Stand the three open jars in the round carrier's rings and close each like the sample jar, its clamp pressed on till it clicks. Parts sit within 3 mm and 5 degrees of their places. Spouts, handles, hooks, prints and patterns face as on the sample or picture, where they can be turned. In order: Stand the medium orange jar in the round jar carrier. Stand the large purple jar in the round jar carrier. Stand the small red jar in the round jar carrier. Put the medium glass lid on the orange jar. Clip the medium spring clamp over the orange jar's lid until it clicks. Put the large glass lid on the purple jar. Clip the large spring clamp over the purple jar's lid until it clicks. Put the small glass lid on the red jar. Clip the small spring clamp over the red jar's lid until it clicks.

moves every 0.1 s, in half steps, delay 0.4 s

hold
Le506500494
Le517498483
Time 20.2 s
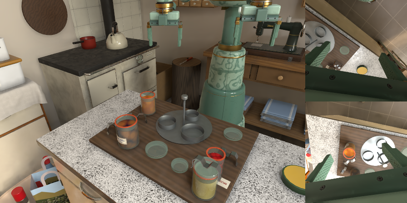C530 R510559465501600501597499476110e547508527 L587554435501600500597499476110e638500485

Le520496478
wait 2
R500498502
hold
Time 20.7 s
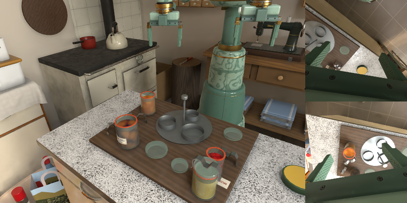C530 R510559465501600501597499476110e547508527 L587554435501600500597499476110e640500484

L500498502
hold
Re490500505
Re475502514
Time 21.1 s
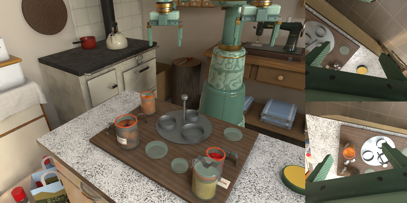C530 R510559465501600501597499476110e547508527 L587554435501600500597499476110e641500482

Re467504518
R500500500
hold
hold
hold
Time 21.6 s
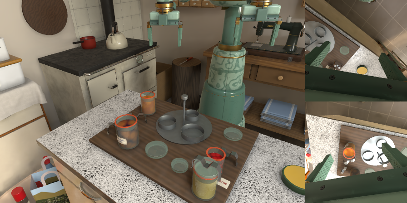C530 R510559465501600501597500476110e544509528 L587554435501600500597499476110e641500482

hold
hold
B501499496
B502495487
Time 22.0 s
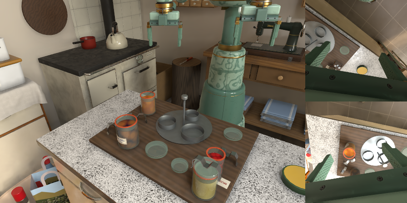C530 R510559465501600501597499476110e542509529 L587554435501600500597499476110e641500482

B504490476
B506486465
B508482455
B509479446
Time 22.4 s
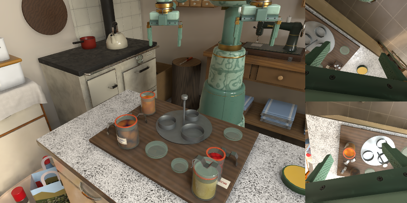C530 R510559466501600501597499476110e541509529 L587554435501600500597499476110e641500482

B510476438
B511473431
B512470427
B512469425
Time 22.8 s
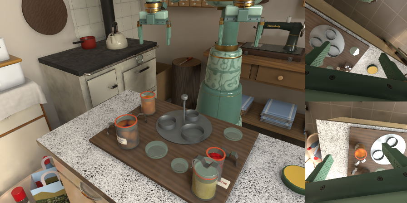C530 R497559475501600501594500466110e535509535 L570554436501600500594499466110e629500478

B512469423
B512470423
B511471426
B511472430
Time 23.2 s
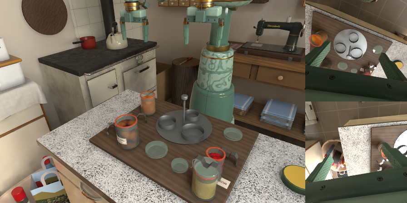C530 R471559500501600501584500445110e521509552 L534554445501600500583499445110e596500472

B510474436
B509477443
B508481451
R504498500 B507485461
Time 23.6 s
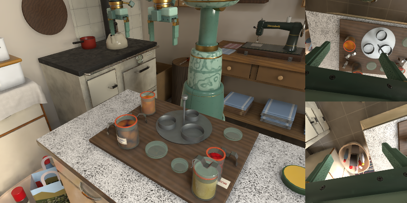C530 R454559527501600500571499429110e514509565 L504554460501600500570499429110e575500473

B505489471
B503493483
hold
hold
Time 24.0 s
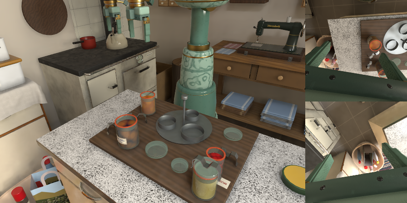C530 R443559553501600500557499418110e510509579 L481554479501600499557499418110e553500478

hold
hold
hold
hold
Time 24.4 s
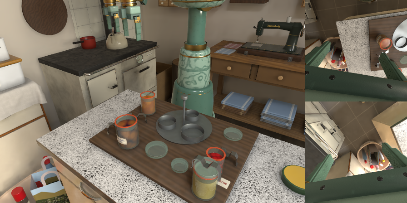C530 R441559562501600500552499415110e509509584 L474554485501600499552499414110e546500481

L500500498
L501500484500504502500e503498480
L501500462498510504500e507494453
L504502440498516506500e511488427
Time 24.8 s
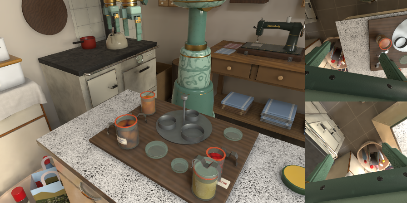C530 R442559561501600500552499415110e509509584 L475554485501600500552499414110e546500481

L510502421498520504500e517480404
L521502406498522502500e522470392
L534500397500520500500e530460389
L545498398502514498500e534452395
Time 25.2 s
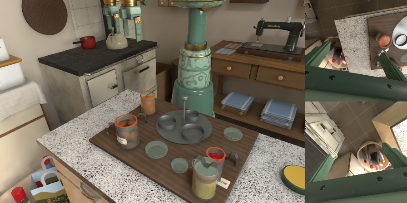C530 R441559561501600500552499415110e509509584 L475554479499600499547499412110e548498471

L549498408504510496500e535452411
L545496424504506496500e531458432
L534496449e523470454
L518498475
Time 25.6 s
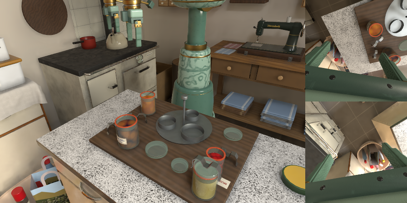C530 R441559561501600500552499415110e509509584 L480555458497600498534499406110e554490448

L506498494500500498500
hold
hold
L500500500
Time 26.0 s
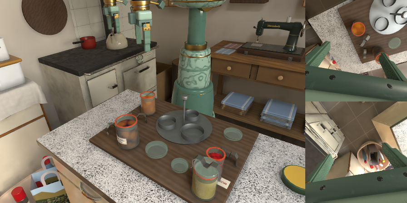C530 R441559561501600500552499415110e509509584 L488554445499600500530500405110e559484438

hold
R502502500
R500508500e500508500 L500498502e502504496
R500512500e498514502 Le502508494
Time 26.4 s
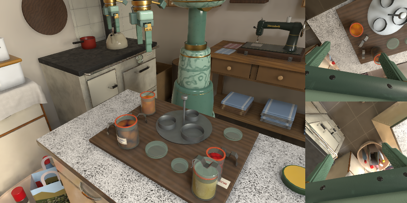C530 R441559561501600500552499415110e509509584 L489554444500600500530500405110e559484437

R500514500e500518502 L502498500e503512492
R500516502e500520500 Le503512492
R502522500e500524500 Le501514492
R502526500e500526500 Le501516490
R500528500e500530500 Le501518490
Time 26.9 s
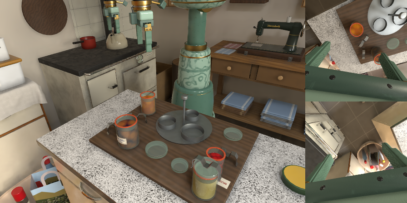C530 R441561561501600500552499415110e509510584 L489554444500600500530500405110e559484437

R500530500e500532500 L500498500e501520490
R500534500e500536500 Le501522488
R500536502e500538500 Le501524486
R500538502e500540500 Le499524486
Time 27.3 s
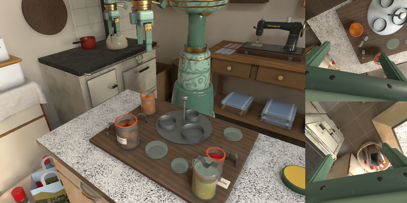C530 R442566561501600500552499415110e509515584 L489554444500600500530500405110e560488435

R500540500e500540500 Le499524486
R500542500e500542500 Le499524486
R500542500e500542500 Le497524486
R502544500e502542500 Le497522486
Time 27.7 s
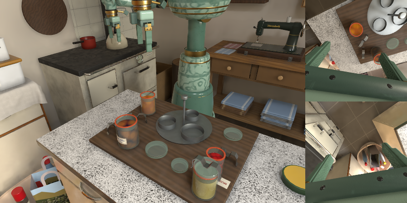C530 R441573561501600500552499415110e509523584 L489554444500600500530500405110e560493432

R502544500e502542498 Le497522486
R500544500e500542498 Le497522486
R500542500e500542500 Le495520486
R500542502e500542500 Le495520486
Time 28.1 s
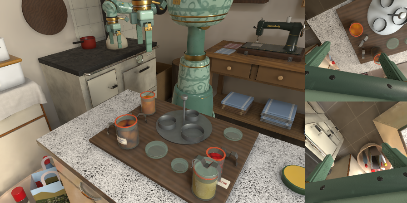C530 R441583561501600500552499415110e509532584 L489554444500600500530500405110e560498429

R500542502e500542500 L502500500500502500500e495520488
R500540500e500542500 Le495518488
R502538500e500542502 Le493518488
R502534500e498542502 Le493518488
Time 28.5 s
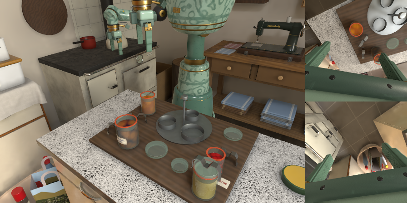C530 R441593561501600500552499415110e509542584 L489554444500600500530500405110e559502426

R500532500e498542504 Le493516488
R500530500e498536502 Le493514490
R500526500e500530500 Le495510492
R500522500e500524500 L502502500e495508492
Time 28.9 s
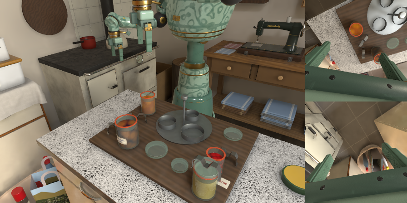C530 R442602561501600500552499415110e509551584 L489554444500600500530500404110e558507423

R500520500e500522500 Le496508494
R500518500e500518500
R502514502e500512500
R502508502e500508500
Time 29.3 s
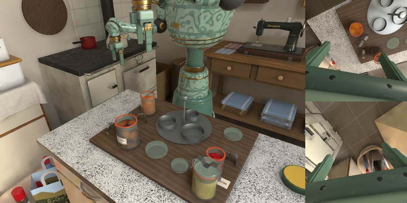C530 R441609561501600500552499415110e509560584 L489554444500600500530500404110e557510421

R500504500
hold
hold
hold
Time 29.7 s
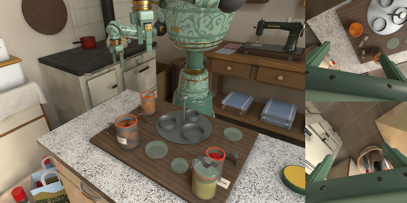C530 R441613561501600500552499415110e509563584 L489554444500600500530500404110e556511420

hold
R502506502e500508500 L500506502e498496496
R502516502e500518500 L500518502e497494490
R500528500e500530500 L500528500e499502488
R500538500e500538500 L500538500e497514490
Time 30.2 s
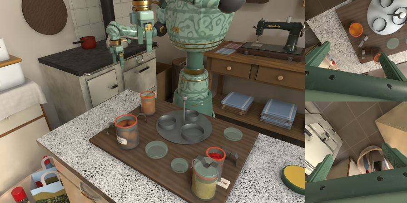C530 R441613561501600500552499415110e509563584 L489554444500600500530500404110e556511420

R500548500e500542498 L500548500e497522490
R500552500e502542494 L500552500e497528492
R500546500e502542496 L502546500500500498500e497530492
R502540500e500542500 L502540500e495530492
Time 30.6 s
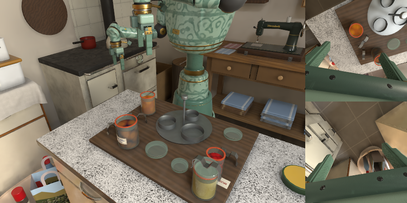C530 R442617561501600500552499415110e509567584 L489558444500600500530500404110e556511418

R502540502e500542502 L500540502e497530492
R500540502e498542500 L500540502e497532492
R500542500e498542498 L500542500e497534492
R500542500e498542498 L500542500e497534492
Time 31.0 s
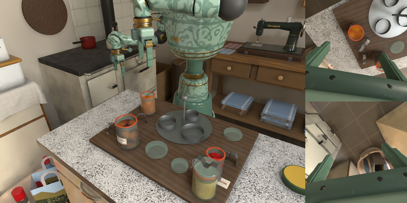C530 R441628561501600500552499415110e509576583 L489569443500600500530500405110e556517416

R500538500e498542500 L500538500e497532492
R502538500e498542500 L502536500e497532492
R502538500e498542500 L502536500e497532492
R500540500e498542498 L500542500e497534492
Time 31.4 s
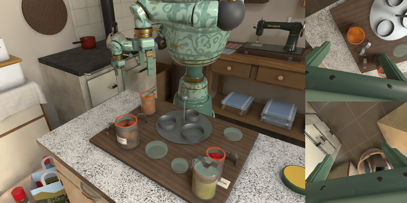C530 R442637561501600500552499415110e509586583 L489578444501600500530500404110e555524415

R500542502e498542498 L500542502e495532492
R500538502e498542500 L500538502e497532490
R500538500e498542500 L502536500e497532490
R500536500e498542500 L502536500e497530490
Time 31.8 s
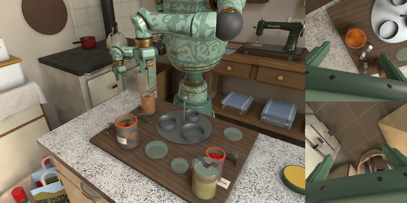C530 R442646561501600500552499415110e509595583 L489587444501600500530500404110e554532413

R500530500e496542504 L500530500e495526490
R500520500e496534506 L500520500e495516490
Re498518504 L500506502e500502494
Le502496498
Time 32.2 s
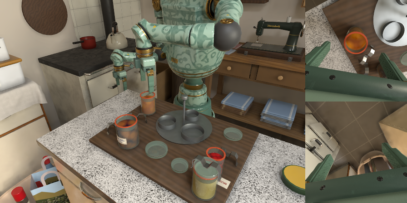C530 R442655561501600500552499415110e509604583 L489596444501600500530500404110e553539411

hold
hold
hold
L498514500500500502478
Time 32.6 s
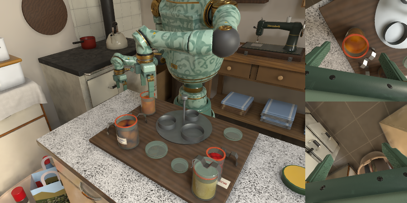C530 R441659561501600500552499415110e509611584 L489600444500600500530500404110e552542409

L496528500
L498538498
L498540500
L500534502
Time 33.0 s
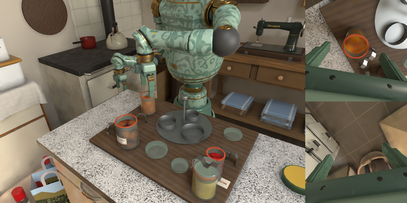C530 R441659561501600500552499415110e509611584 L489600444500600500530500404110e552542409

L500524502
L500516500
L500510500
hold
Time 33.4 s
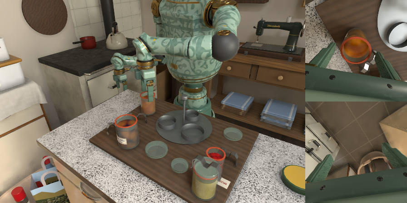C530 R441659561501600500552499415110e509611584 L488608443500600500530500404088e552546410

hold
hold
L502498500500500500460
L502498500500500500460
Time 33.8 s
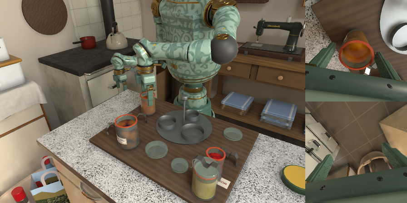C530 R441659561501600500552499415110e509611584 L488612444500600500530500404088e552549410

L500500500500500500460
L500500500500500500490
L500496500500500500490
L502486498500502500490
L506476494500508500500
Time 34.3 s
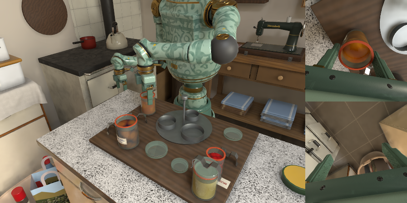C530 R441659561501600500552499415110e509611584 L488612444500600500530500404065e552549410

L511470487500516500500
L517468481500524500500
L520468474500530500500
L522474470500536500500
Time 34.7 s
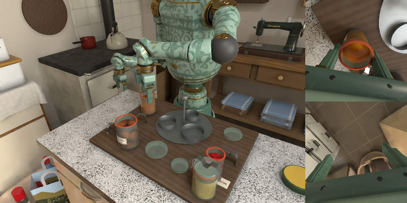C530 R441659561501600500552499415110e509611584 L488610443500600500528500404065e552548410

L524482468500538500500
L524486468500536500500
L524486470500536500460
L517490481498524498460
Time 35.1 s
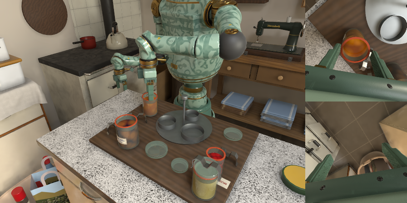C530 R441659561501600500552499415110e509611584 L492603438500600500509500400067e557545408

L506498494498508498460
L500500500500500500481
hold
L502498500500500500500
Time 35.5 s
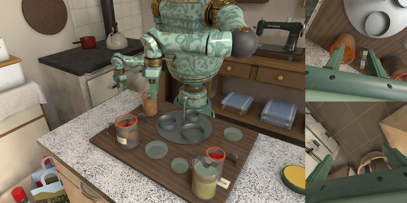C530 R441659561501600500552499415110e509611584 L497600432499600501481500402035e565544407

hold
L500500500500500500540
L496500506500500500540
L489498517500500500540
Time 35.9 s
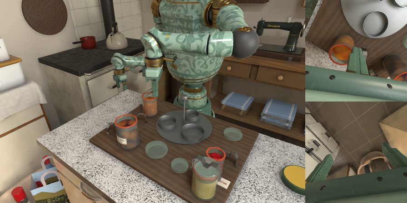C530 R441659561501600500552499415110e509611584 L497600431500600500480500402000e565543407

L478496532500502500540
L469498544500502500540
L471504540500500500540
L482510525500500500540
L493508513500500500540
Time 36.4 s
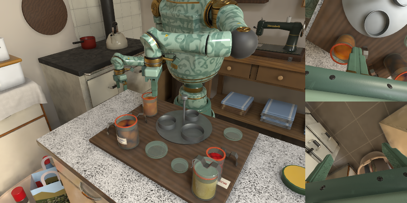C530 R442659561501600500552499415110e509611584 L496600433500600500480500402000e564543407

L500504504500500500539
L500500500
hold
hold
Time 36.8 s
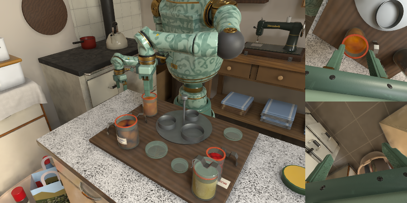C530 R441659561501600500552499415110e509611584 L490601441500600500479500402049e555544409

L500506500
L500518500
L502528500
L502534500
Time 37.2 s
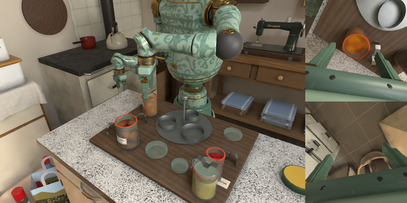C530 R441659561501600500552499415110e509611584 L490602441500600500479500402088e555545409

L500530500
L500524502
L500516502
L500508500
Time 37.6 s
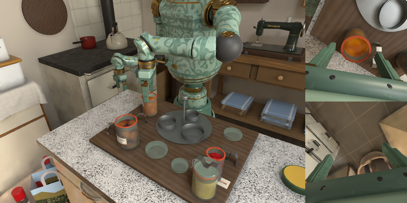C530 R441659561501600500552499415110e509611584 L490606441500600500479500402088e555547409

L500502500
hold
L502500500
hold
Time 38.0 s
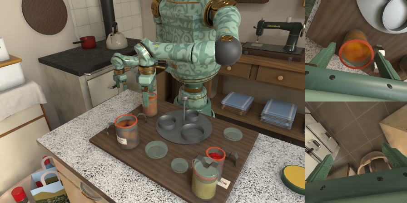C530 R441659561501600500552499415110e509611584 L490611441500600500479500402088e555550410

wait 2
L500498500500500502460
L500498500500500502460
L500500502500500500460
L500500500500500500490
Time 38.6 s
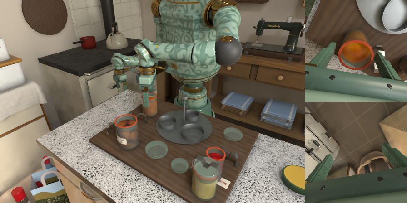C530 R441659561501600500552499415110e509611584 L490611441500600500479500402088e555550410

L500498500500500500490
L500490500500500500490
L502476500500502500500
L506456494500508500500
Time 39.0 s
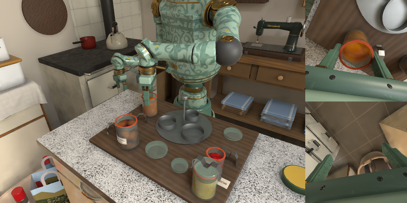C530 R441659561501600500552499415110e509611584 L490611441500600500479500402065e555550410

L513444487500516500500
L518446477500526500500
L522456470500534500500
L526470466498538500500
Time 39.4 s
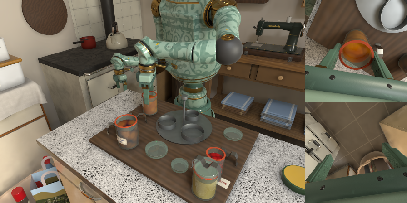C530 R441659561501600500552499415110e509611584 L490608440500600500478500403066e555549410

L526482466498538500500
L526490466500538500500
L526494468500538500500
L526498466500536500500
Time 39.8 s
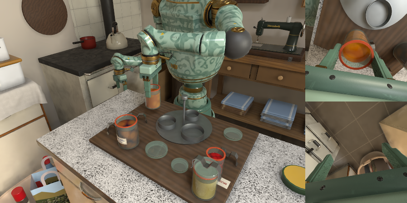C530 R441659561501600500552499415110e509611584 L494598435500600500457500410066e560544408

L526500466498536500500
L526506466498538500500
L524510468500536500500
L522512474500530500500
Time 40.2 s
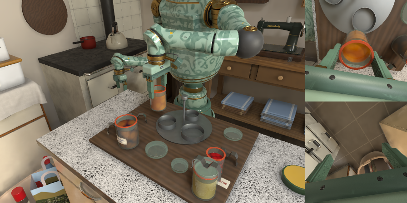C530 R441659561501600500552499415110e509611584 L500597427500600500433500426066e569543407

L516512479498524500500
L511512487498516500500
L508510493500508500500
L504504498500504500500
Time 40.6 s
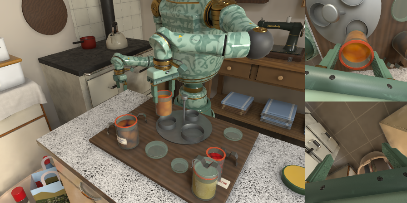C530 R441659561501600500552499415110e509611584 L505599420500600500415500447066e576544406

hold
hold
hold
hold
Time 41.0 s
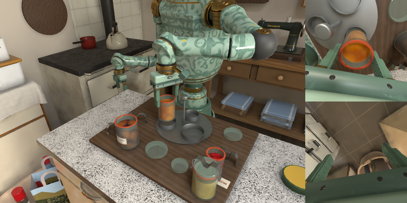C530 R441659561501600500552499415110e509611584 L508602417500600500410500456066e579545407

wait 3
L500504502
L502512504
L502520504
L500522502
L500520502
L502518502
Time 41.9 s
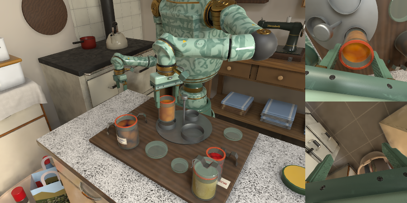C530 R441659561501600500552499415110e509611584 L508603418500600500410500456066e579546407

L502512500
L500508500
hold
hold
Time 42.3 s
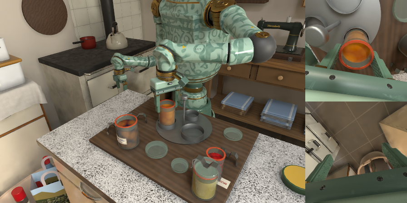C530 R441659561501600500552499415110e509611584 L508608418500600500410500456066e579548407

L502500500
hold
L502500500500500500500
hold
hold
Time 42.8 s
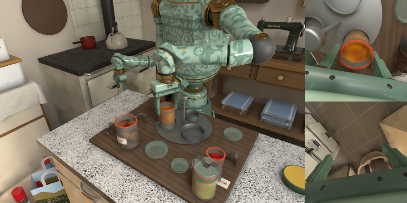C530 R441659561501600500552499415110e509611584 L508610418500600500410500456066e579549407

L500496500
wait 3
L500500502500500500513
hold
hold
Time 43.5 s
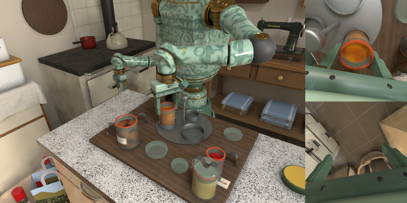C530 R441659561501600500552499415110e509611584 L508610418500600500410500456066e579549407

L502492500
L502482500
L500464500
L496444498500502500500
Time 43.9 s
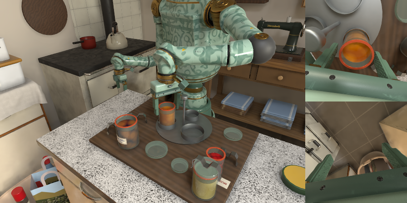C530 R441659561501600500552499415110e509611584 L508610418500600500410500456079e579549407

L483438489500508500500
L464446477500516500500
L445466464500524500500
L430486453500530500500
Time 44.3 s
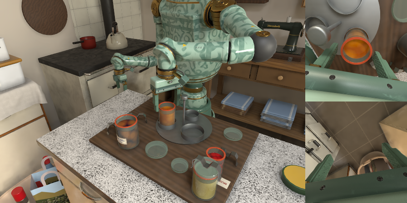C530 R441659561501600500552499415110e509611584 L508605418500600500410500457079e579547407

L424498450500534500500
L422500448498536500500
L422502448498534502500
L424504450498532502500
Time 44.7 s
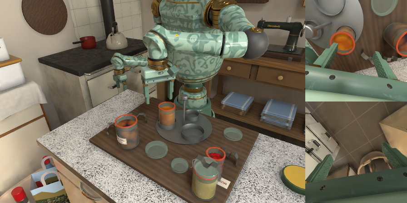C530 R441659561501600500552499415110e509611584 L498595411500600500405500470079e572544407

L434506455496528502500
L445508464496524502500
L464512475498516500500
L481514485498510500500
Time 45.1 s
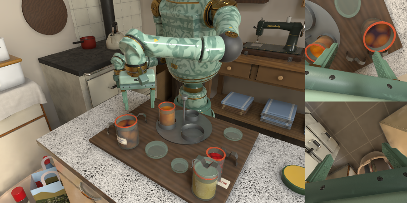C530 R441659561501600500552499415110e509611584 L481595400500600501400500496079e555547409

L494510494
L498504498
hold
hold
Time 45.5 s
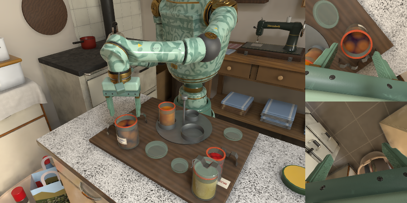C530 R441659561501600500552499415110e509611584 L471597393501600501401500511079e540548415

L502502502500500500522
L502504502
L502506502
L502506502
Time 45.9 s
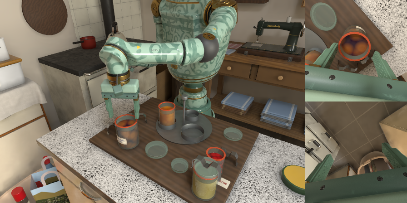C530 R441659561501600500552499415110e509611584 L470598392500600500401500513079e539548416

L504510502
L504514502
L502524504
L502532504
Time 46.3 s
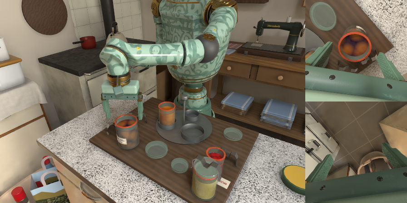C530 R441659561501600500552499415110e509611584 L471600393500600500401500513101e539549416

L502528502
L500520500
L500512500
L500506502
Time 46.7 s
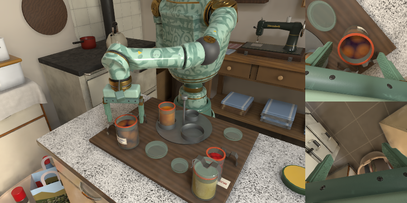C530 R441659561501600500552499415110e509611584 L471605393500600500401500513101e540552416

L502502500
L502500500
hold
hold
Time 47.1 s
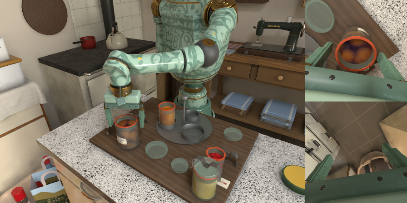C530 R441659561501600500552499415110e509611584 L471608393500600500401500513101e540553417

L500500500500500502460
L500500500500500502460
L502498500500500500460
L500498502500500500490
L500494502500498500490
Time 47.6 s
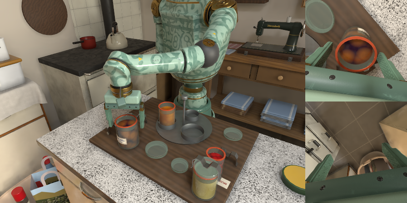C530 R441659561501600500552499415110e509611584 L471608393500600500401500513101e540553417

L502484502500498500490
L504472500500494500500
L510462497500486500500
L516460495498478500500
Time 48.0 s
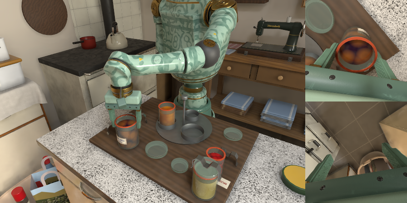C530 R441659561501600500552499415110e509611584 L471609393499600500401499512077e540554416

L520466495500470500500
L524474494500466500500
L525480492500464500500
L526484494500462500500
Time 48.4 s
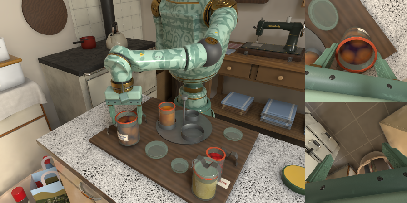C530 R441659561501600500552499415110e509611584 L473603393500600500400500505077e541552415

L524488496500464500500
L524490496500464500500
L526492496500464500500
L526492496500464500500
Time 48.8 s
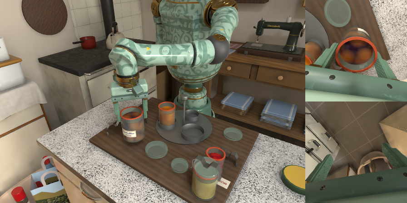C530 R441659561501600500552499415110e509611584 L478599391500600500402500478077e546549412

L526492496500464500500
L524494496500464500500
L526494498502464500500
L526494498502464500500
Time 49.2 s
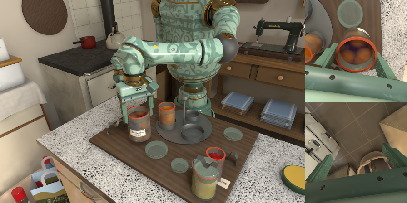C530 R441659561501600500552499415110e509611584 L483598390500600500412500452077e552548410

L526494498500464500500
L526496500500464500500
L526496502500464500500
L526494500500464500500
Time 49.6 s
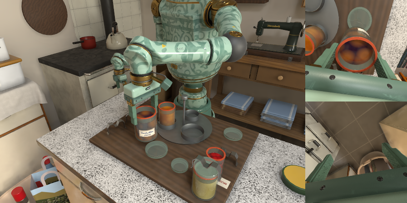C530 R441659561501600500552499415110e509611584 L489598389500600500432500427077e559546408

L526494500500462500500
L524494502500464500500
L524494502500464500500
L526494504500464500500
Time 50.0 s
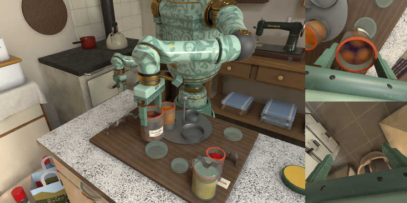C530 R441659561501600500552499415110e509611584 L494598389500600500452500412077e564545407

L526494504500464500500
L526494504502464500500
L524494504502464500500
L524496504500464500500
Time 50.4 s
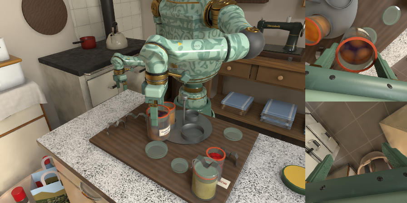C530 R441659561501600500552499415110e509611584 L500598389499600500479499402077e569544407

L525496506500464500500
L525494506500464500500
L525494506500464500500
L525494508500464500500
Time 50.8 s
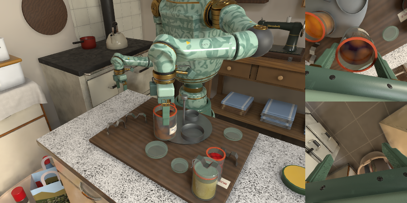C530 R441659561501600500552499415110e509611584 L506597390499600500511500401077e577542406

L527494508500464500500
L525494508502464500500
L523494510502464500500
L523494510500464500500
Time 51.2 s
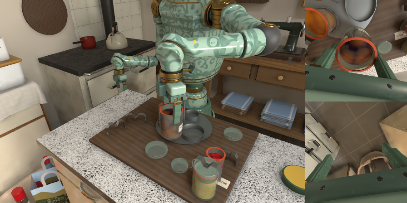C530 R441659561501600500552499415110e509611584 L510597391499600500535500406077e581541406

L525494510500464500500
L525496510500462500500
L523496510500462500500
L523496510500464500500
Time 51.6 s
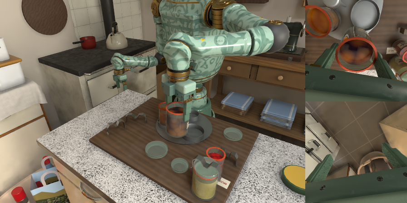C530 R441659561501600500552499415110e509611584 L516597393499600500559500420077e586540407

L523496512502464500500
L523496514502464500500
L523496512500464500500
L523498512500464500500
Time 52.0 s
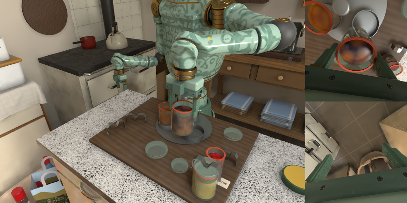C530 R441659561501600500552499415110e509611584 L521597395499600500580500440077e592538408

L523498512500464500500
L519500513500468500500
L515500511500474500500
L513502509500480498500
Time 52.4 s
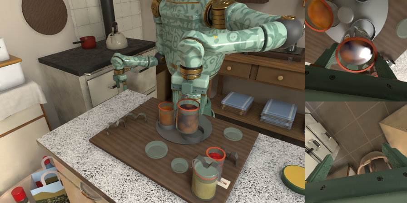C530 R441659561501600500552499415110e509611584 L526598397499600500593501464077e597537409

L509502507502488498500
L504502504502494500500
hold
hold
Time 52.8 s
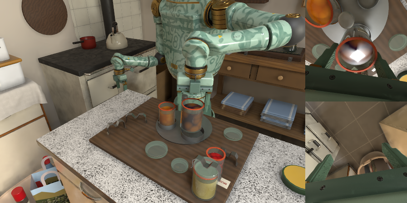C530 R441659561501600500552499415110e509611584 L529598399499600500599501487077e601536410

hold
L500500498
L502508496
L502516498
L502520500
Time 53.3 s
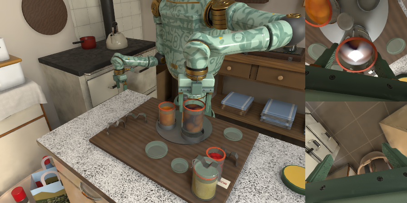C530 R441659561501600500552499415110e509611584 L530600400500600500600500491077e601536411

L500520502
L500516502
L498512502
L498506502
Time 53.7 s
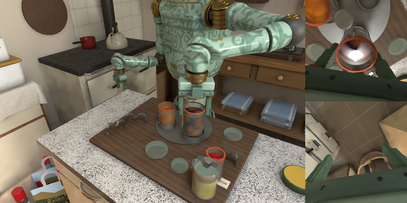C530 R441659561501600500552499415110e509611584 L530603399500600500600500491077e601537411

L500500502
hold
L500498500500500502500
hold
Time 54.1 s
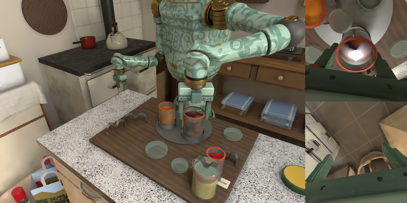C530 R442659561501600500552499415110e509611584 L531607399500600500600500491077e600538410

L500496500500500500500
hold
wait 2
L500498502500500500517
hold
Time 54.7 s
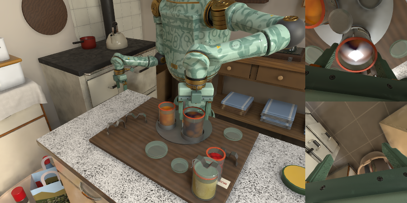C530 R441659561501600500552499415110e509611584 L531607399501600500600499491077e600538410

hold
hold
hold
L500496496500502502500
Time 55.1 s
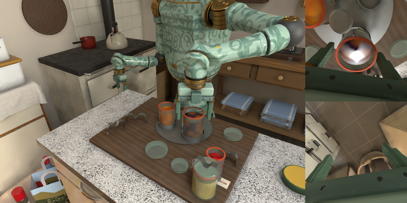C530 R441659561501600500552499415110e509611584 L530607399501600500600499491094e600538410

L499490490
L498486472500508502500
L494484448498516500500
L495488426498524500500
L495492412500528500500
L501494408500528500500
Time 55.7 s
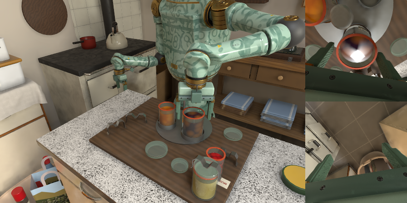C530 R442659561501600500552499415110e509611584 L530606397500600500599500489094e600538410

L505494405498528500500
L515494411498528500500
L528494418498528500500
L540498441498524500500
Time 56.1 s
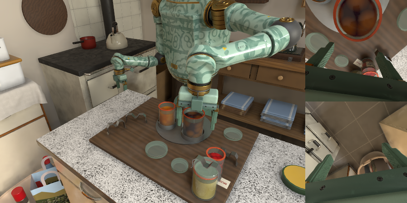C530 R441659561501600500552499415110e509611584 L529604381500600501596500471094e596539409

L546504467498518500500
L537508485498512500500
L522508496498506500500
L508506501
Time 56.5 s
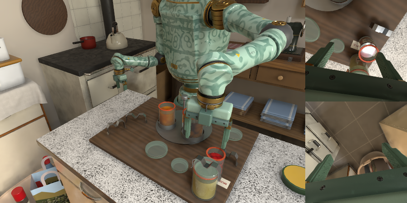C530 R441659561501600500552499415110e509611584 L534603362500600501588501452094e590541408

hold
hold
L500506496500500500482
L497516490
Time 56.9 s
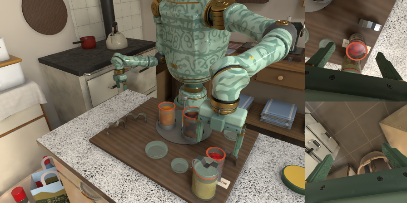C530 R441659561501600500552499415110e509611584 L540605359499600500583501445094e593540408

L495526488
L495532488
L497532492
L500526496
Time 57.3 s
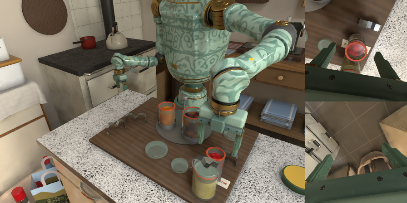C530 R442659561501600500552499415110e509611584 L540606359499600500583501445076e593541408

L500516498
L500508500
hold
L500500502
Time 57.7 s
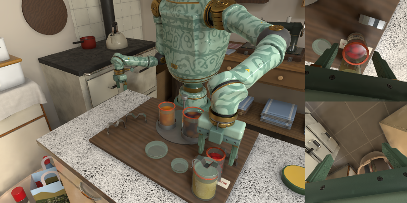C530 R441659561501600500552499415110e509611584 L539613356499600500583501445076e589544408

hold
hold
L500498500500500500460
L500498500500500500460
L500498500500500500460
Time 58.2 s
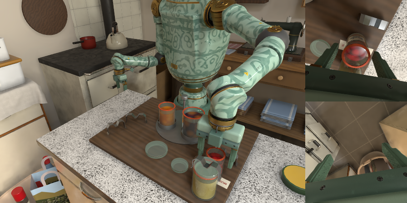C530 R441659561501600500552499415110e509611584 L539615356499600500583500445076e588544408

L500500500500500500490
L500498500500500500490
L500490500500500500490
L502480500
L502460502
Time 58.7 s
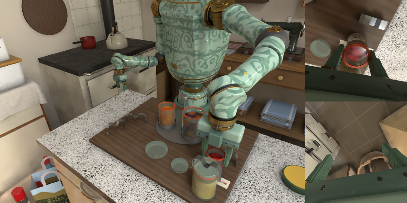C530 R441659561501600500552499415110e509611584 L539614356500600500583500445053e588545408

L502444504
L513436511500502500500
L528438524500504500500
L547456543500506500500
L563476562500508500500
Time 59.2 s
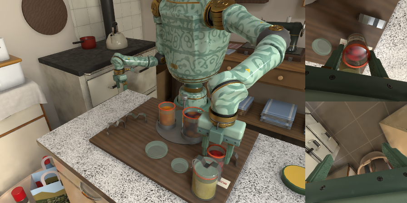C530 R441659561501600500552499415110e509611584 L539610356500600500584500445053e589543408

L568492575502510500500
L564502581502510498500
L555508588502508498500e573470543
L543508595502508500500
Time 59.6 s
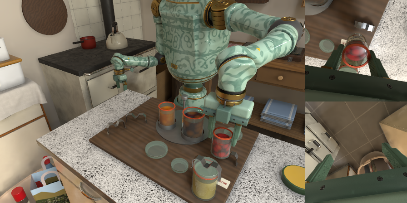C530 R441659561501600500552499415110e509611584 L545598361499600499582500443053e599538410

L526508600502510500500
L508508602502510500500
L485506601502510500500
L467506597502510500500
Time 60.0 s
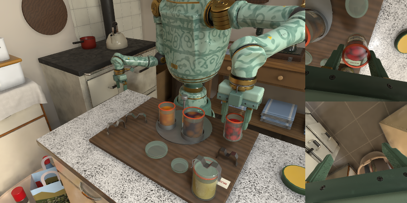C530 R441659561501600500552499415110e509611584 L558598378500600499578499437053e617530419

L451508590502510500500
L438508583502510500500
L431508573502510500500
L431508565500510500500
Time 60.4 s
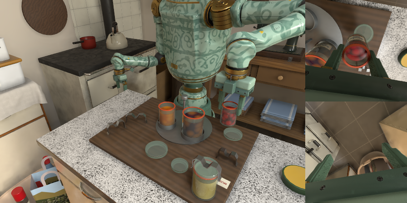C530 R442659561501600500552499415110e509611584 L560600400500600499573499432053e625526425

L438510553500508502500
L449510538502506502500
L466510525
L483510513500502500500
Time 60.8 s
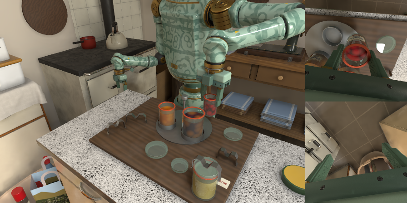C530 R441659561501600500552499415110e509611584 L547602418501600500568499426053e617529419

L494506504
L498500502
hold
hold
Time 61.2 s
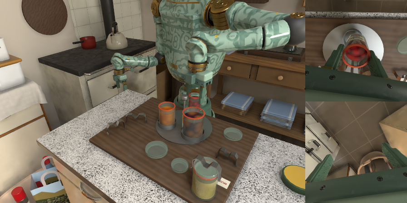C530 R441659561501600500552499415110e509611584 L536605427500600500564500423053e605537412

L500504500
L498512502
L498520502
L500522502
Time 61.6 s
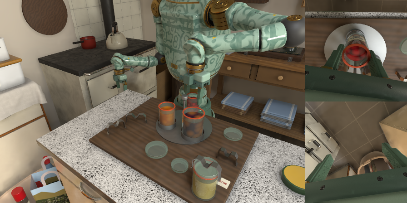C530 R441659561501600500552499415110e509611584 L535606427500600500564500423053e604538412

L500522500
L500520500
L502514502
L500508500
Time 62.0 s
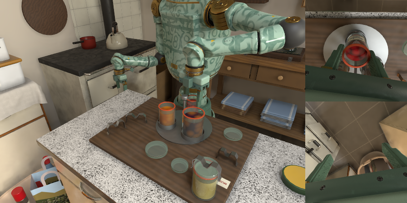C530 R441659561501600500552499415110e509611584 L534609428500600500564500423053e603539412

L500504500
hold
hold
L500498500
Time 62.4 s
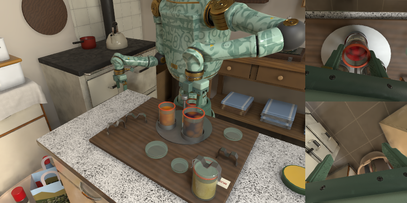C530 R441659561501600500552499415110e509611584 L534613428500600500564500423053e602540411

hold
hold
hold
L500500500500500500513
hold
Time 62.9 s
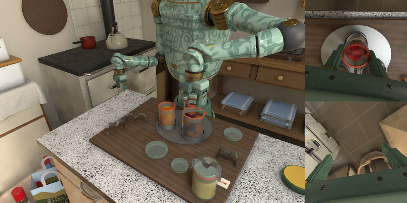C530 R441659561501600500552499415110e509611584 L534614428500600500564500423053e602540411

hold
hold
L502494502
L502486502
L502470500
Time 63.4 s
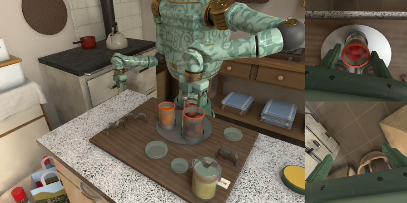C530 R441659561501600500552499415110e509611584 L534614427500600500564500423066e602540411

L504448498
L513438489
L530450474500502500500
L545472457
L560500441500504500500
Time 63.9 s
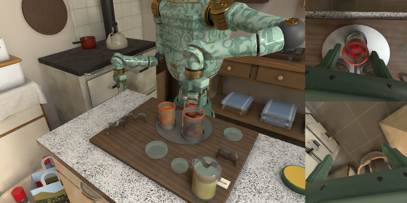C530 R441659561501600500552499415110e509611584 L534610427500600500564500423066e603539412

L569522433500504500500
L571534433500504500500
L567542435500504500500
L564548437498504500500e521494518
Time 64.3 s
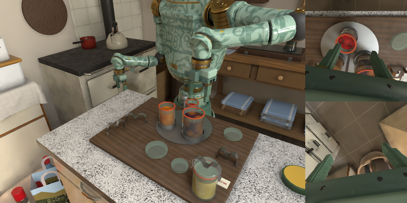C530 R441659561501600500552499415110e509611584 L540600422500600500563500422066e611533415

L556550444498504500500
L547546454
L534538467500502500500
L519528483
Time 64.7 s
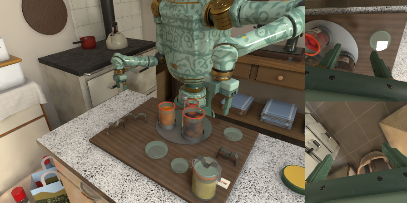C530 R442659561501600500552499415110e509611584 L555607407500600501561501421066e621526422

L510516493
L504506498498500498500
hold
hold
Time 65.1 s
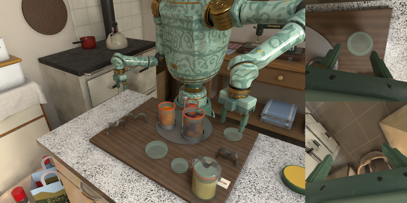C530 R442659561501600500552499415110e509612584 L566617397499600501559501419066e623526423

L500502500500500500522
hold
L500504502
L500506502
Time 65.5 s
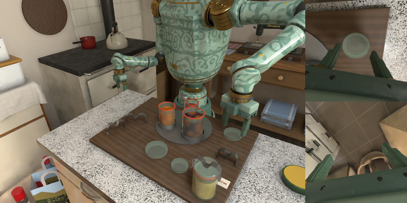C530 R441659561501600500552499415110e509612584 L567619396500600500559500419066e622526423

L500508502
L500510500
L500514500
L500518502
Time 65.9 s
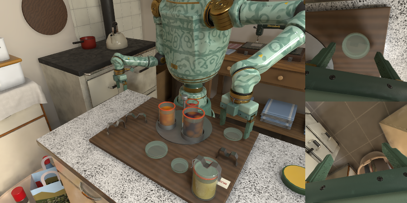C530 R441659561501600500552499415110e509612584 L567620396500600500559500419088e622527423

L500516502
L500508500
L502502500
hold
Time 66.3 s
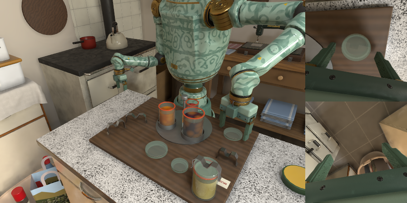C530 R442659561501600500552499415110e509612584 L567623396500600500559500419088e621528422

hold
hold
L500500500500500500460
L500500500500500500460
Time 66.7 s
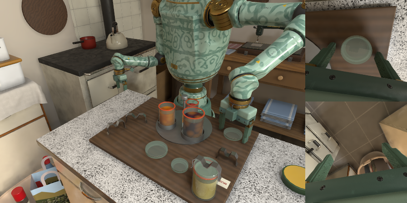C530 R441659561501600500552499415110e509612584 L567625396500600500559500419088e620528421

L500498500500500500460
L500498500500500502490
L498494502500500502490
L498482502500500500490
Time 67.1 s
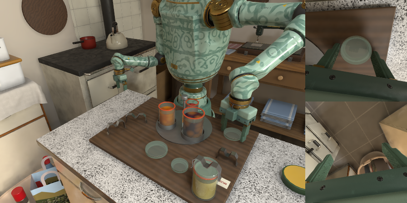C530 R441659561501600500552499415110e509612584 L567625396500600500559500419065e620528421

L493464509
L483444517
L472428528
L461420537e509496507
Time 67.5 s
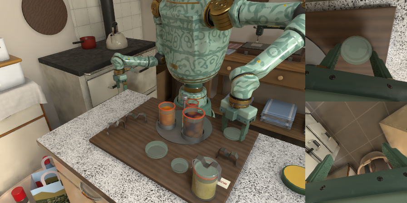C530 R442659561501600500552499415110e509612584 L567624396500600500559500419064e621528421

L451420540
L445422540
L441426541
L435428539
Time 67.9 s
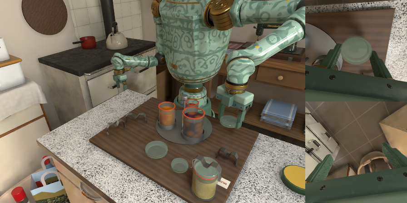C530 R441659561501600500552499415110e509612584 L562611401500600500559500419064e623525424

L426434536
L420440532
L414452526
L405466523
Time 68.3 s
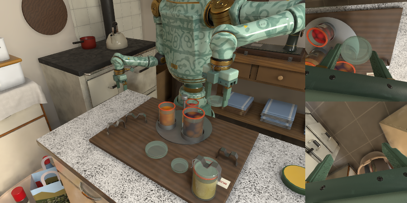C530 R441659561501600500552499415110e509611584 L550594409500600500559500419064e621526422

L399482518e387540462
L398502510
L412524503
L436546499
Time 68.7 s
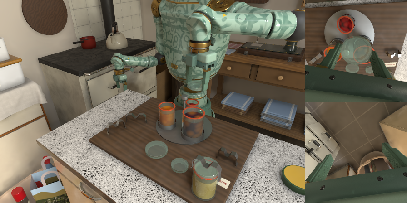C530 R442659561501600500552499415110e509611584 L532582416500600500559500419064e607534413

L462560499
L486564499
L498554498
L502536500
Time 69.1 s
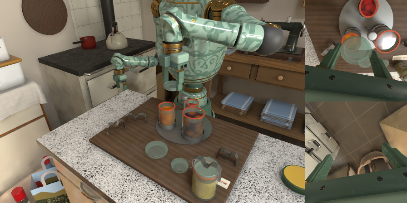C530 R441659561501600500552499415110e509612584 L511585417500600500559500419064e583542407

L502520500
hold
hold
hold
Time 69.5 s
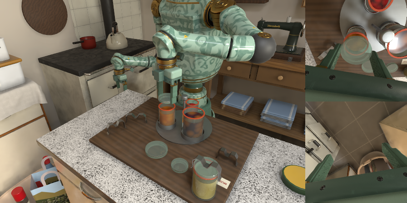C530 R441659561501600500552499415110e509612584 L508597417500600500559500419064e579548407

L500508502
L500516502
L500516500
L500514500
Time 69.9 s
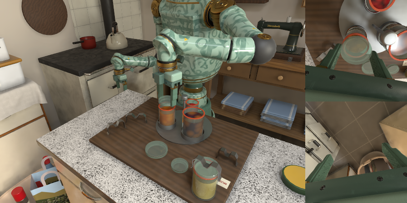C530 R441659561501600500552499415110e509612584 L508599417500600500559500419064e580549407

L500512502
L500508502
hold
hold
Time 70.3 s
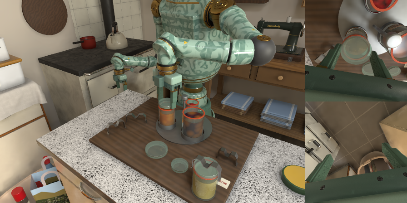C530 R441659561501600500552499415110e509612584 L508603417500600500559500419064e580551408

L500500500500500500518
hold
hold
L500498500
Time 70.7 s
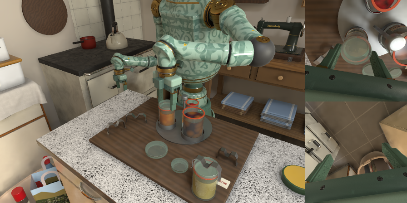C530 R441659561501600500552499415110e509612584 L508604417500600500559500419064e580551408

hold
L494492496
L485488489500502500500
L462492477
L439502466500502500500
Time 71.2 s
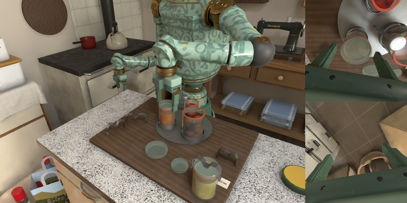C530 R441659561501600500552499415110e509612584 L508604417500600500559500419082e579551408

L419510464498504500500
L405516467498506500500e407528519
L400518477e400526528
L397520492500504502500
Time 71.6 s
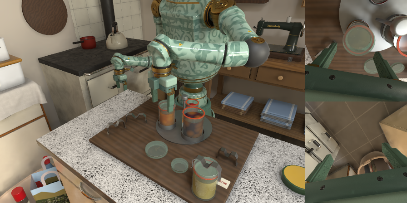C530 R442659561501600500552499415110e509612584 L502602413500600500558500418082e575552408

L398518504498506502500
L403518515
L417518520498504502500
L435518521
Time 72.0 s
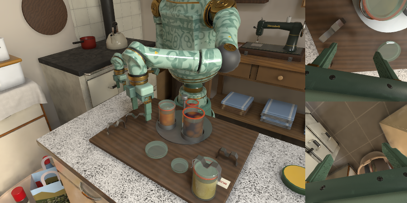C530 R441659561501600500552499415110e509611584 L481606407501600501555500417082e555557412

L459516515
L481514509
L492508505
hold
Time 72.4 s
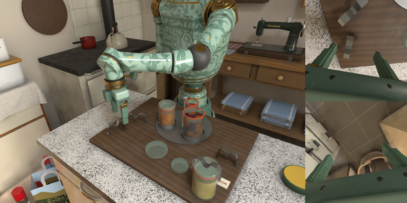C530 R441659561501600500552499415110e509611584 L462610410501600501552500415082e534558421

hold
L500510498498502500460
L500522496500502500460
L500528498500500500460
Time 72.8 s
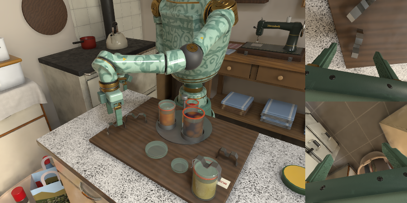C530 R441659561501600500552499415110e509611584 L457613412500600500552500415082e529558425

L500526498500500500485
L500518500
L500510500
hold
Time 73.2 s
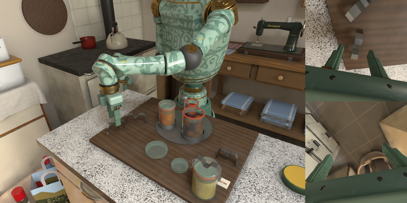C530 R441659561501600500552499415110e509611584 L457616411500600500551500414042e528559426

hold
hold
L500500500500500500462
hold
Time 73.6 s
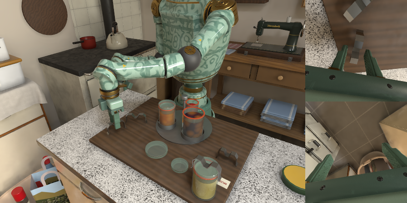C530 R441659561501600500552499415110e509611584 L457620411500600500551500414038e528561427

L500498502
hold
L502492500
L504482500
L514464501498508500500
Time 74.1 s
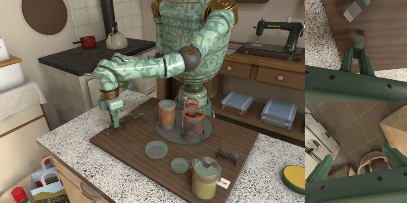C530 R441659561501600500552499415110e509611584 L457620411500600500551500414015e527561428

L528448504500518500500
L542438505500528500500
L551438506500534500500
L555442508502536498500
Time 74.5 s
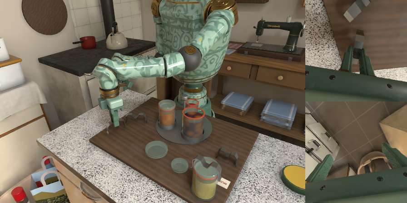C530 R441659561501600500552499415110e509611584 L457618411500600500551500414015e528560427

L555446508502536498500
L555452508500538498500
L557458506500538498500
L557462506502536498500
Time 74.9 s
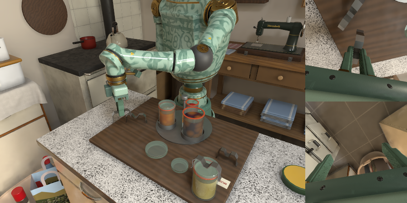C530 R441659561501600500552499415110e509611584 L465606412499600499534499406015e538558419

L555468508502536498500
L555474508500538500500
L555480506500538500500
L555484506502538498500
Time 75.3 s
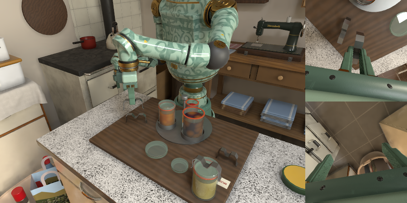C530 R441659561501600500552499415110e509611584 L477596414499600499506499400015e549554413

L555490508502538498500
L555496508500536498500
L553500506500536498500
L549504506500532500500e544508501
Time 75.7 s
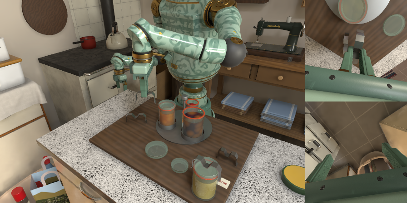C530 R441659561501600500552499415110e509611584 L491589415499600499475499403015e562551409

L540508505500526500500
L530514504500520500500
L516516503502512500500
L508512501502506498500
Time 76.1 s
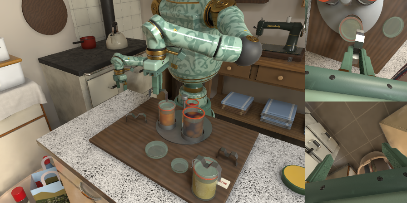C530 R441659561501600500552499415110e509611584 L502589417500600499449499414015e573551408

hold
L500502500498500500500
L500500500
hold
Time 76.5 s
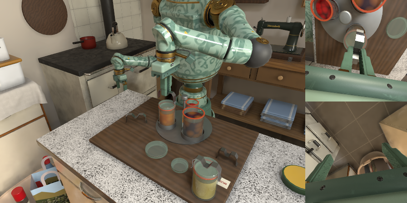C530 R442659561501600500552499415110e509611584 L507591417499600500439500421015e578552408

L500504502
L500514504
L498522504
L498524502
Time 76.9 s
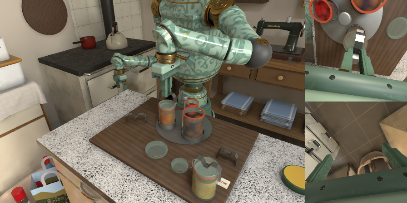C530 R441659561501600500552499415110e509611584 L508592417500600499438500421015e578553408

L500524500
L500522500
L500520500
L500518502
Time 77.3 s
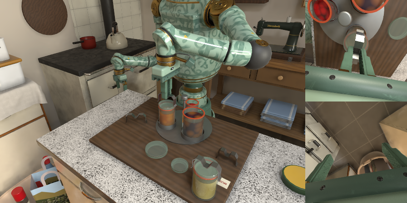C530 R441659561501600500552499415110e509611584 L508595418500600499438500421015e578554409

L500518502
L500522502
L500526502502500500500
L500530502
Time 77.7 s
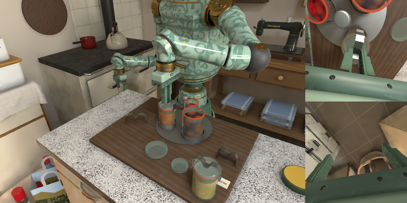C530 R441659561501600500552499415110e509611584 L507600417500600499438500421015e578557410

L502532502
hold
L502526502
L502516502
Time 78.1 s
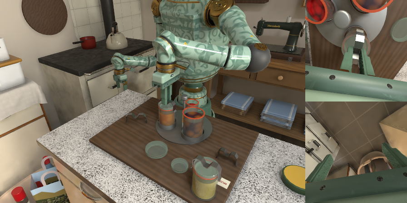C530 R442659561501600500552499415110e509611584 L507601418499600499439499421015e578557410

L502508502
L502498502
L502494502
hold
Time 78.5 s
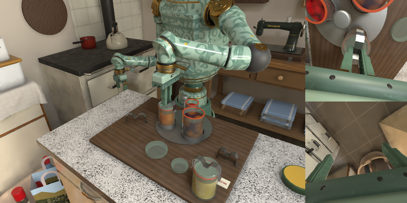C530 R442659562501600500552499415110e509611584 L507601418499600499439499421015e579557410

L500494500
hold
hold
hold
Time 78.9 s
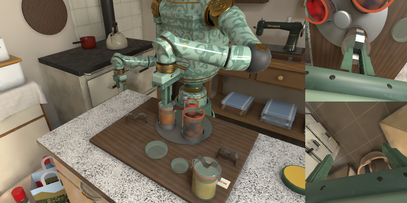C530 R441659561501600500552499415110e509611584 L508601418500600500438500421015e579557410

L500496502500500500540
L500498502500500500540
L500498500500500500540
L502498500500500500540
L502488500500500500540
L500478496500498500500
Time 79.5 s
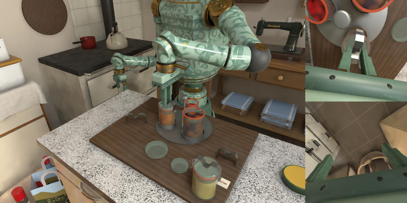C530 R441659561501600500552499415110e509611584 L507600418500600500439500421036e579557410

L494468478500494500500
L489462457500486500500
L481468433500478500500
L476482418500474500500
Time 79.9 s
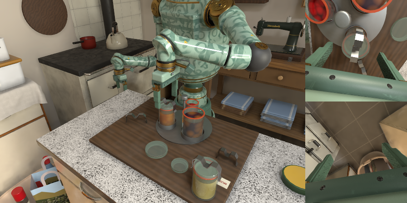C530 R441659561501600500552499415110e509611584 L507598417500600500439500421100e578555409

L473506412500474500500e466512503
L476530414498474500500e465526509
L478550421498474500500
L481562431498478500500
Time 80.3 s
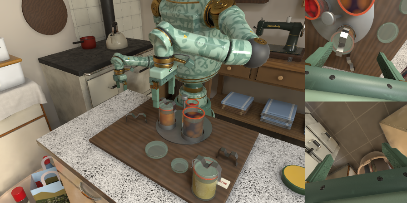C530 R441659561501600500552499415110e509611584 L504592406500600500449500414100e576552408

L484574443498482500500
L487576457498486502500
L492570473498492502500
L497558486498496500500
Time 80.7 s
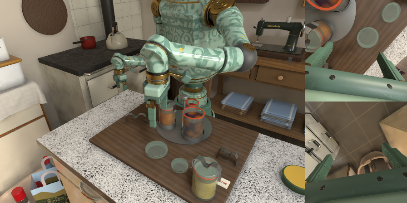C530 R441659561501600500552499415110e509611584 L499599388500600501467501406100e568556410

L500542496
L500526500
hold
hold
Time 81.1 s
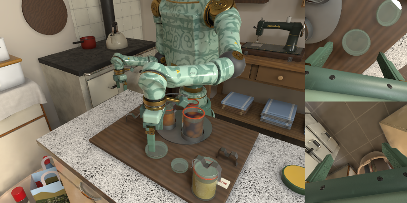C530 R441659561501600500552499415110e509611584 L497615380500600501475501403100e561563413

hold
L498510504
L498520504
L498522504
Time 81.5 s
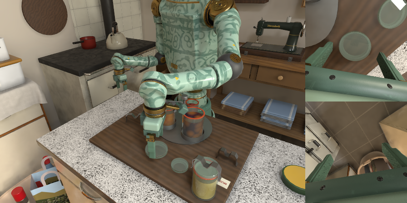C530 R441659561501600500552499415110e509611584 L497619379500600500475500403100e560565414

L498520502
L500516502
L500510502
hold
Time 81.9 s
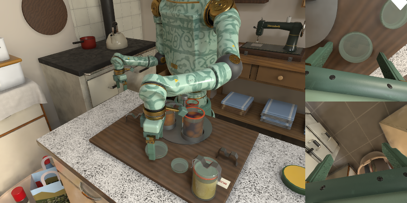C530 R441659561501600500552499415110e509611584 L497622380500600500475500403100e560566415

hold
hold
L502498500498500500460
L502498500498500500460
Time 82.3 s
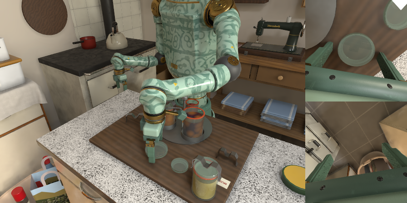C530 R441659561501600500552499415110e509611584 L496625380500600500475500403100e559568415

L500500500500500500460
L500500500500500500490
L500494500500500502490
L500484500500500502490
L502464500
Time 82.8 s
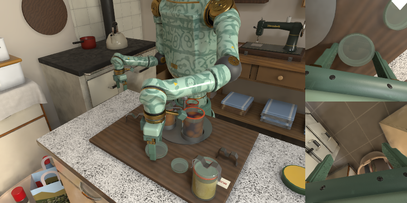C530 R441659561501600500552499415110e509611584 L496625380500600499475499403077e560568415

L506442502
L520424501
L538416497
L554418500
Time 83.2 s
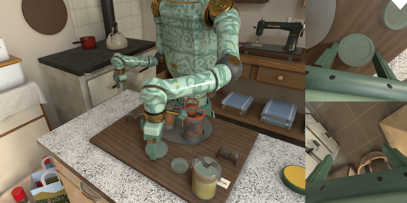C530 R441659561501600500552499415110e509611584 L496624380499600500475499403077e560567415

L567424505502500498500
L575434514
L580446528
L580464544
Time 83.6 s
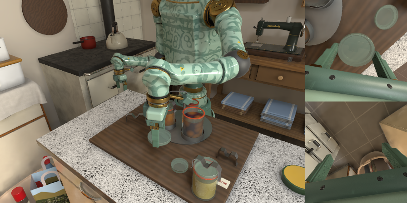C530 R441659561501600500552499415110e509611584 L500609380499600499475499403077e566561411

L573484561
L559500564
L543510559
L527514544
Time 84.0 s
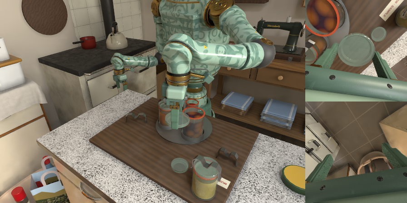C530 R441659561501600500552499415110e509611584 L516595383499600499475499403077e583552409

L514514527
L505512512
L502504504
L502500502
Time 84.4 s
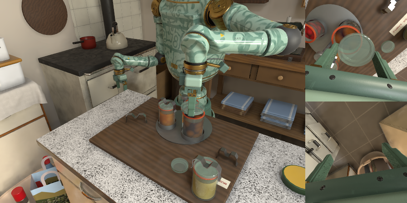C530 R442659561501600500552499415110e509611584 L529594396500600499475499403077e599543411

hold
hold
L498506502
L498514504
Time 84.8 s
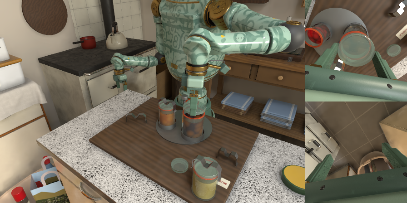C530 R441659561501600500552499415110e509611584 L530596399500600500475500403077e602541411

L498516504
L500514502
L500510500
L500508500
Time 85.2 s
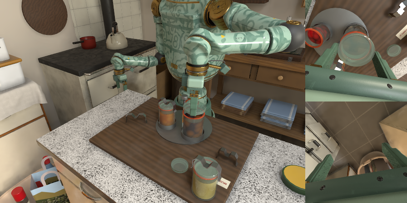C530 R441659561501600500552499415110e509611584 L530597399500600500475500403077e602542411

hold
hold
L502500502500500500518
hold
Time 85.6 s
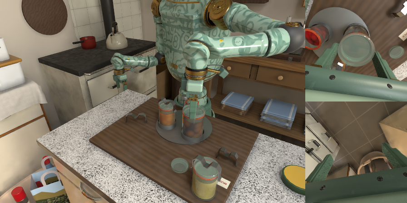C530 R441659561501600500552499415110e509611584 L530600400500600500475500403077e602543411

L500500500
hold
L500498500
L500488502
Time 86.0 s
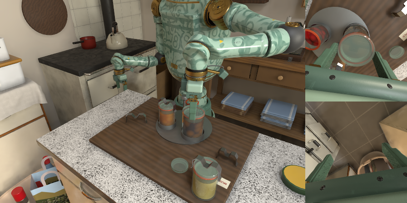C530 R441659561501600500552499415110e509611584 L530601400500600499475499403095e602543411

L500474502
L500454500
L496438502
L481438509500498500500
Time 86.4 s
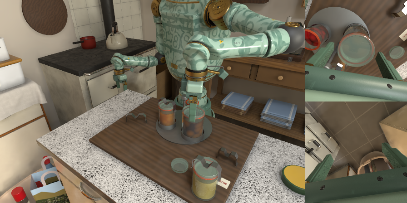C530 R441659561501600500552499415110e509611584 L530601400500600500475500403095e602543411

L461452519500496500500
L438476529500494498500
L421498538500492498500
L411516543500492500500
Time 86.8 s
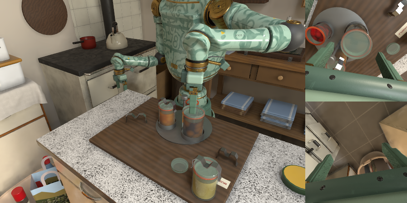C530 R441659561501600500552499415110e509611584 L530592400499600499475499403095e601541411

L411524543500492502500
L415530542500492502500
L417536540500492500500e413540513
L417542540500492500500
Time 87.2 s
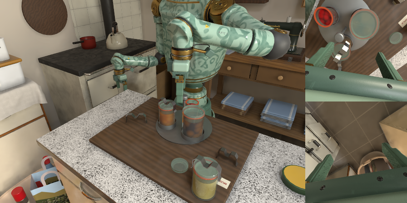C530 R441659561501600500552499415110e509611584 L517586406500600500480500402095e587547408

L419548540500492502500
L424554536500492502500
L434558533500494502500
L452558524500496502500
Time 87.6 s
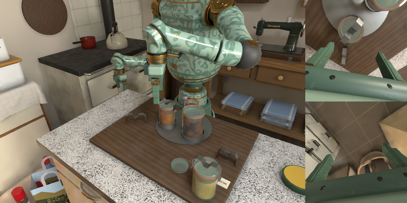C530 R442659561501600500552499415110e509611584 L498592415500600500486500401095e567555409

L469554514
L486540507500498502500
L496526502
L500512500
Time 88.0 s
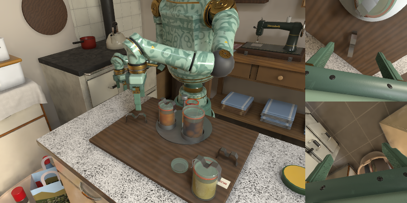C530 R441659561501600500552499415110e509611584 L481604423500600500491500400095e551563415

L500504500
hold
hold
L500510500500502500460
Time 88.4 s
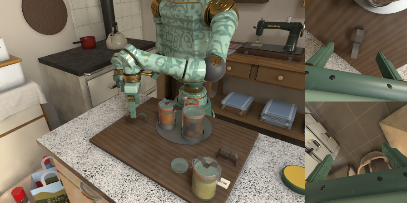C530 R441659561501600500552499415110e509611584 L476613425500600500493500400095e548568419

L498522500500504500460e499518512
L498526500500502500460e499522514
L500526498500500500476
L502518500
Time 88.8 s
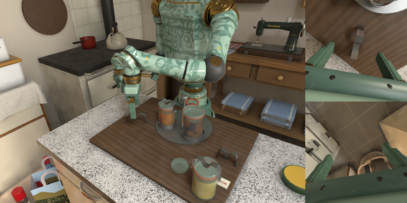C530 R441659561501600500552499415110e509611584 L476613425500600500493500400095e548569419

L500510500
hold
hold
hold
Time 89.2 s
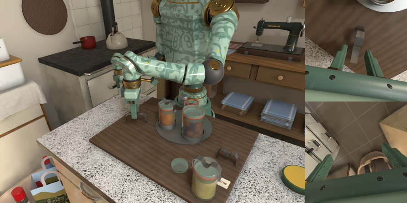C530 R441659561501600500552499415110e509611584 L476619425500600500491500400038e548572422

L502500500500500500462
hold
hold
L500498502
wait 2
L502492500
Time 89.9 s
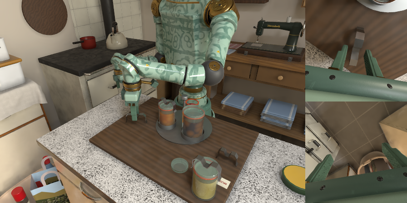C530 R441659561501600500552499415110e509611584 L476620424500600500491500400038e548573422

L502482498500502500500
L507464485500504500500
L514444467500508500500
L524432448500514500500
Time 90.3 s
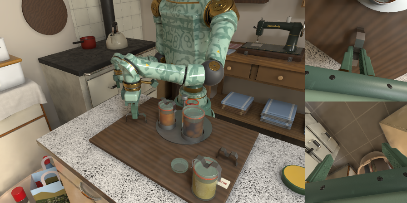C530 R441659561501600500552499415110e509611584 L476620425500600500491500400015e548573422

L535430435500518500500
L545434430500520500500
L555436430500520498500
L565442437500522498500
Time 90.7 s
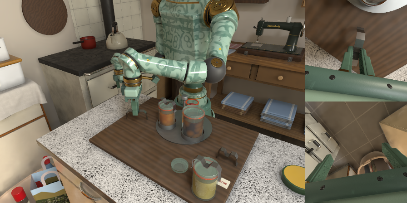C530 R441659561501600500552499415110e509611584 L477613421500600500488500401015e549569419

L574448446498522500500e563474479
L585456458498524500500
L596464471500524498500
L603474486500524498500
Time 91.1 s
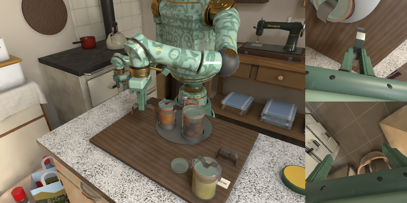C530 R441659561501600500552499415110e509611584 L487598406500600500473500404015e557559412

L606484502500526498500
L597496515502524498500
L580506520502518500500
L555512518502514500500
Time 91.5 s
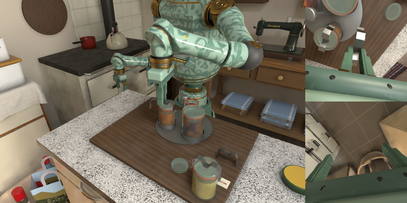C530 R441659561501600500552499415110e509611584 L505588396499600499456499410015e574553408

L531516512
L512514505500502500500
hold
hold
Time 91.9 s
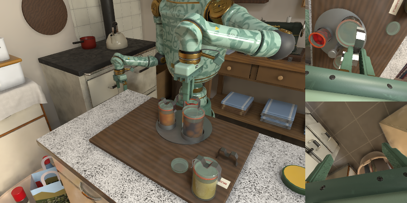C530 R442659561501600500552499415110e509611584 L526586398499600499442499419015e596545410

hold
L500510502
L500522502
L500526502
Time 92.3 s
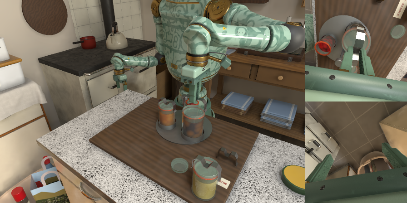C530 R441659561501600500552499415110e509611584 L530589400499600499439499421015e601542411

L500526502
L500522502
L500520500e498516502
L500520500e498516502
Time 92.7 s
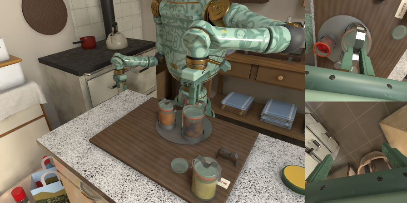C530 R441659561501600500552499415110e509611584 L530593400500600500439499421015e602543411

L500520500e500508502
L502522502
L502528502502500498500
L500532502
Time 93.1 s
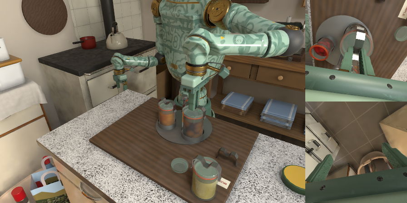C530 R441659561501600500552499415110e509611584 L530597400500600500439499421015e602545412

L500536502
hold
hold
L500524502
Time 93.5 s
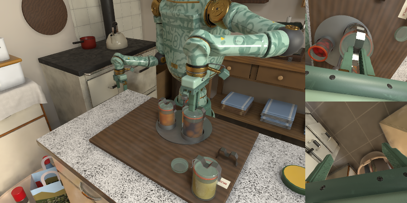C530 R442659562501600500552499415110e509611584 L530598400499600499439498421016e602546412

L500514502
L500504502
L500496502
L500494502
hold
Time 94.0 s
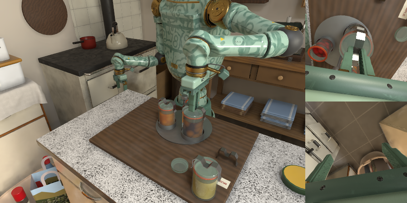C530 R442659561501600500552499415110e509611584 L530598400499600499439499421015e602546412

hold
L500494500500500500540
L500496500500500500540
L502498502500500500540
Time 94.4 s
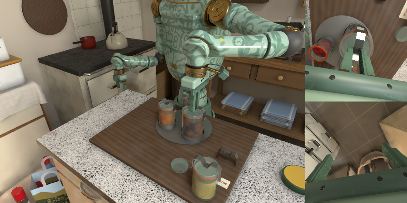C530 R441659561501600500552499415110e509611584 L530598400500600500439500421015e601546412

L502498502502500500521
L500488500
L498476496500502500500
L493464481498508500500
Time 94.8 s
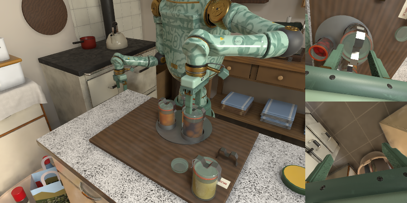C530 R441659561501600500552499415110e509611584 L530597400500600499439499421055e601546412

L485458459500514500500
L473472436500522500500
L466494416500528500500
L463518410498530500500
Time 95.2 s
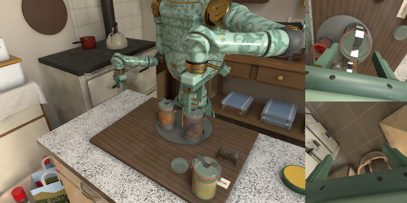C530 R441659561501600500552499415110e509611584 L530594399500600500438500422077e601545411

L466538414498528500500
L470556422498526500500
L473570432496524500500
L476578442496520500500
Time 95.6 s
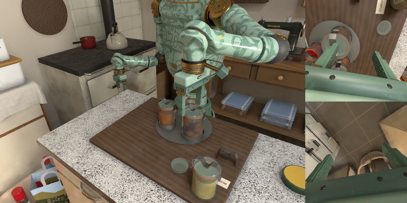C530 R441659561501600500552499415110e509611584 L523589384500600501425500434077e591550410

L480580451496516500500
L488572467496510500500
L495560480496506500500
L497544490
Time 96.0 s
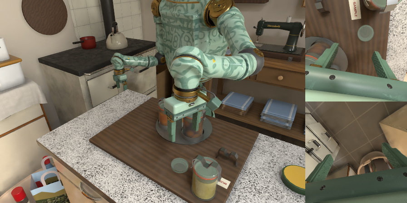C530 R441659561501600500552499415110e509611584 L517602368500600501413501450077e575560411

L500528496
L502512498
hold
hold
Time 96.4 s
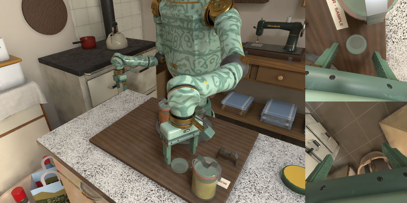C530 R441659561501600500552499415110e509611584 L514618361500600501410500456077e564566414

L500500502
L500502502
L500508504
L498518506
L498522504
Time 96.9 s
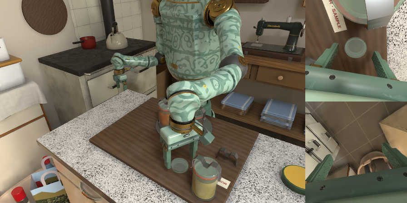C530 R441659561501600500552499415110e509611584 L515619361500600500410500456077e564567414

L500522502
L500516502
L500508502
hold
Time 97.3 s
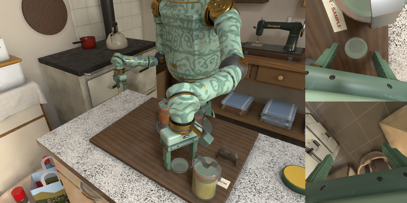C530 R441659561501600500552499415110e509611584 L514622362500600500410500456077e564568415

hold
hold
L500500500500500500460
L500500500500500500460
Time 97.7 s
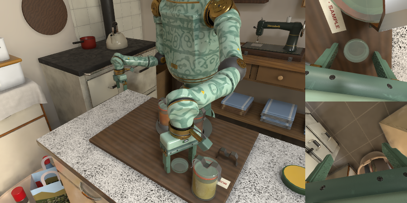C530 R441659561501600500552499415110e509611584 L514625362500600500410500456077e564569415

L500498500500500500460
L500498500500500500490
L500492502500500500490
L502482502500500500490
L502464500
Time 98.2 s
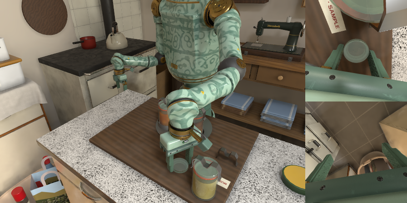C530 R441659561501600500552499415110e509611584 L514626362500600500410500456052e563569415

L500440500
L505420510500502500500
L508410527
L515414545502502500500
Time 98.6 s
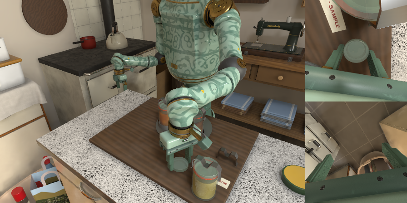C530 R441659561501600500552499415110e509611584 L514624362500600500410500456052e564568415

L521422561502504500500
L524432574502506500500
L528442582504508498500
L529448588504508498500
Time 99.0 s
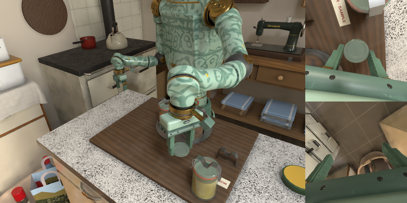C530 R441659561501600500552499415110e509611584 L515605366500600499410499457052e572563412

L529454590504506500500
L531460594504506500500
L531468596502508500500
L531478598502508500500
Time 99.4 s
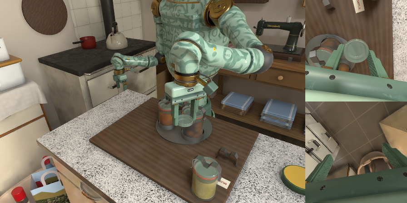C530 R441659561501600500552499415110e509611584 L520593380500600499408499461052e583557410

L532488602504508500500
L531500598504506498500
L529516594502506498500
L524536578502506500500
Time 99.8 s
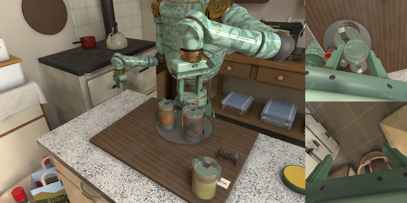C530 R441659561501600500552499415110e509611584 L526584399500600499406499466052e595547410

L516556551
L508566527502502500500
L503564512
L500552504
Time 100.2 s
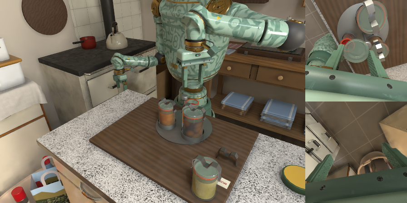C530 R441659561501600500552499415110e509611584 L532584420500600499404500471052e603540412

L500534500
L500518500
hold
hold
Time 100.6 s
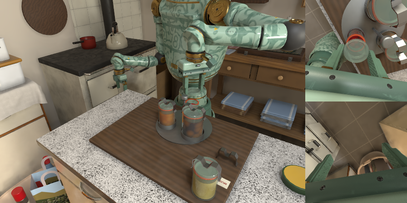C530 R441659561501600500552499415110e509611584 L534597428501600500404501473052e605541412

hold
L500506504e502512502
L500514506
L500516504
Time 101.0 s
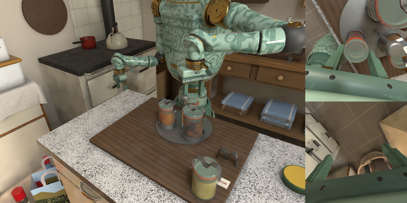C530 R441659561501600500552499415110e509611584 L534602428500600500404500473052e605543413

L500516502
L500512502
L500508500
hold
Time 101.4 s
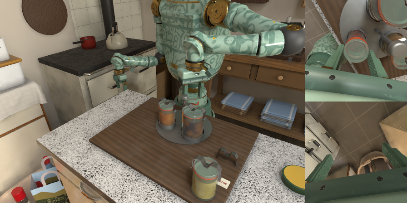C530 R442659561501600500552499415110e509611584 L534605428500600500404500473052e605545413

hold
hold
L500498502500500500518
hold
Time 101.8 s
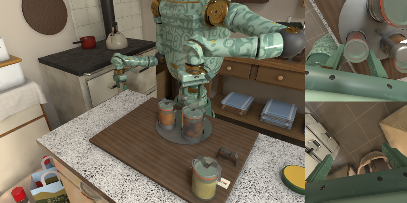C530 R441659561501600500552499415110e509611584 L534607428500600500404500473052e605546413

hold
hold
L502494500
L502484500
L508466499500498500500
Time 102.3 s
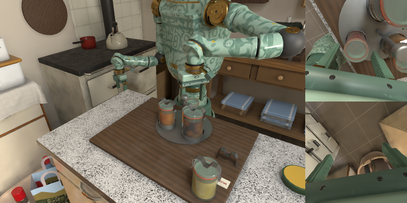C530 R441659561501600500552499415110e509611584 L534607429500600500404500473070e604547413

L518446499500494500500
L533436486500490500500
L545442465502484500500
L546450440502478500500e543370539
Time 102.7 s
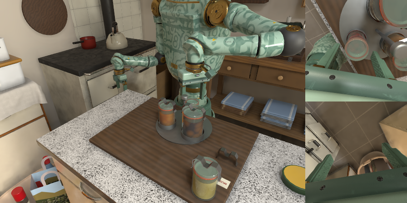C530 R441659561501600500552499415110e509611584 L535605428500600500404500473070e605545413

L540460419500472500500e533416538
L531476407500472500500
L525494400500472500500
L519512400500470500500
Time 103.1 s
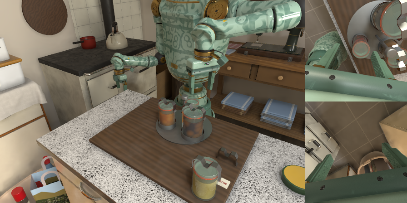C530 R442659561501600500552499415110e509611584 L542592423500600500407500463070e611524416

L515526401500472500500
L513540405498474498500
L509550411498474498500
L508558415498474500500
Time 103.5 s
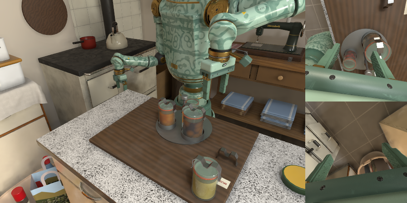C530 R442659561501600500552499415110e509611584 L549588402500600500417500444070e616512421

L504564419498476500500
L503562432498482498500
L502558448498486498500
L501546466498490500500
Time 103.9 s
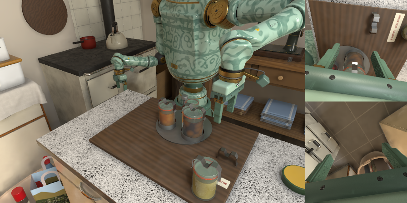C530 R441659561501600500552499415110e509611584 L552597381500600501430500428070e613521417

L501532484498494500500
L500520496
hold
L498502502500500500500
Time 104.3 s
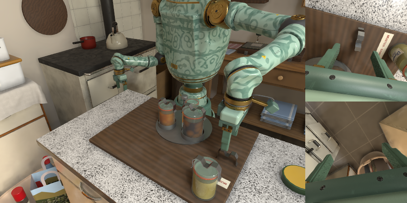C530 R441659561501600500552499415110e509611584 L553609368500600501441500420070e607538413

hold
hold
L500510502500500500468
L498520502
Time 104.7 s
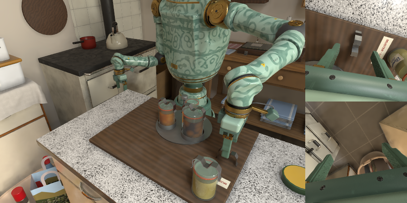C530 R441659561501600500552499415110e509611584 L553613366500600500442500419070e606542413

L498526502
L500524502
L500516502
L500508500
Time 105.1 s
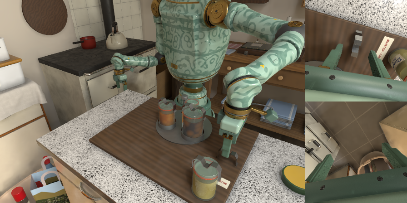C530 R441659561501600500552499415110e509611584 L552615367500600500442500418044e606542413

L500504500
hold
hold
hold
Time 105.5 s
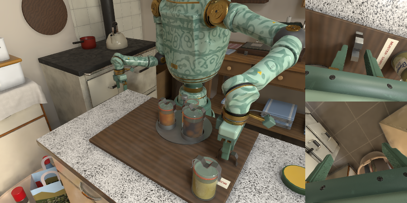C530 R442659561501600500552499415110e509611584 L552619367500600500442500418038e605545413

L502498500500500500462
hold
L500500500
hold
L500494504
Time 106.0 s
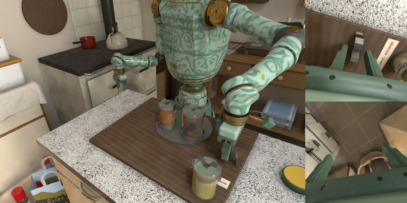C530 R441659561501600500552499415110e509611584 L552620367500600500442500418038e605546413

L503484508
L512470521
L519456543
L525446564500502500500
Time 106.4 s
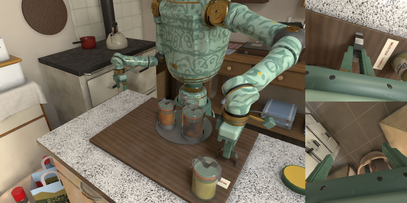C530 R441659561501600500552499415110e509611584 L552619367500600500442500418015e605546413

L526444580e528380524
L521444591e524392532
L515446595504502500500
L503452598
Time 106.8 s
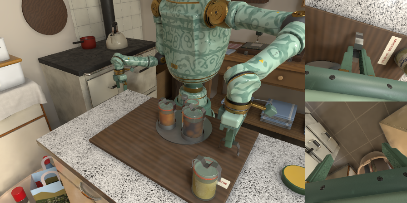C530 R442659561501600500552499415110e509611584 L555612373500600499442499419015e609535414

L487458599502502500500
L471466598
L457474595502502500500
L444482586
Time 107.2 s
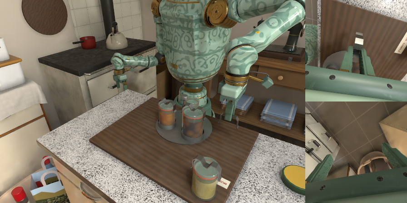C530 R442659561501600500552499415110e509611584 L559600393500600499441499420015e614511420

L432492577502502500500
L431500567
L440504551500502502500
L452506534e462546469
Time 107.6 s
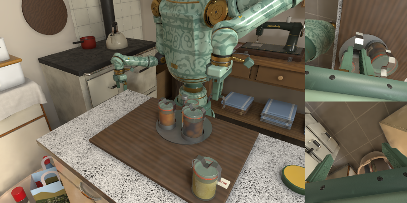C530 R442659561501600500552499415110e509611584 L551594414500600499440500420015e614502424

L469508520e469518482
L483508509e479504492
hold
L498500500
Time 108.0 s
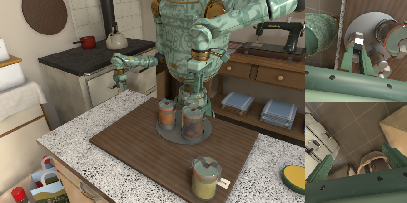C530 R441659561501600500552499415110e509611584 L537594427501600500438500421015e605512415

hold
hold
L498508500
L498518500
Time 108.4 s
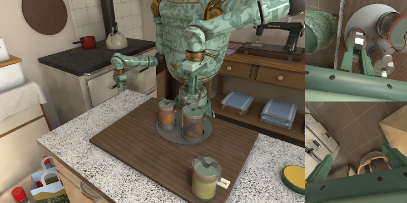C530 R441659561501600500552499415110e509611584 L534595428500600500438500421015e600514413

L500524500
L500524500
L500522500
L500522500
L500520500
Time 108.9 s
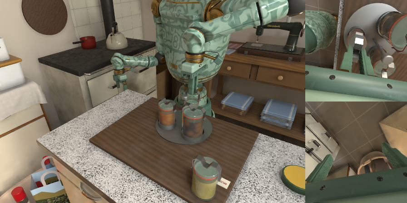C530 R441659561501600500552499415110e509611584 L534598428500600500438500421015e598515412

L500516500
L500520500
L500526500
L502528500
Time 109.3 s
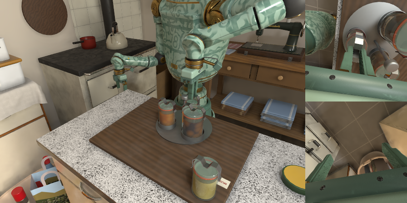C530 R441659561501600500552499415110e509611584 L534603428500600500438500421015e596516411

L502528500
L502526500
hold
L502518500
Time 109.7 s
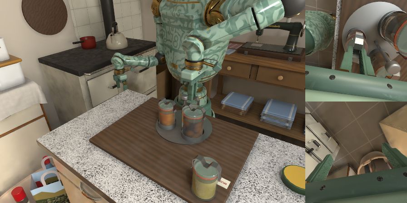C530 R442659561501600500552499415110e509611584 L534604428500600499438499421016e595515411

L502510500
L502502500
L502498500
L500496500
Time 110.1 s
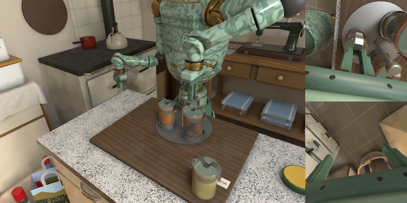C530 R442659562501600500552499415110e509611584 L534604428500600499438499421015e595516411

hold
hold
hold
L502498502500500500539
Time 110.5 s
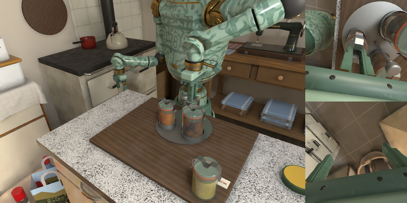C530 R441659561501600500552499415110e509611584 L534604428500600500438500421015e596516411

hold
L500498500
L500496500
L500488500e510504501
L500474500
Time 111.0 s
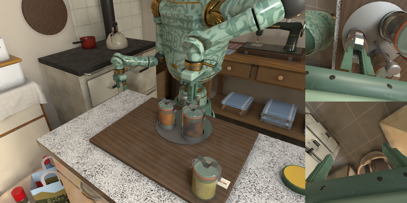C530 R441659561501600500552499415110e509611584 L534604428500600500438500421023e596516411

L502452500
L502432498
L499418488
L500416472e523476516
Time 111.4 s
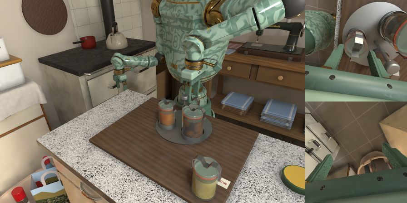C530 R441659561501600500552499415110e509611584 L534602428500600500438500421054e597516411

L498432448e521486512
L499450428
L499462428
L498468442
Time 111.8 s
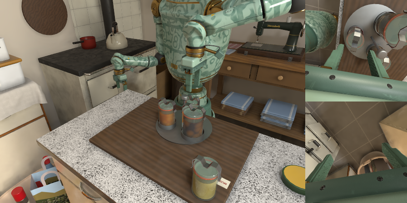C530 R442659561501600500552499415110e509611584 L534589427500600500438499421054e602512414

L499478460
L500488476
L499494488
hold
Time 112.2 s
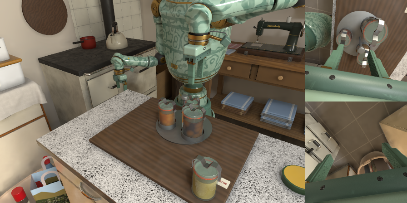C530 R441659561501600500552499415110e509611584 L533576413500600500438500421054e605509416

hold
hold
hold
hold
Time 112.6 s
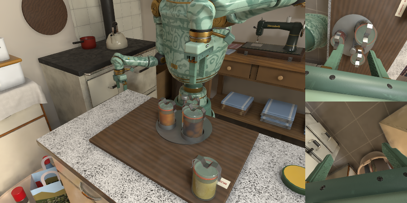C530 R441659561501600500552499415110e509611584 L533573407500600500438500421054e604508416

hold
hold
hold
hold
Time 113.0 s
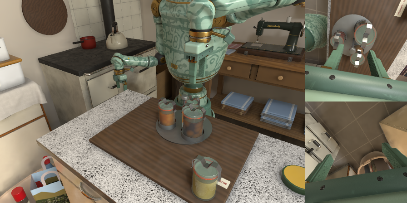C530 R441659561501600500552499415110e509611584 L533573407500600500438500421054e604508416

hold
hold
hold
hold
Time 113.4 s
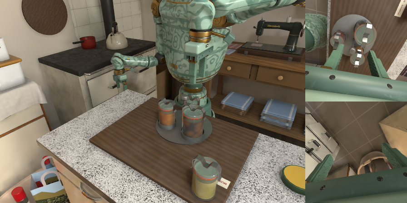C530 R441659561501600500552499415110e509611584 L533573407500600500438500421054e604508416

done
